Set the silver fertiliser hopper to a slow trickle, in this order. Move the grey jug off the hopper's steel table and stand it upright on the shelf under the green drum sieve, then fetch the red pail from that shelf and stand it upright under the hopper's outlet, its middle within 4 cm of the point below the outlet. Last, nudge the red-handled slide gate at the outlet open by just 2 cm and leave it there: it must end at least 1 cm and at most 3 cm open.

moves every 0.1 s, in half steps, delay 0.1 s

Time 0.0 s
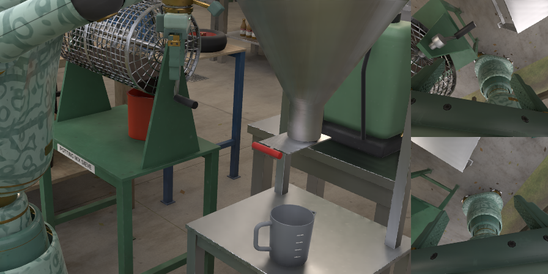C522 R487585556499600500496500400110e457534490 L482573640501600500496500400110e438537695

hold
R496508486 L506506487500504498500
R491520467500500502500 L518518467502508498500
R488530445 L529530445505514495500
R482538428500500502500 L538540426505518493500
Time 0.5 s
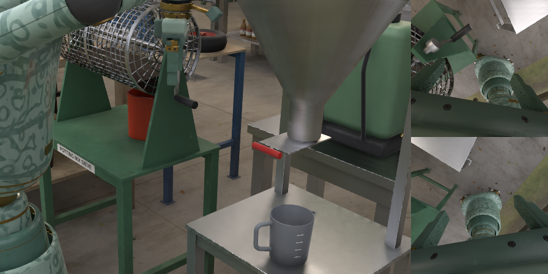C522 R486589549498600500496500400110e455536484 L486577634502600502490502400110e444537690

R474540419 L541542417503520492500
R474538417 L540542413503522490494
R474536417 L540540413503522490500
R472538417 L540542411501522490491
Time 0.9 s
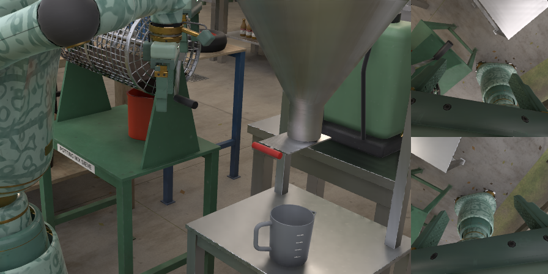C522 R480598531498600500496500400110e447542467 L495587615509600504475506403104e457540677

R472540417 L542544411499522490500
R470538419 L540546413498522488492
R470538419498500498500 L540548413496524488500e542550437
R472538419 L540550413494524489492
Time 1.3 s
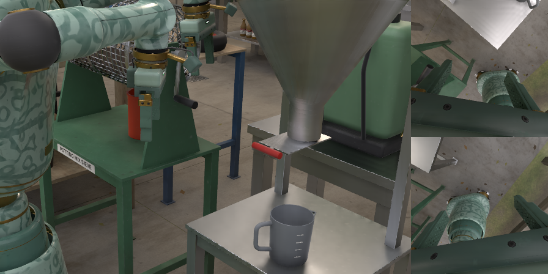C522 R474608511499600500496500400110e434549453 L505598594517599501458508410081e467548662

R476534429 L543554417490522487500
R477528441500500500500 L541556417488522488491
R485518464 L541560421486520488500
R494506485 L542564423482520486491
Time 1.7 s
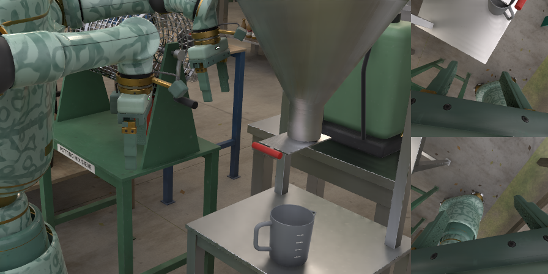C522 R470613500499600500496500400110e423555446 L515612576524597490445505417063e473562650

L542568427480520485500
L541570432479518483490
L537574434477514481500
L534576439475510479495
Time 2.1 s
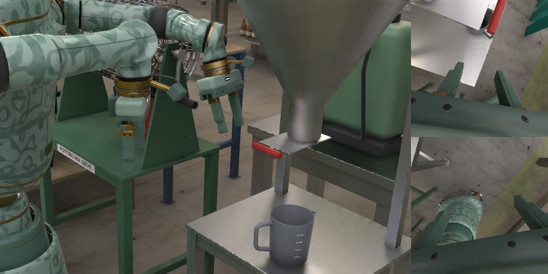C522 R470613500499600500496500400110e423555445 L522626563531591474436500423053e474578643

L530578443473508478500
L527582450472504476500
L524578458474496475500
L519572465474490473500
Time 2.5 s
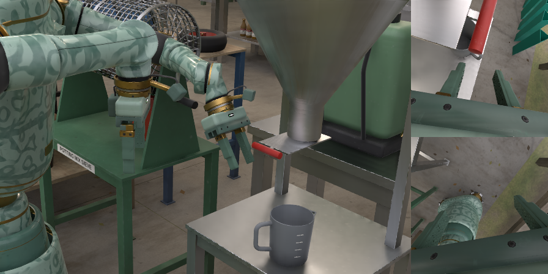C522 R470613500499600500496500400110e423555445 L528643552544579458434497425048e470595639

L518566469478484475500
L520556471482480476500
L528542468487474478500
L535528465492468483500
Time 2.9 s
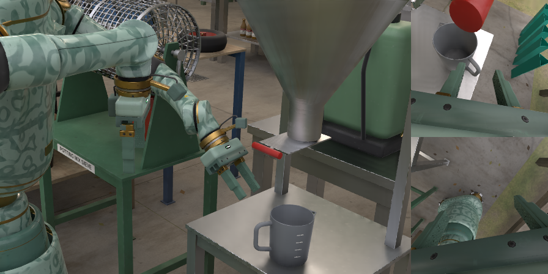C522 R470613500499600500496500400110e423555446 L533656545563564456445497417048e463609631

L534518467498468486500
L527510476501474490500
L516504486499482494500
L507500495500492498500
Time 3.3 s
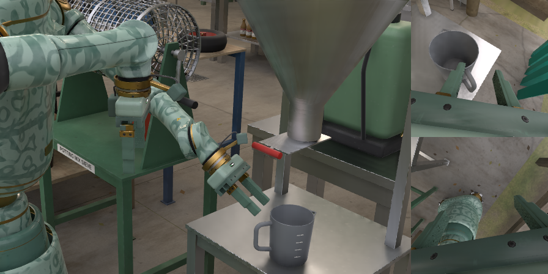C522 R470613500499600500496500400110e423555445 L539659539574559468461499408048e459611616

hold
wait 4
R498498500
L498496500
hold
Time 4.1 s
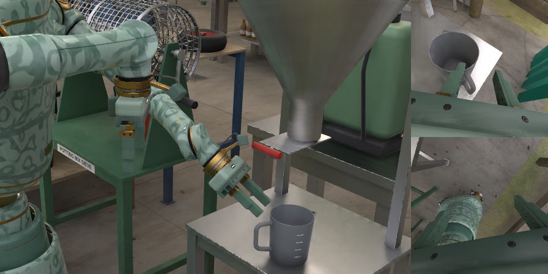C522 R470613500499600500496500400110e423555445 L539659539575559469462500408048e459611615

hold
hold
R500500500
R500506500e502514498 Le507500505
R500514502e506528497 L500496500e512510510
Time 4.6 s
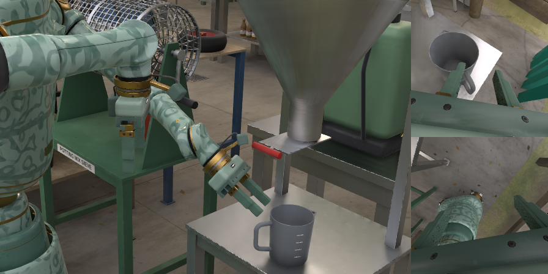C522 R470614500499600500496500400110e423556445 L539658539575559469462500408048e459610616

R500522500e505536495 L500496502e514522514
R500526500e505542495 Le516528516
R498530500e507546495 Le518532516
R498536500e507552495 Le520536515
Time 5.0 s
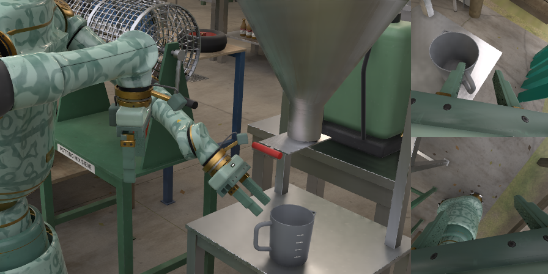C522 R470620500499600500496500400110e424565444 L539658539575559469462500408048e463616619

R500538500e509554495 Le520540515
R500538500e509554495 L500496500e522540513
R498538500e509554495 Le522540511
R498540500e509554495 Le521542509
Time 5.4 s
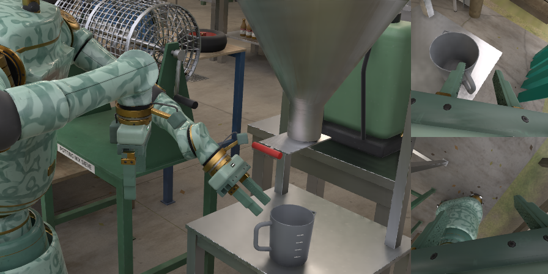C522 R470629500499600500496500400110e426577443 L539658539575559469462500408048e467625622

R498538500e509554495 Le521542507
R498534500e509550495 Le519538505
R500528500e508542497 L500500500e515532504
R498524500e508536497 Le512526502
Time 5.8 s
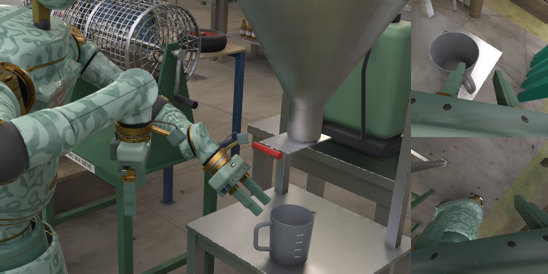C522 R470637500499600500496500400110e428588442 L539658539575559469462500408048e471633623

R498518500e506530497 L498502500e510520501
R498512500e504524497 Le506514501
Re502518498
hold
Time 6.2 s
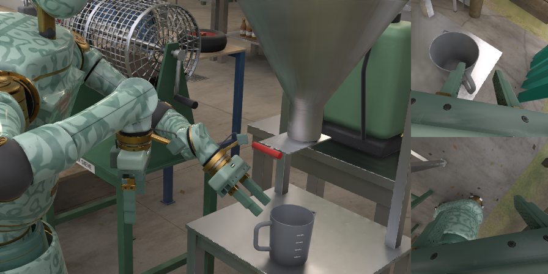C522 R470639500499600500496500400110e429593441 L539659539575559469462500408048e473637624

hold
hold
L502502500
R498500500 L514512498
L529522494
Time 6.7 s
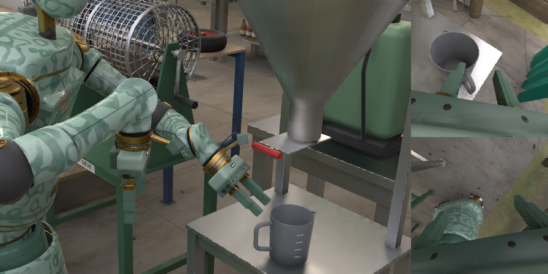C522 R470639500499600500496500400110e429593441 L540659539575559469462500408048e473636623

L543532490
L548538485
L546538483
L542532482
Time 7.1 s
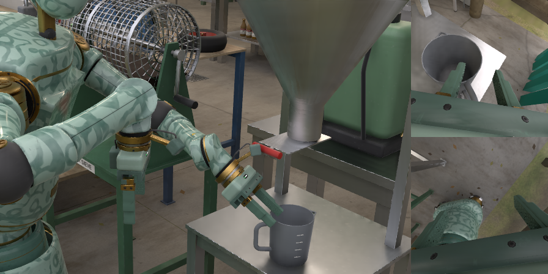C522 R470639500499600500496500400110e429593441 L549667536575559469462500408048e473633616

L532526485
L523518491
L511508494
hold
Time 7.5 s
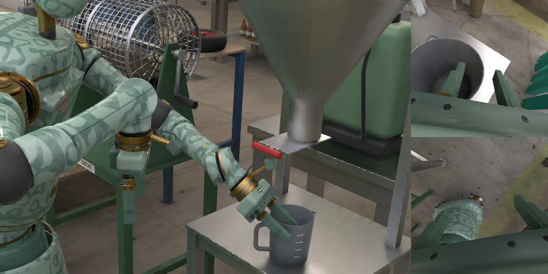C522 R470639500499600500496500400110e429593441 L556672534575559469462500408048e472630609

hold
L498500502502500500460
L498500502502500500460
L498498500500500500460
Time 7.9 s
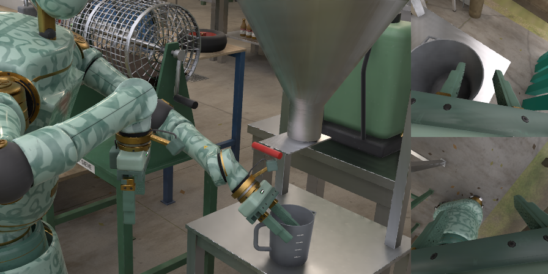C522 R470639500499600500496500400110e429593441 L556672534575559469462501408030e472630609

L500498500500498500485
L500498500
L496486501498500498500
L494472503
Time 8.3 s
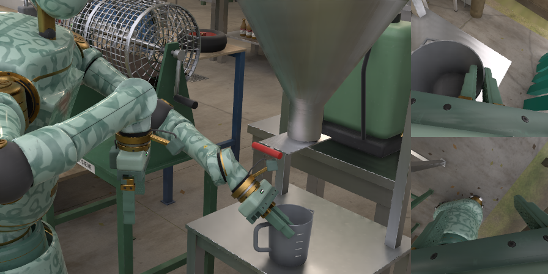C522 R470640500499600500496500400110e429593441 L556671534575559470462501407011e473630609

L492466503e511492519
L492466503e510488513
L496478501e505494507
L498490500e502498502
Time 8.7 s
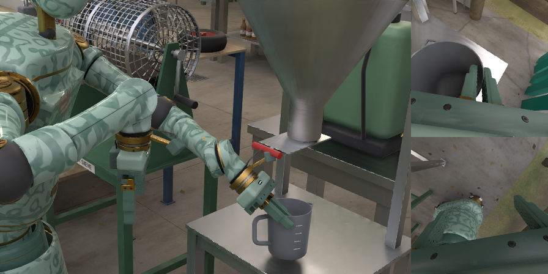C522 R470639500499600500496500400110e429593441 L555664534575559469462500407010e474629612

hold
hold
L479486495500504500500
L456472492500508500500
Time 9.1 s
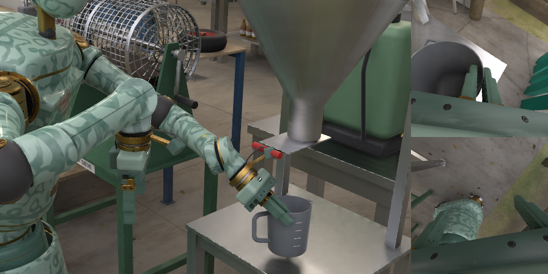C522 R470639500499600500496500400110e429593441 L554664534575559469462500408010e474629614

L438460491502510500500
L425452486500512500500
L419450487500514500500
L420448489500516500500e503508522
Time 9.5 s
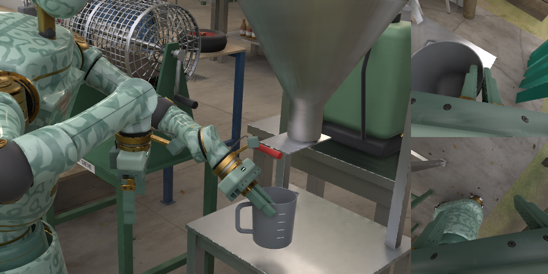C522 R470640500499600500496500400110e429593441 L540655531572559463454500411010e474633620

L420444491500518502500e505500520
L422442493500520500500e505498518
L423440495500524500500e507494517
L425438499502526500500
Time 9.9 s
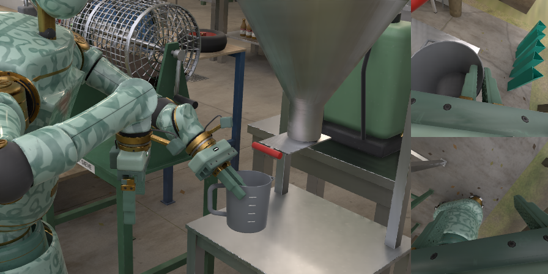C522 R470639500499600500496500400110e429593441 L523643529566559453442500418010e475633624

L430436502500530500500
L434436505500532500500
L447444508500528500500
L460456506500520500500
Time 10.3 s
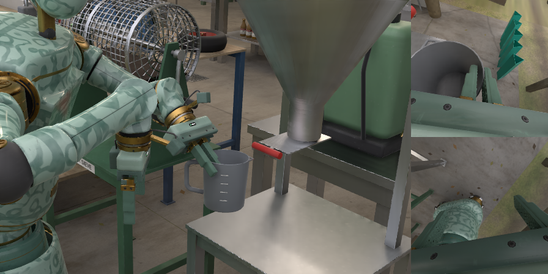C522 R470640500499600500496500400110e429593441 L509630530555559440426500433010e477629629

L478476503500512500500
hold
L498498500
hold
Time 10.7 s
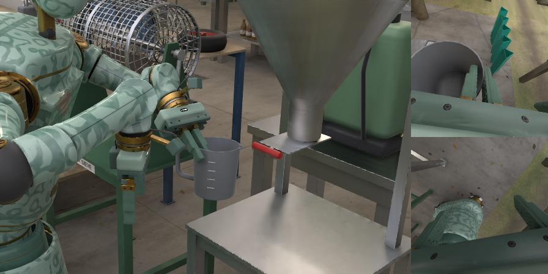C522 R470640500499600500496500400110e429593441 L505626531550559436421500438010e478628630

hold
R498496502 L500498500
R498494502
R498490500500500498500e498492500 L500500500e497490505
R498486500e496488501 Le491488505
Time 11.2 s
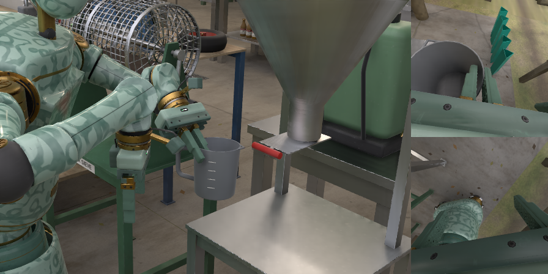C522 R470638500499600500496500400110e429592442 L505626530550559436421500438010e478627630

R498482500e496484503 Le489490506
R500480500e496482503 Le487490506
R500478500e496480503 Le485486506
R498474500e494476503 Le483484507
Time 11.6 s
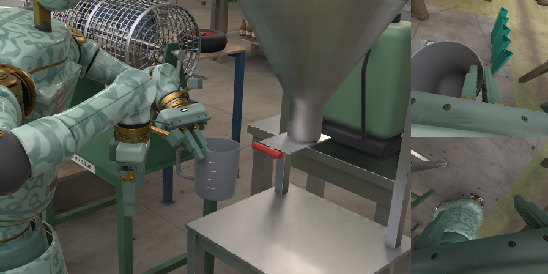C522 R470633500499600500496500400110e428588442 L505626531550559436421500438010e475625631

R498470500e494472503 Le483482507
R498468500e494468503 Le481480507
R498466500e495466505 Le479478507
R498462500e493464505 L498500500e477476507
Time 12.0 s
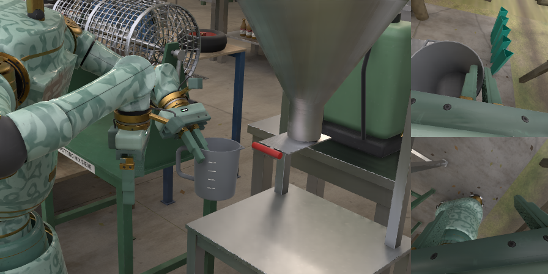C522 R470627500499600500496500400110e427582443 L505626530550559436421500438010e471620633

R498462500e493462505 Le477474507
R500460500e493458505 Le477472507
R498458500e493458505 Le477470505
R498456500e493456505 Le477470505
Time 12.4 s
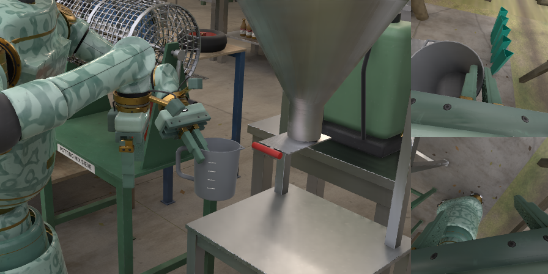C522 R470618500499600500496500400110e425573444 L505626531550559436421500438010e466614634

R498456500e493456505 Le476470503
R500454502e495456505 L500498500e476468501
R500452500e495454505 Le476468501
R498452500e493454505 Le478468501
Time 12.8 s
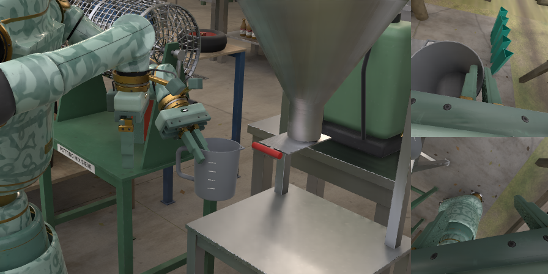C522 R470608500499600500496500400110e424563445 L505626530550559436421500439010e461607635

R498454500e493454505 Le480468501
R500456500e495456505 Le480468499
R500458500e495456505 Le479468497
R498460500e495456505 L498498500e479466497
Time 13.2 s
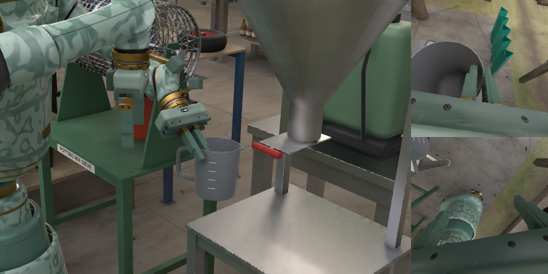C522 R470599500499600500496500400110e422553446 L505626531550559436421500438010e456600635

R498458500e495456505 Le481464495
R500456500e495456505 Le481464495
R500458502e495456505 Le481466493
R500462502e495456505 L498498500e481466493
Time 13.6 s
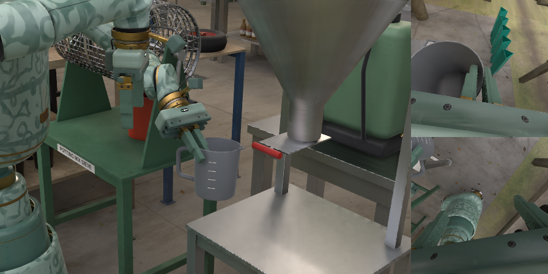C522 R470590500499600500496500400110e421543447 L505626530550559436421500439010e452593633

R498464500e495456505 Le482464490
R498464500e494458503 Le482464490
R500466500e495460505 L500498502e482464490
R500470500e497464505 Le484468490
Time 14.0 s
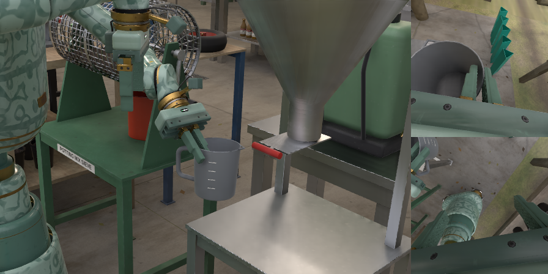C522 R470582500499600500496500400110e420534448 L505626530550559436421500439010e448585631

R498472500e496468503 Le489474492
R498474500e496474503 L498498500e491480493
R500478500e498476502 Le493482493
R500482500e498480502 L500496500e493484493
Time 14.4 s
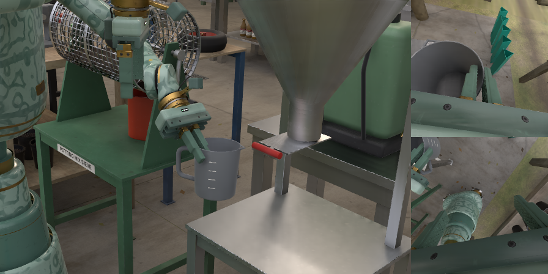C522 R470577500499600500496500400110e419528449 L505626531550559436421501439010e446580629

R500484500e498484502 Le495486495
R498488500e498488500
R498490500e500490502
hold
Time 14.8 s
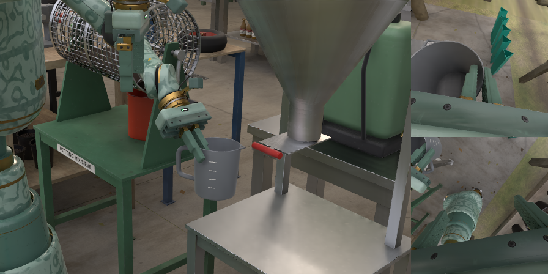C522 R470575500499600500496500400110e419525449 L505626531550559436421500439010e445578628

hold
L496500503500498500500
L489512520500494500500
L481530539498488500500
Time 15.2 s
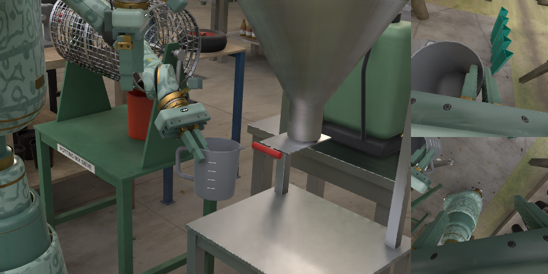C522 R470575500499600500496500400110e419525449 L504627532551559438422500437010e443579630

L472546557498482500500
L465556570500478500500
L462558574500476498500
L461558578500476498500
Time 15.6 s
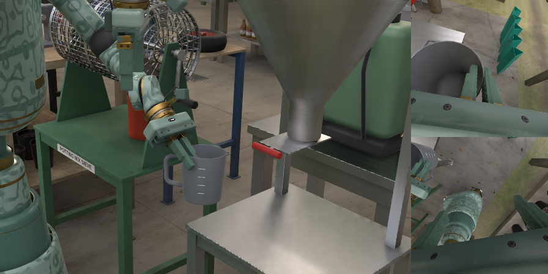C522 R470575500499600500496500400110e419525449 L497639546560559446433500426010e430592639

L459554581500474500500e423544541
L459550583500474500500
L458544587500474500500
L456538589500472500500
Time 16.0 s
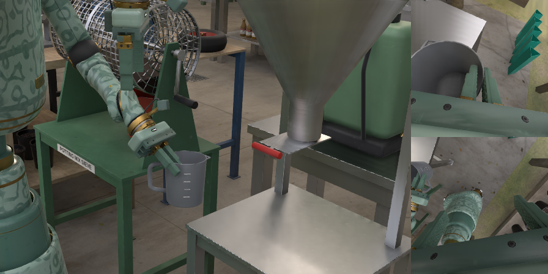C522 R470575500499600500496500400110e419525449 L488650565569559458448500415010e413601648

L454532591500470500500
L454526591500468498500e418514534
L451522594500468498500
L451516594500468500500
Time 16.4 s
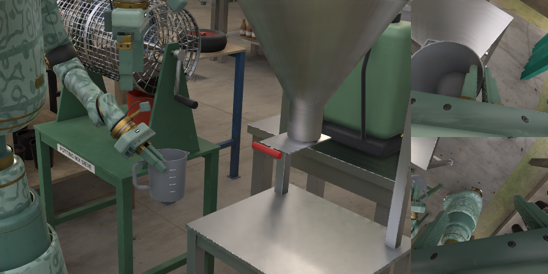C522 R470574500499600500496500400110e419525449 L477657585577559475469500405010e394604656

L449508594500466500500
L449504596500464500500e421494523
L449500596500464500500e426490523
L449498596500466500500e428486520
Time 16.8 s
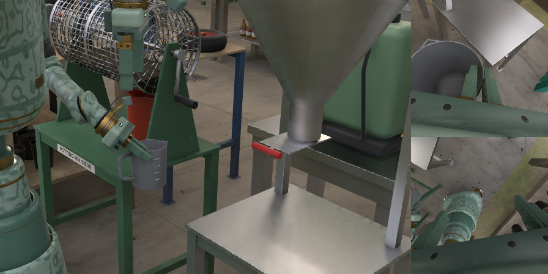C522 R470574500499600500496500400110e419525449 L466658606581559495494499400010e377603662

L447494594500466500500e430484518
L445492597500464500500e432480518
L447490596500464500500e437478515
L449490596502466500500e441474514
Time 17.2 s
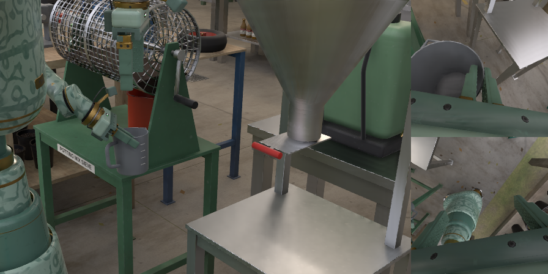C522 R470574500499600500496500400110e419525449 L454656627579559516520499402010e362598666

L451490596502466500500e446472516
L451490598500466500500
L449490598500468500500
L449490596500470500500
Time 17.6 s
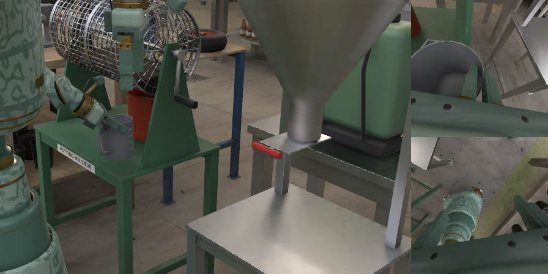C522 R470574500499600500496500400110e419525449 L442654649573559535543500410010e350591670

L449490598500470500500e460466518
L451492598500470500500e466468517
L451494596500470502500e468468515
L449494596500470502500e469468512
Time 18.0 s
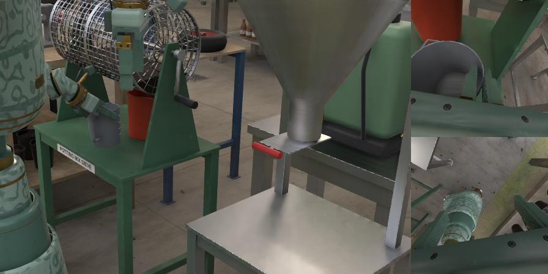C522 R470574500499600500496500400110e419525449 L431652670564559550562500421010e342584675

L449494596500472500500e471466512
L449496596500474500500e474466514
L449498596500474502500e478468513
L447500594500474502500e479470511
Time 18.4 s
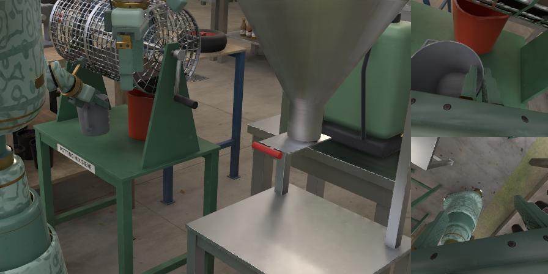C522 R470574500499600500496500400110e419525449 L420651691553559561576500435010e336576678

L445504593500474500500e483472510
L445508593500476500500e487476510
L445512593500476500500e491480509
L444516591500478502500e497486510
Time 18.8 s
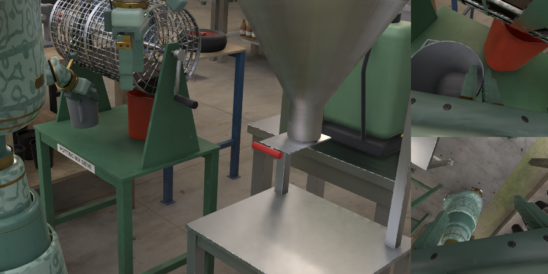C522 R470574500500600500496500400110e419525449 L406652714539559571588499452010e333570681

L447530584500480502500e505498507
L452542574500482500500e512512502
L467544549500486500500e516520498
R500500500 L483540523
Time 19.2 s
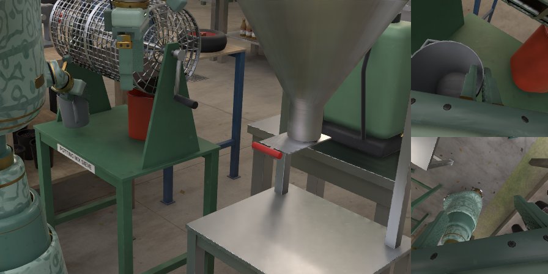C522 R470574500500600500496500400110e419525449 L398660728532559575592499461010e335571682

L495534505
L500528498
L500516498
hold
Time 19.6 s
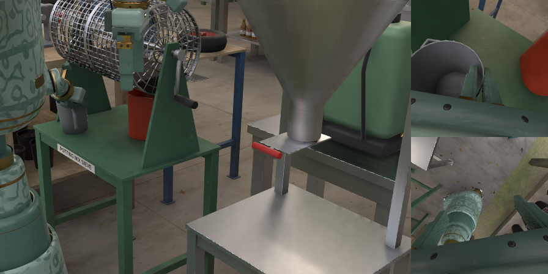C522 R470575500500600500496500400110e419524449 L397665728530559575592501462010e338575680

hold
L498506500
L498506500498500498530
L496502499
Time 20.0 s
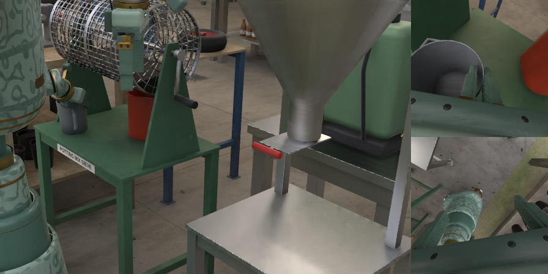C522 R470575500499600500496500400110e419525449 L397666728530560575593501462021e338575680

L495496497
hold
L497494494
R500500500 L490482473502500498500
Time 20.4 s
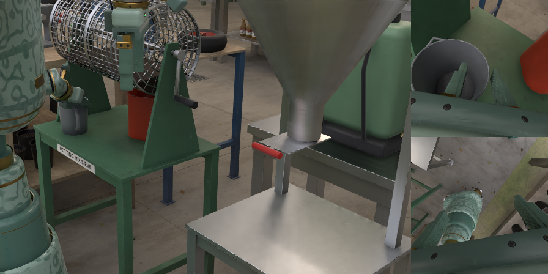C522 R470574500500600500496500400110e419525449 L396665727531559574592500462040e337574680

L480466448e463480479
L474450431e452468473
L471442421502500500500e448466463
L480444418512504502500e452480448
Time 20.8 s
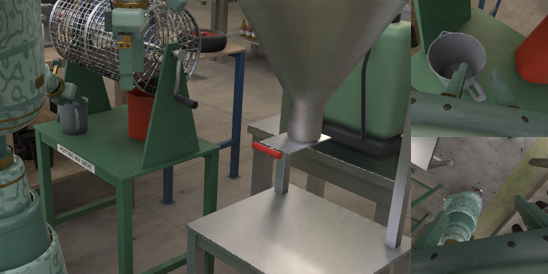C522 R470574500500600500496500400110e419524449 L391655713531559575592500462040e327569674

L492452418521510505512e468500444
L505466433527514506500e483512454
L515478447529518508518e499522468
L523488464530520510500
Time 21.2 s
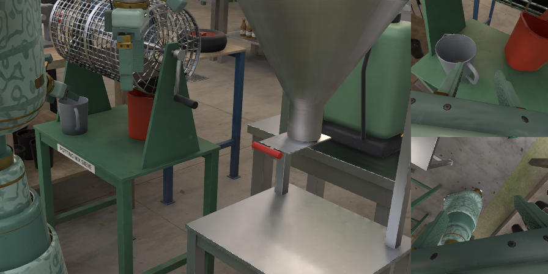C522 R470575500500600500496500400110e419525449 L392648698536546581588512454063e323570664

L525494478530520512511
L529500488530522512500
L531502492528522512510
L532504495528522512500
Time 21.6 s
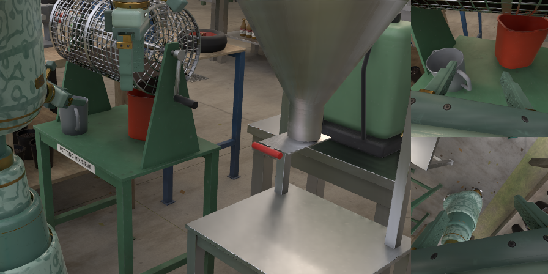C522 R470574500500600500496500400110e419525449 L398647695546532583577531445084e327576663

L532506499528520514509
L536508501528520514500
L539508503526522514509
L537508505526520514500e532516526
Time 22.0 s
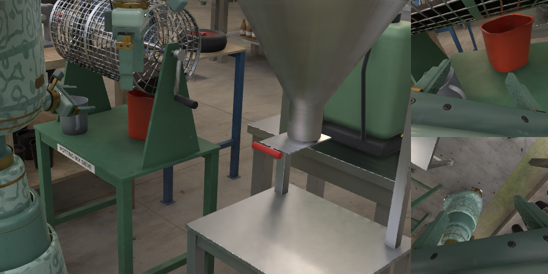C522 R470575500500600500496500400110e419525449 L406649695556520580564551442102e333581666

L537510507527520516504
L539512507527520516500
L540512508527520516500
L540512508527520516500
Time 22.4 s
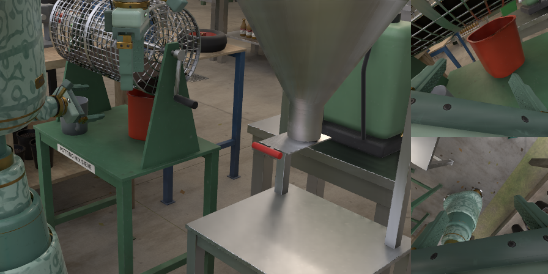C522 R470575500500600500496500400110e419525449 L415651696566512574548570446106e340585670

L540512508525520517500
L542512510525520517500
L542514510527518518500
L542514510527518518500
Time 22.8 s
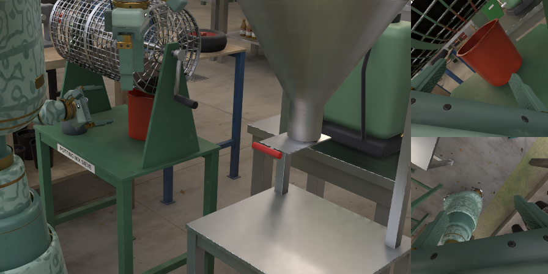C522 R470574500500600500496500400110e419525449 L424654699575507565530585456106e348588675

L542514510525520517500
L542514510525520519500
L542514510525518519500
L536512509522516515500
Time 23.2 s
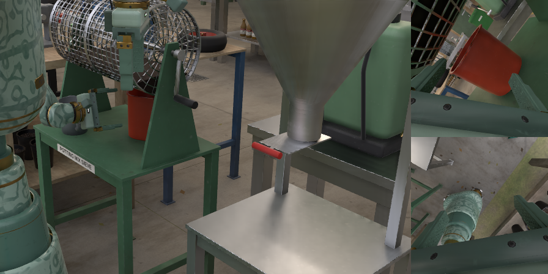C522 R470574500500600500496500400110e419525449 L434658701583506555512595471106e356589679

L527510506518512512500
L513506504509506507500
hold
hold
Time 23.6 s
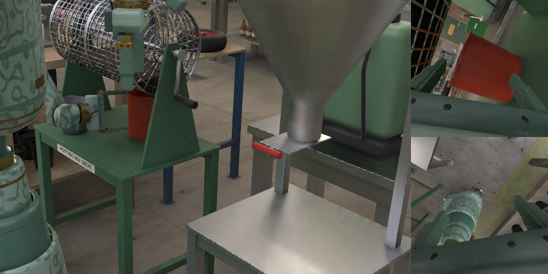C522 R470575500500600500496500400110e419525449 L437659702586507551505597478106e360590680

hold
L526502512500502500500
L550506523
L557508528500502502500
L552508527499502504500
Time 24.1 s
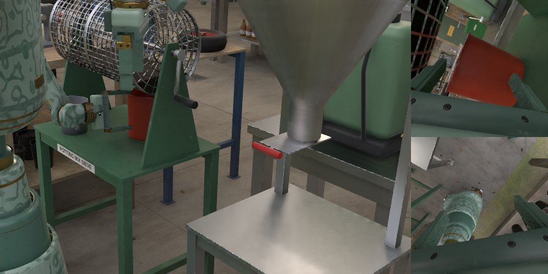C522 R470575500500600500496500400110e419525449 L446660706587507550505598479106e366591681

L537510521494502513500
L524514513487500522500
L515516508482500529500
L511516505482500533500
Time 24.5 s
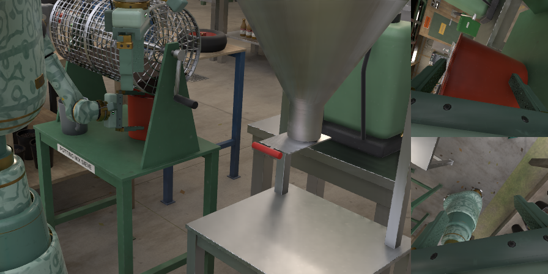C522 R470574500500600500496500400110e419525449 L452663709585520549494596472106e369588686

L510514501482502533500
L505512495484502527500
L497506482490500516500e503482518
L488504469497500507500
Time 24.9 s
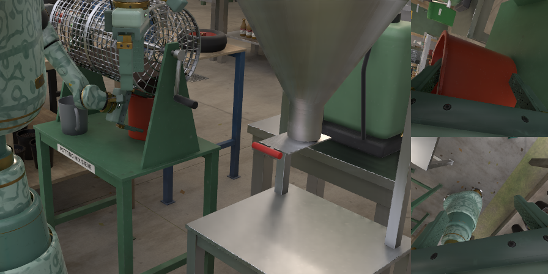C522 R470574500500600500496500400110e419525449 L453665709579542545474588461106e369582693

L480502462
L474502461
L471502456
L468500448
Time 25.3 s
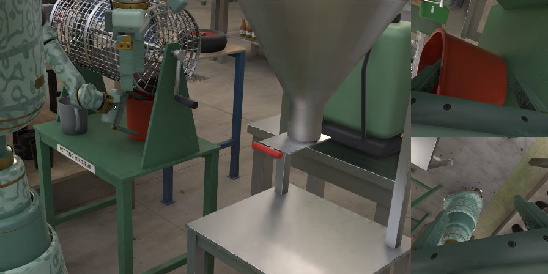C522 R470575500499600500496500400110e419525449 L449666701578544544473588460106e365583691

L465500442
L463500441
L463500441
L464498443
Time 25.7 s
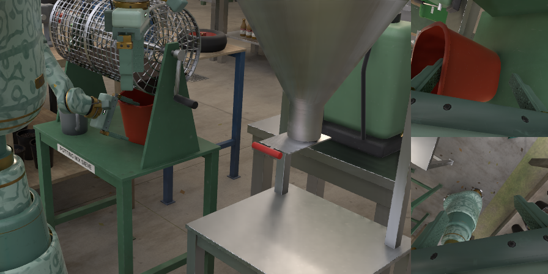C522 R470575500500600500496500400110e419525449 L441666687578544544473588461106e359585686

L465498442e479508479
L465500442
L465500442
L466500444
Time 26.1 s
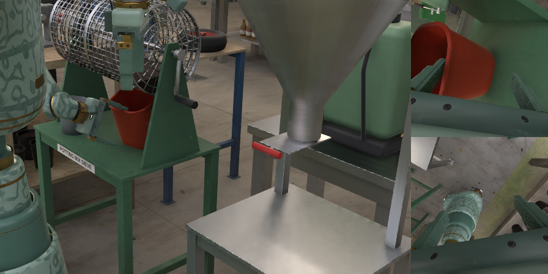C522 R470575500500600500496500400110e419525449 L434666676578544544473588460106e354587680

L468500448
L472496458
L473482467
L472462476
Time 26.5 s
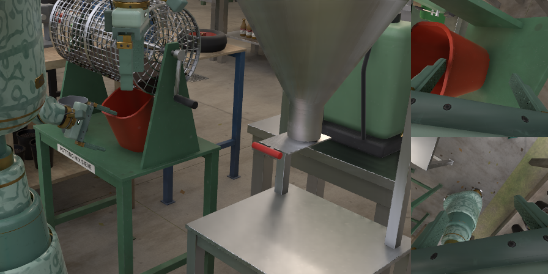C522 R470575500500600500496500400110e419525449 L428665666578544544473588461106e349587676

L470438486497496496500
L467424497493490493493e460460514
L466428503486482488500e459462508
L471440506483476482489e461472493
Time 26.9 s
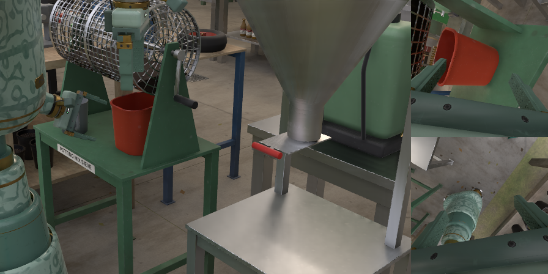C522 R470574500500600500496500400110e419525449 L421651663577544546478587456099e340579678

L475454510481472480500
L482466513481472480491
L486476512481472482500
L486480514479472483491
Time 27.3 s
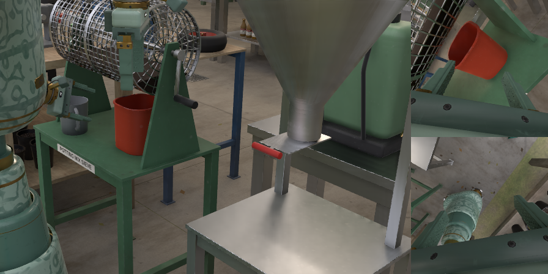C522 R470574500500600500496500400110e419525449 L416642665573541555500581441079e333576673

L488484514479472483500
L490488512482474484491
L490490512482474484500
L490494514480472485492
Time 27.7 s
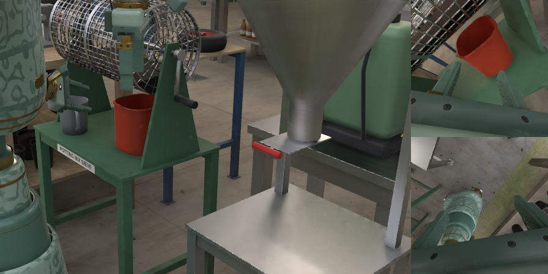C522 R470575500500600500496500400110e419525449 L413639667565541564522570432061e328576667

L492496513480472485500
L494496513481472482492
L493496511482472484500e490504475
L493498511480472485500
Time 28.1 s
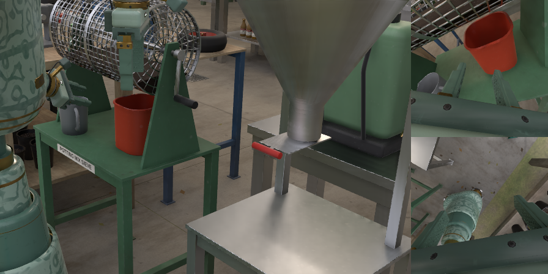C522 R470575500500600500496500400110e419525449 L411638670556543570545555430045e326577660

L493498511480474485500
L493500511480474485500
L493500511480472485500
L495500509482474486500
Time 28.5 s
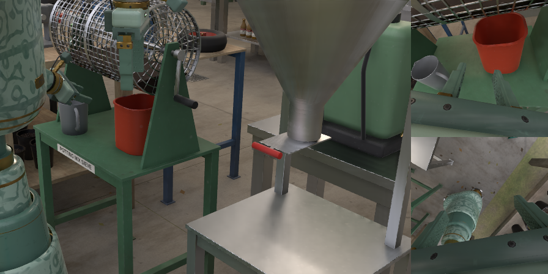C522 R470574500500600500496500400110e419525449 L410638673547549574565538434045e324577653

L499500506489484492500
L500500502
hold
hold
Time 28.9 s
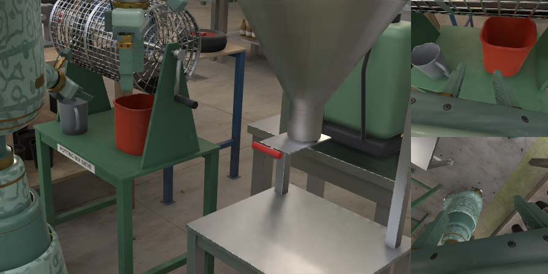C522 R470575500500600500496500400110e419525449 L410638674542551575573530439045e324578651

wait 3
L500500500
hold
hold
L499502504493488493500
L497502508484476488500
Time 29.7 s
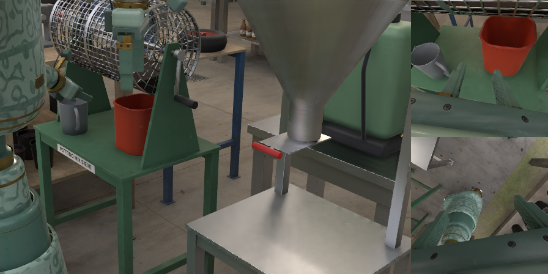C522 R470575500500600500496500400110e419525449 L410639674541552575574529439045e324579649

L495502511480472485500
L495502509480472485500e502508473
L495502509480472487500e506510473
L497504508482472486500e506512471
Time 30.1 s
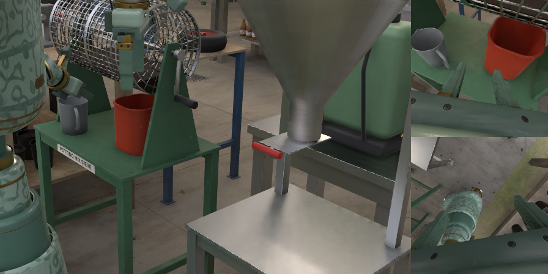C522 R470575500500600500496500400110e419525449 L409639676532558575588512453045e325580643

L499504506484476488500
L499502504486482490500
L499500504493490495500
hold
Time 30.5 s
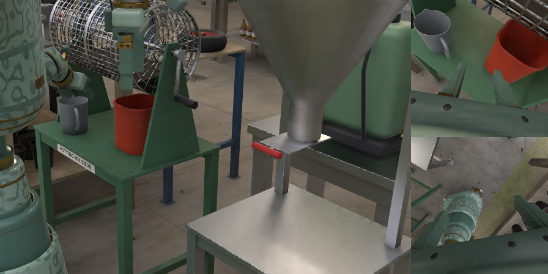C522 R470574500500600500496500400110e419525449 L408640677524564573595500468045e326582639

hold
L500500500500500500500
L502500500500498498534
L512508496497488492500
L521514493494478487500
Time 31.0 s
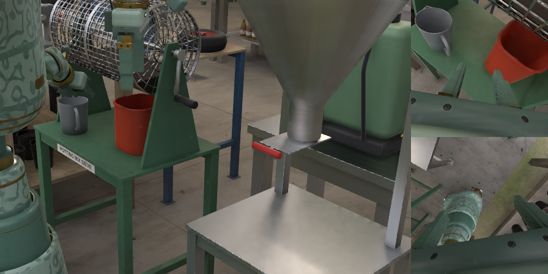C522 R470574500500600500496500400110e419525449 L409641677523564573596497472079e328584637

L515510494496482488500e523522491
L504504497e508506527
L502502502500498498527e505504534
L512508500497488492500e519516503
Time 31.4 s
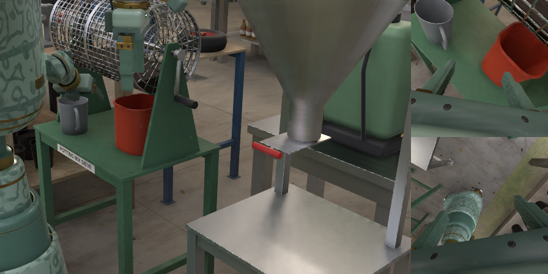C522 R470574500500600500496500400110e419525449 L412642676521564574598492480094e331587638

L525516494494476485500e536530471
L534520495493470481500e547536459
L534522499493470481500e550536471
L536524509491470481500e553534488
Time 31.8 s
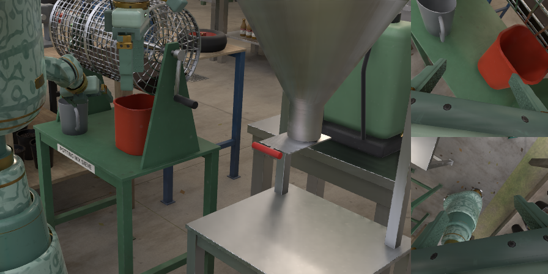C522 R470575500500600500496500400110e419525449 L417646675515565575598480498106e340594632

L537526521492472483500e553532507
L531522534494480487500e543524518
L520518544497488492500e528514524
L510520541
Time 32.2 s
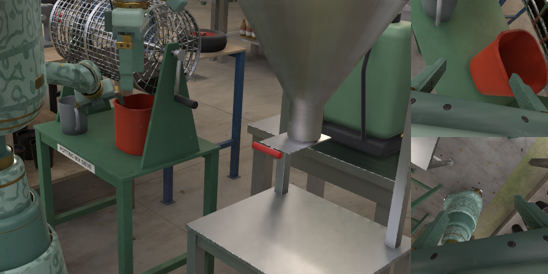C522 R470575500500600500496500400110e419525449 L424651681509567574594470517106e350599635

L505526534
L504530530
L502530526
L494524513
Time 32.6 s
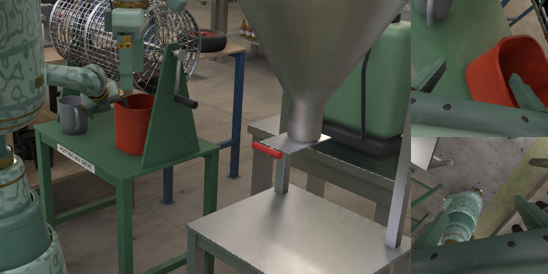C522 R470575500500600500496500400110e419525449 L425657688508567574593469518106e352600640

L486514498
L475506483
L465504471500500500500e470488488
L456502462e463482483
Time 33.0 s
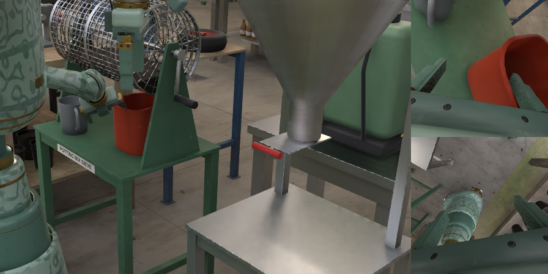C522 R470575500499600500496500400110e419525449 L421660686509567574593468518106e348599638

L452500458e460478477
L449500455e460476475
L453498456e464476475
L464486463e470478476
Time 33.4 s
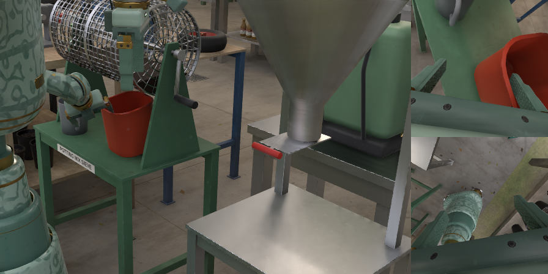C522 R470575500499600500496500400110e419525449 L412660678509567574593468518106e340594633

L478468473e475480479
L491448479e479482481
L502434484500504502487e480484487
L507430495503516506500
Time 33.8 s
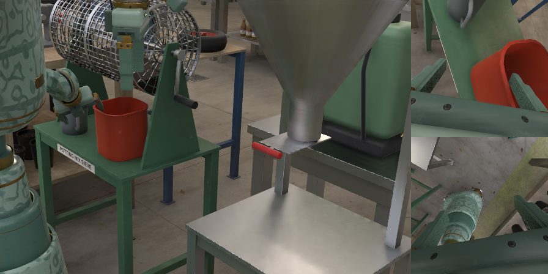C522 R470574500500600500496500400110e419525449 L408651672509567574593469517103e335590630

L511432507507528507482
L510452513509534509500
L508474517507534509485
L508486517507534509500e480476574
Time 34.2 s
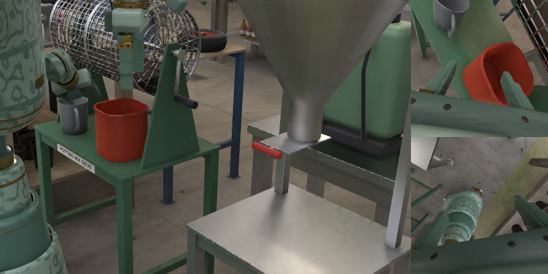C522 R470574500500600500496500400110e419525449 L410640673520565574596474496062e329585639

L507494517510536511487e485474579
L505498518508536511500e488472574
L503500518508534511500e490468574
L503502518507534509500
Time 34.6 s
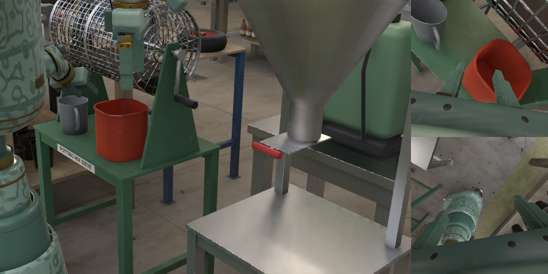C522 R470575500499600500496500400110e419525449 L412638678534563570594483470047e326579655

L501506518507534509497
L501508518505534509500
L499506518506534511500
L497506519506536511500e513450579
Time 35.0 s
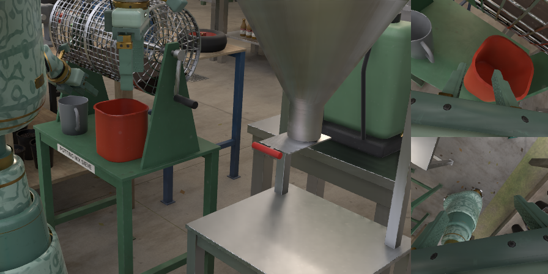C522 R470575500500600500496500400110e419525449 L412640682547563562584491446044e326570671

L495506519505534509500e517448576
L494504515503528508500
L496504513503522506500
L497502507503512504500
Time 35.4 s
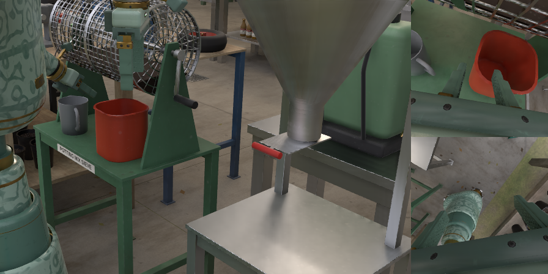C522 R470574500500600500496500400110e419525449 L411641686556564552569499427044e329560684

hold
hold
L510496511500506500500
L521498523500510500500
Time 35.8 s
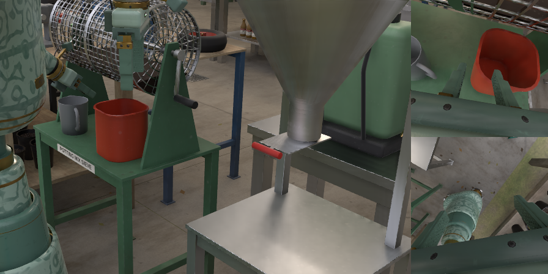C522 R470575500500600500496500400110e419525449 L411641686558564550566500425044e330559686

L531516532
L539536533500502500500e539528521
L539544531e538534515
L534542527e536532509
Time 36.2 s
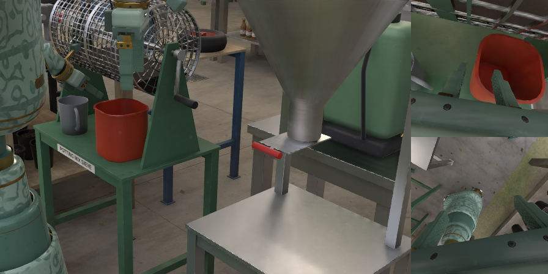C522 R470575500500600500496500400110e419525449 L418646693560564548563500422044e338563691

L530536524
L527534522
L523528519
L516520514
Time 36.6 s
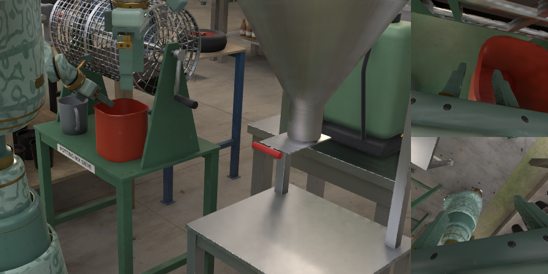C522 R470575500500600500496500400110e419525449 L425654699560564548563500422044e344569691

L509510507
hold
hold
L500500500500500500460
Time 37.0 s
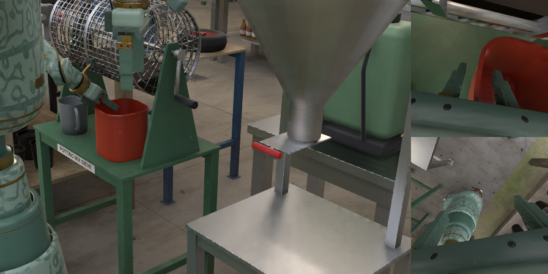C522 R470574500500600500496500400110e419525449 L427656700560564548563500422044e345570691

L500500500500500500460
L498500500500500500465
hold
L500496498
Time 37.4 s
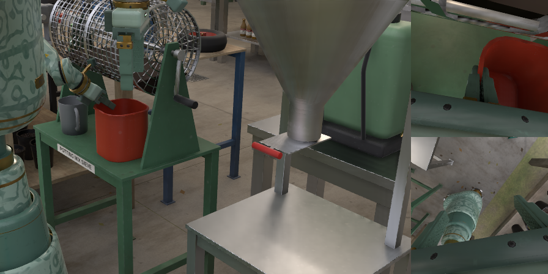C522 R470575500500600500496500400110e419525449 L426656700560564548563500422003e345570691

L497486496
L495472497
L495466495e494476513
L495468495
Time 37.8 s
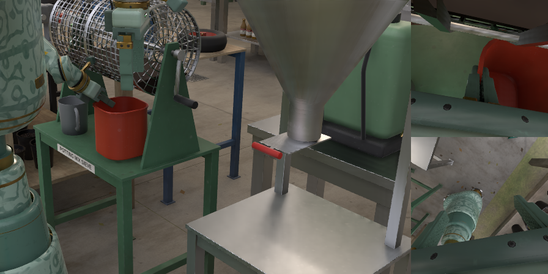C522 R470575500500600500496500400110e419525449 L426652699559565548563500422003e344567693

L498480498
hold
L500498500
hold
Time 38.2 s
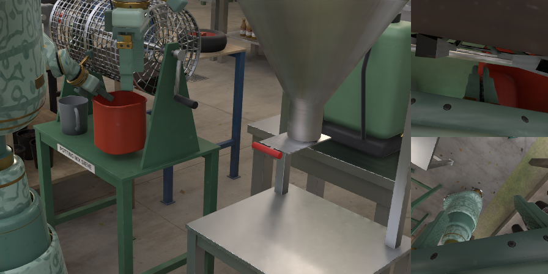C522 R470574500500600500496500400110e419525449 L425649699559564548563501422003e343565693

L497498494
L486496476498504498500
L475492453498508498500
L467488428500512498500e473496480
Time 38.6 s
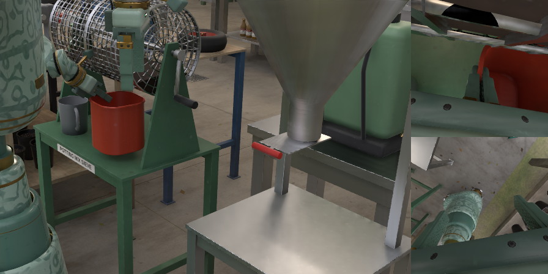C522 R470574500499600500496500400110e419525449 L423648694561565546560500420003e340565692

L463486410500514498500e470498476
L474486403500516498500e474506473
L492486398500518498500e484518472
L514488399500518498500e498534470
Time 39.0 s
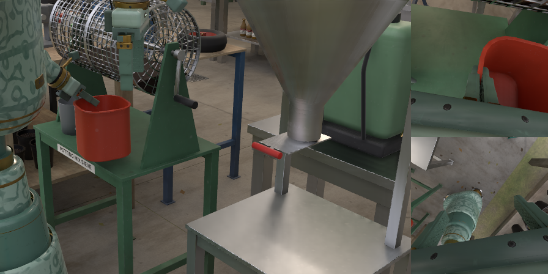C522 R470574500500600500496500400110e419525449 L418646673566564539550500414003e335566686

L529492403498516498500e508544469
L546494409498514498500e521556467
L558496413498514500500
L567496420498512500500
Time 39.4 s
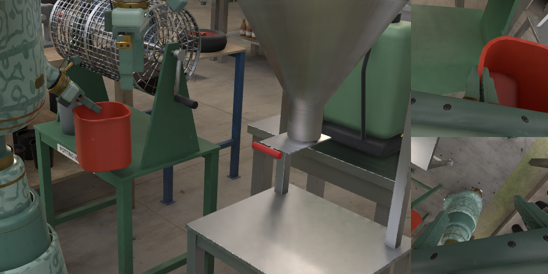C522 R470575500500600500496500400110e419525449 L429645650570564531540500408003e339578678

L575498429498512498500
L580500436498512498500e557562464
L582500440498510498500e566558464
L587500441498508498500e571556460
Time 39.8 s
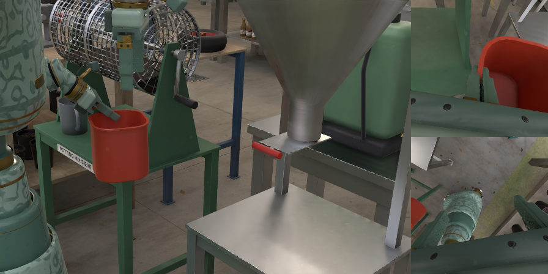C522 R470574500500600500496500400110e419525449 L445645638572564526533500406003e350592669

L587500445498508498500e573548457
L587500447498508498500e575542459
L587500447498508498500e579536458
L588502449500508500500e581530458
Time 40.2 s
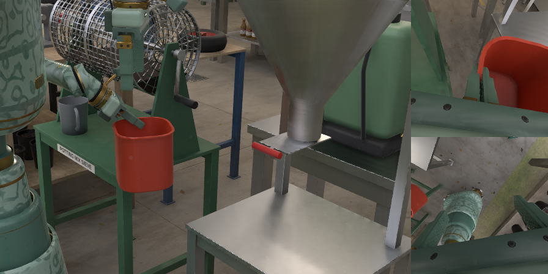C522 R470575500500600500496500400110e419525449 L464646626574564522528500404003e367602659

L590502451498508500500e581522458
L590502451498508500500e583516460
L586500451498508498500e581510462
L573500459498506498500e568504468
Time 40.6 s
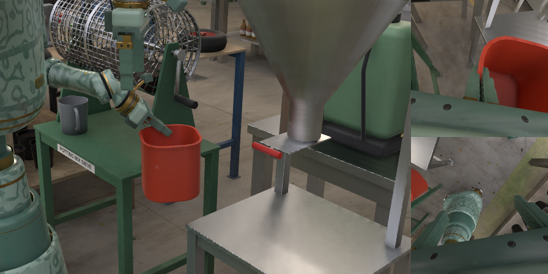C522 R470575500500600500496500400110e419525449 L484646615575564518522500403003e385606649

L554500468498504500500e553500474
L528500484
L507498495
hold
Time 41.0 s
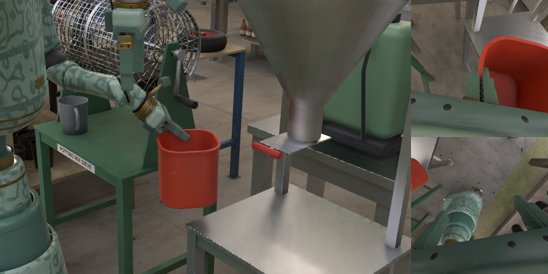C522 R470575500500600500496500400110e419525449 L492646610575564516521500402003e393606645

hold
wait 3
L498500502
hold
hold
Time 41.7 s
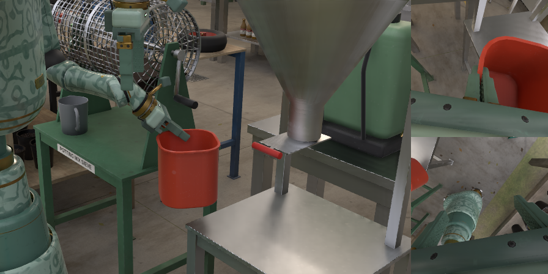C522 R470575500499600500496500400110e419525449 L492647611575564516521500402003e393606646

hold
L500496500
R500504500
R500508500e502508500 L500496500498502498500e498510502
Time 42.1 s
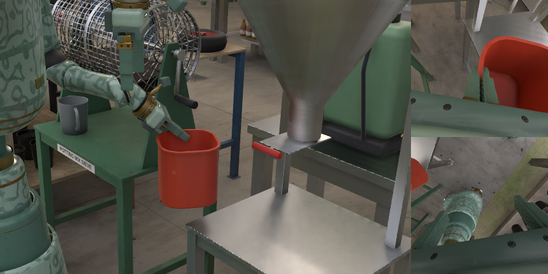C522 R470575500500600500496500400110e419525449 L492646611575564516521500402003e393606646

R498514500e504514499 Le498518502
R498518500500500502500e504518499 L498498500e498522500
R500520500e504522499 Le500522498
R500526500e504526497 Le500528498
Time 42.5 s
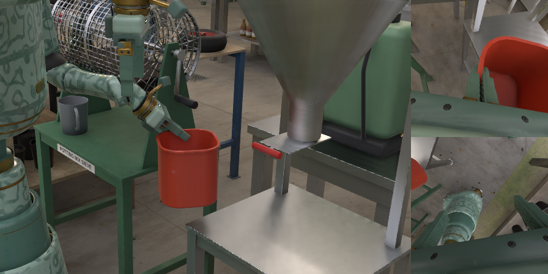C522 R470578500499600500496500400110e420529449 L492646611575564515520500402003e392611646

R500530500e503530495 Le502532498
R500532500e503536495 L500496500e501536496
R498534500e503538495 Le501538494
R498538500e505540495 Le501540494
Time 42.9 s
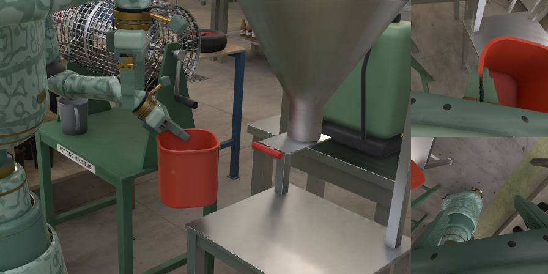C522 R470586500499600500496500400110e420536448 L492646611575564515520500402003e392618645

R500540500e505542495 L498496500e503542492
R500542500e505544495 Le503544490
R500542500e505546495 Le504544487
R498542500e505546495 Le506544487
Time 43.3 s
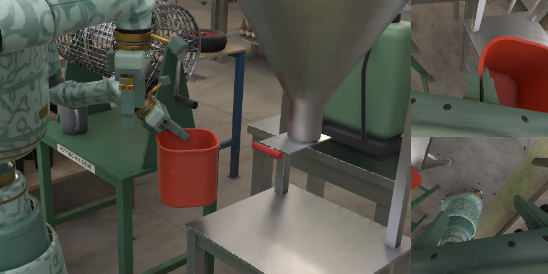C522 R470595500499600500496500400110e422546447 L492646611575564515520499402003e393628643

R498544500e505546495 Le506544485
R500544500e507546495 L500498500e508544485
R500542500e507546495 Le510544482
R498538500e507546495 Le509544480
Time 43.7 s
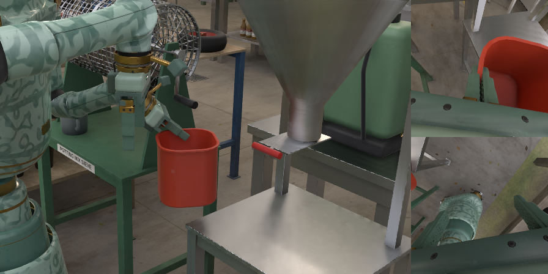C522 R470605500499600500496500400110e423556446 L492646611575564515520499402003e394638640

R498536500e507546495 L498498500e509544479
R498534500e507542495 Le511542478
R498532500e507538495 L500500500e511538480
R498530500e506534497 Le510530482
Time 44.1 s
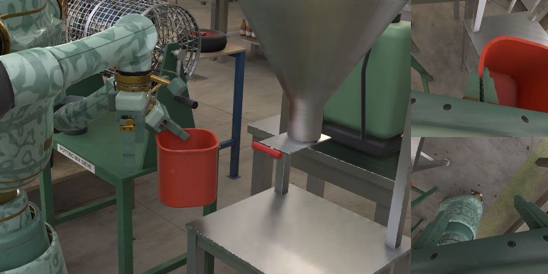C522 R470614500499600500496500400110e424565445 L492646611575564515520499402003e396647635

R498526500e506530497 Le508526483
R498522500e504526497 L498500500e508522487
R500516500e504522497 Le507518489
R500512500e502516498
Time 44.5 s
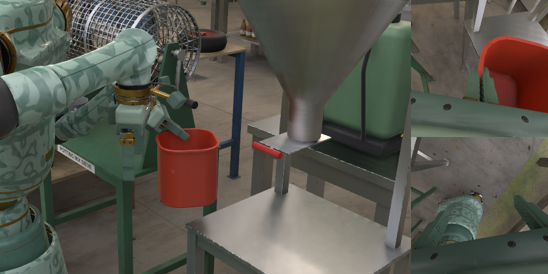C522 R470618500499600500496500400110e425571444 L492646611575564515520499402003e398652632

R498508500e502510500
hold
hold
R498500500
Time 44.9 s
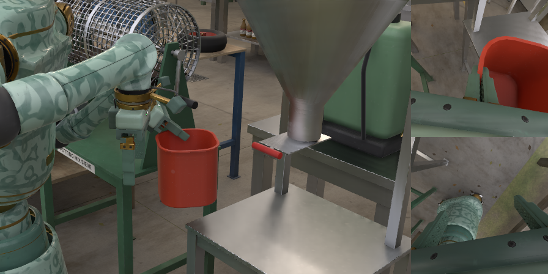C522 R470619500499600500496500400110e425572444 L492646611575564515520499402003e398653631

hold
hold
L523502493500502500500
L550502485500506500500
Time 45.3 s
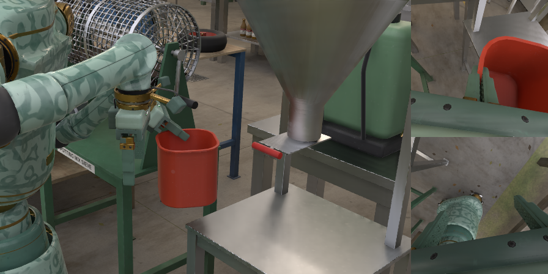C522 R470619500499600500496500400110e425572444 L494647610575564515519500402003e400653631

L573502475500508500500
L585500472500510500500e582492492
L593496471500512500500e589486497
L595496472498512500500e585478500
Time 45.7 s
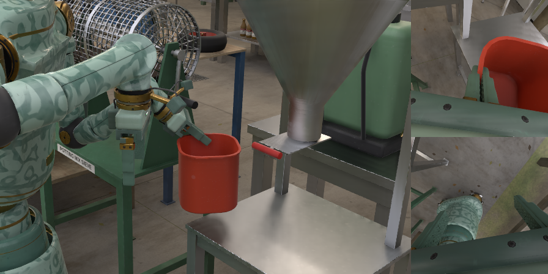C522 R470620500499600500496500400110e425573444 L512647604576564510512501401003e417651629

L593496471498512498500
L595496470498514498500
L595498470498514500500
L595500470500512500500
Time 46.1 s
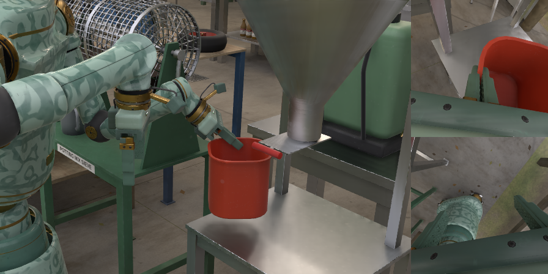C522 R470619500499600500496500400110e425573444 L533647598576565503503500400003e434644629

L594500468500512498500
L592502469498514498500e576448505
L593508471498514500500e573442504
L591518471498512500500
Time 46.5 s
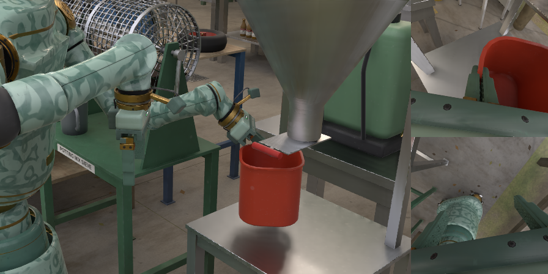C522 R470619500499600500496500400110e425573444 L556650591576564495493501400003e451632629

L584532468498512500500
L571542472498510498500
L544538486
L514528496
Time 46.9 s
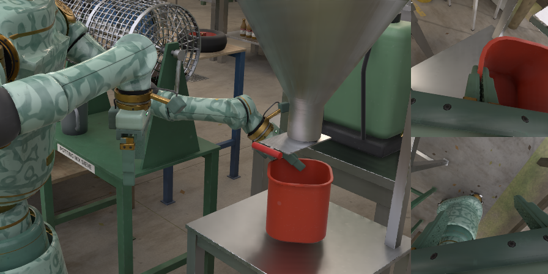C522 R470620500499600500496500400110e425573444 L569657587576564491488500401003e462619624

L500524498
L498522498
L500512500
hold
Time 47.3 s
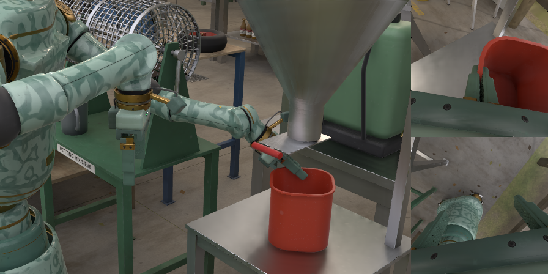C522 R470619500499600500496500400110e425573444 L569662586576564491488500401003e462618623

L498502500
hold
L500498500
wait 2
L498498500
L498498500500500500523
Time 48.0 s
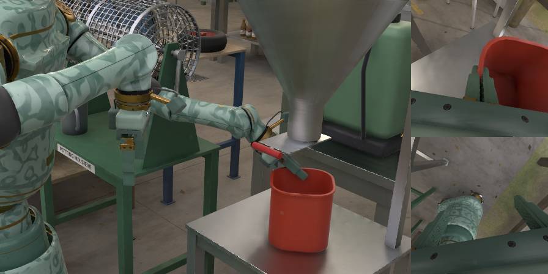C522 R470620500499600500496500400110e425573444 L569662586576564491488500401003e462618623

hold
hold
hold
hold
L486484500500502500500
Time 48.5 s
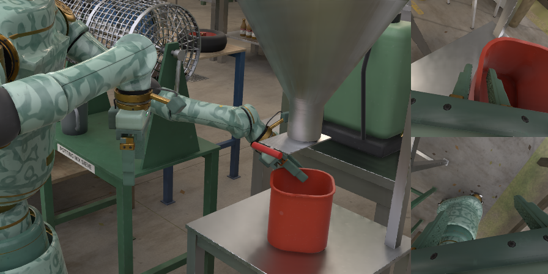C522 R470619500499600500496500400110e425573444 L569662586576564491488500401026e462618623

L470462502
R505502507502508500500 L451446507
R514506514507516503500 L437436511
R521506521511524505500 L428442522
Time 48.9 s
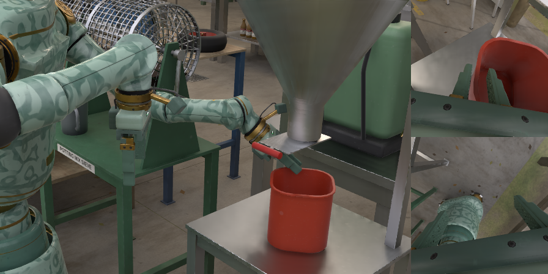C522 R471620501498600501492501400110e427573445 L561653587576564490487500401026e455628627

R528504524515530504500 L423454537500500500500
R528504528517532504500 L423472553
R528502528516534502500 L426488565
R530500528514534502500 L432506572e443540557
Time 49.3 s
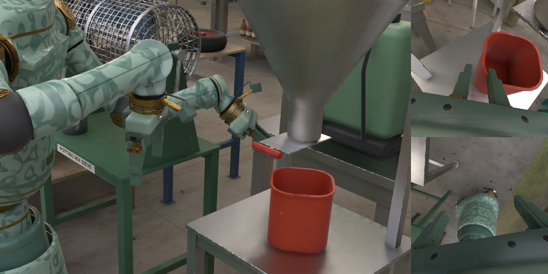C522 R477621506496599513470511405110e431576447 L545644596576564490487500401026e443639634

R530498528515534504500 L438518576
R530500528517534504500 L451520570
R530500526516532502500 L462518556
R530500524516532502500 L477512534
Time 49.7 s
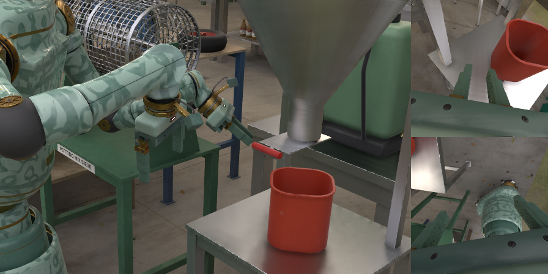C522 R484622513498597525446520418110e434580449 L533647611576564490487500401026e432645646

R530498526517534504500
R532498526517534504500
R532500526516534502500
R530500526516532502500
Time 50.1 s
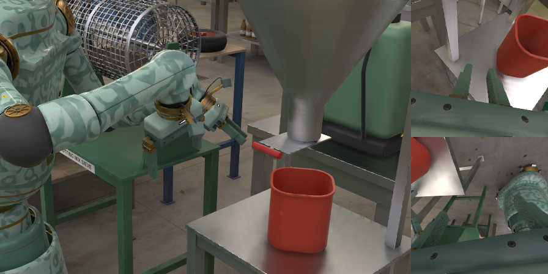C522 R491622518503593536427527438110e436584451 L531649614576564490487500401026e431645647

R532498524517532504500
R534498523517532504500
R532498524519534503500
R531498522519534503500
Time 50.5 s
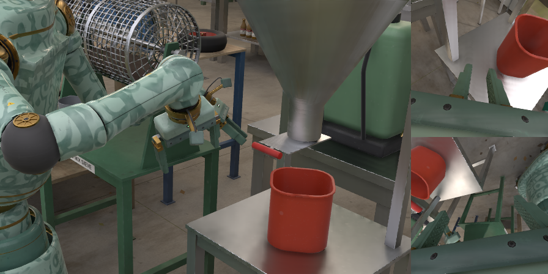C522 R498622524511588545413531461110e438588453 L531649614576564490487500401026e431645647

R533496521519532503500 L498498500
R533498521517532504500
R533498520517532504500
R533496520519532503500
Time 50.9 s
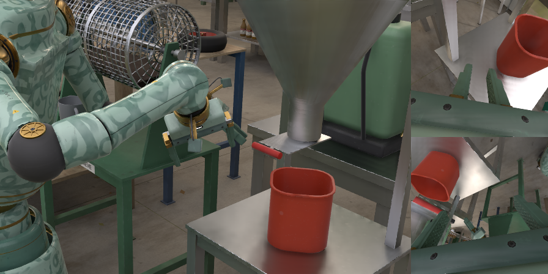C522 R505621528520583553405531488110e440592455 L531648614576564490487500401026e431645647

R533498520519532503500
R533498520519532503500
R533498520519532503500
R535496517521532505500
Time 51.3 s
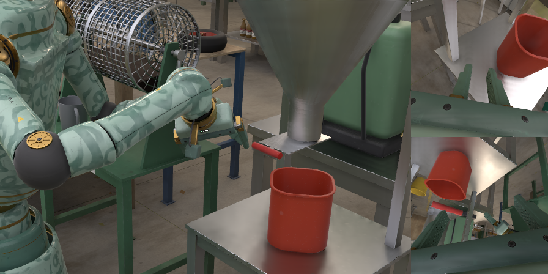C522 R513621533531576558405527516110e441597457 L531648614576564490487500401026e431645647

R533496516521532505500
R533498516521532503500
R535498515519530503500
R534498513519530505500
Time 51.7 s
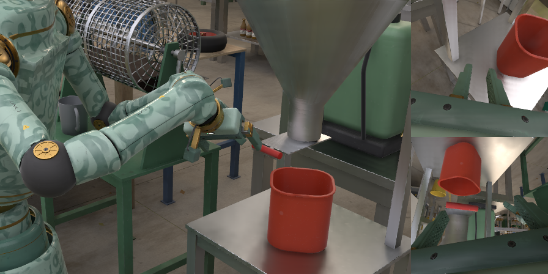C522 R521621537544567560412518544110e442601460 L531648614576564490487500401026e431645647

R534498513521532505500
R534496513521532503500
R532496514521530503500
R528498510517526504500
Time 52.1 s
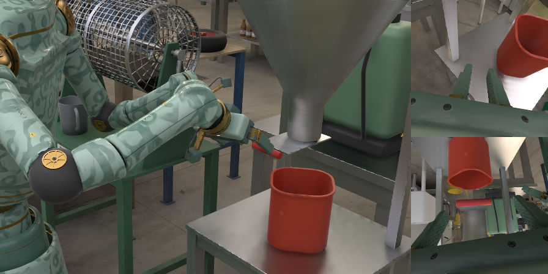C522 R528621539554561558423508563110e444607465 L531648614576564490487500401026e431645647

R523498509512522502500
R513498506508514501500
hold
hold
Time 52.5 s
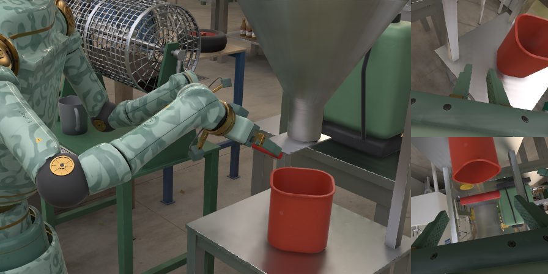C522 R532621541561557555432500574110e445609467 L531648614576564490487500401026e431645647

R512514512
R524528525
R526530529500498500500
R524526525
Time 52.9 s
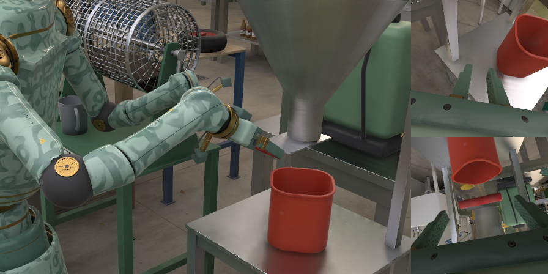C522 R536625544560557555432500573110e448611472 L531649614576564490487500401026e431645647

R519520520
R514514514
R507506507
R500500502
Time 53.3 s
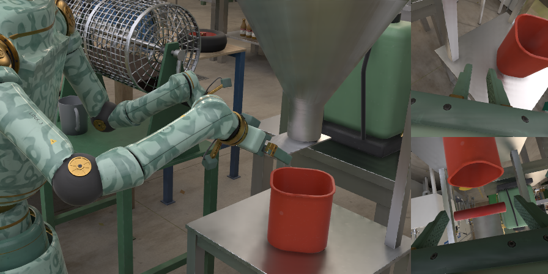C522 R540629548560557556432500573110e450612476 L531648614576564490487500401026e431645647

hold
R498500500500500500460
R500500500500500500460
R500498500500500500460
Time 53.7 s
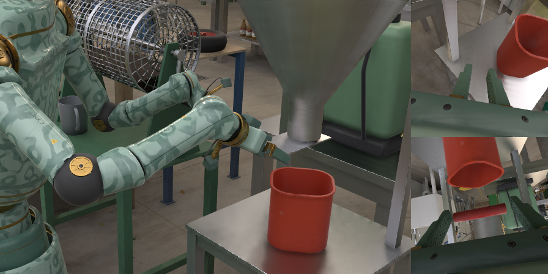C522 R540629548560557556432500573079e450612476 L531648614576564490487500401026e431645647

R498498500500500500490
R498498500500500500490
R493498495500500500490
R486498490
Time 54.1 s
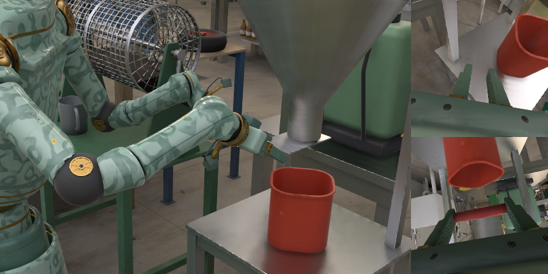C522 R540629548560557556432500573079e450612476 L531649614576565490487500401026e431645647

R482498484
R477498483
R477498483
R479498483 L498498500
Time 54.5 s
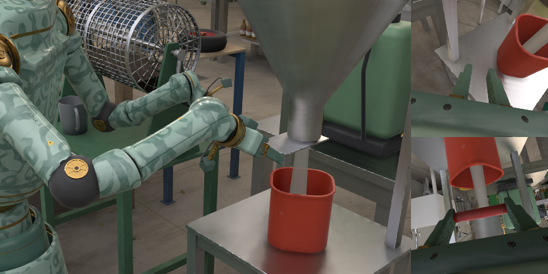C522 R537629546560557556432500573080e447613473 L531649614576565490487500401026e431645647

hold
R489498492
hold
hold
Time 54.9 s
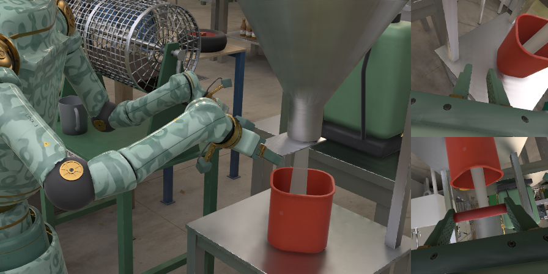C522 R536629545560557556432500573080e446613472 L531649614576565490487500401026e431645647

R495498497500500500530
R500498498
L498498498
R498496500
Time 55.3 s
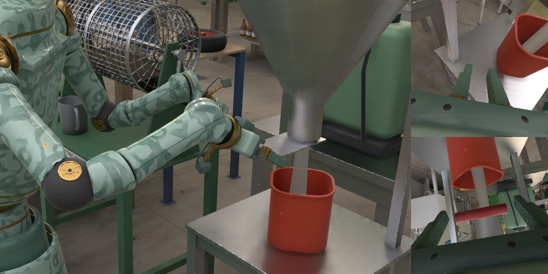C522 R536629544560557556432500573110e446613472 L531649614576564490487500401026e431645647

R486488490
R473476478
R458464464500502502500
R449456455
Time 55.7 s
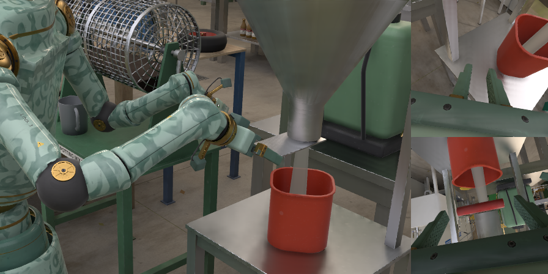C522 R531624540560557555432500574110e443610466 L531649614576564490487500401026e431645647

R449456457
R459464465
R477478479
hold
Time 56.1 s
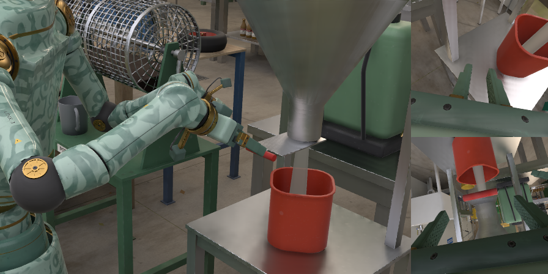C522 R523617532560557555433500574110e436606458 L531649614576564490487500401026e431645647

hold
hold
hold
hold
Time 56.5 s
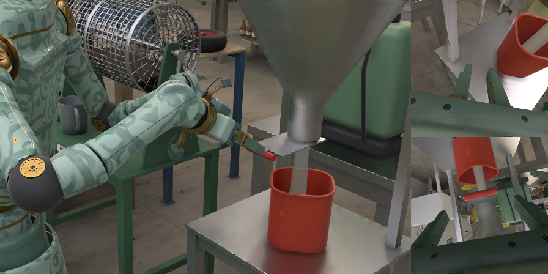C522 R523617532560558555432500574110e436606458 L531649614576564490487500401026e431645647

hold
hold
hold
hold
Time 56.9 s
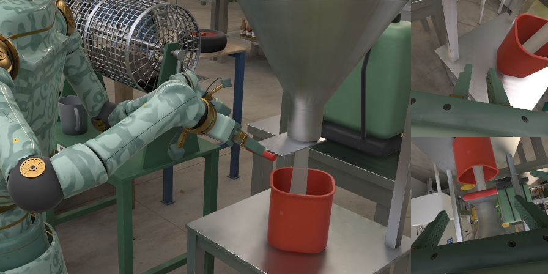C522 R523617532560558555432500574110e436606458 L531649614576564490487500401026e431645647

hold
hold
hold
hold
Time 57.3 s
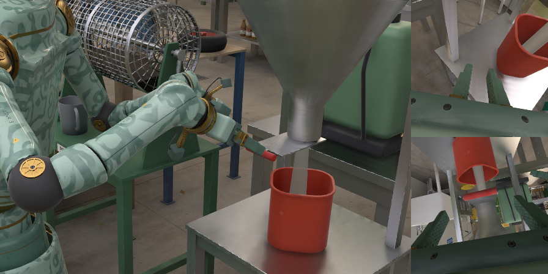C522 R523617532560558555432500574110e436606458 L531649614576564490487500401026e431645647

hold
hold
hold
hold
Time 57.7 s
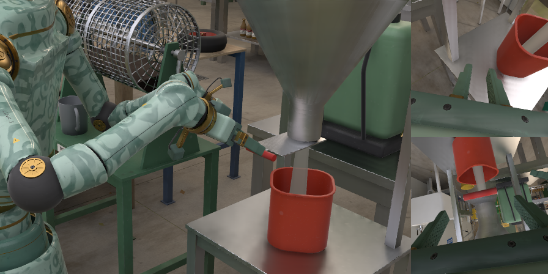C522 R523617532560558555432500574110e436606458 L531649614576564490487500401026e431645647

done
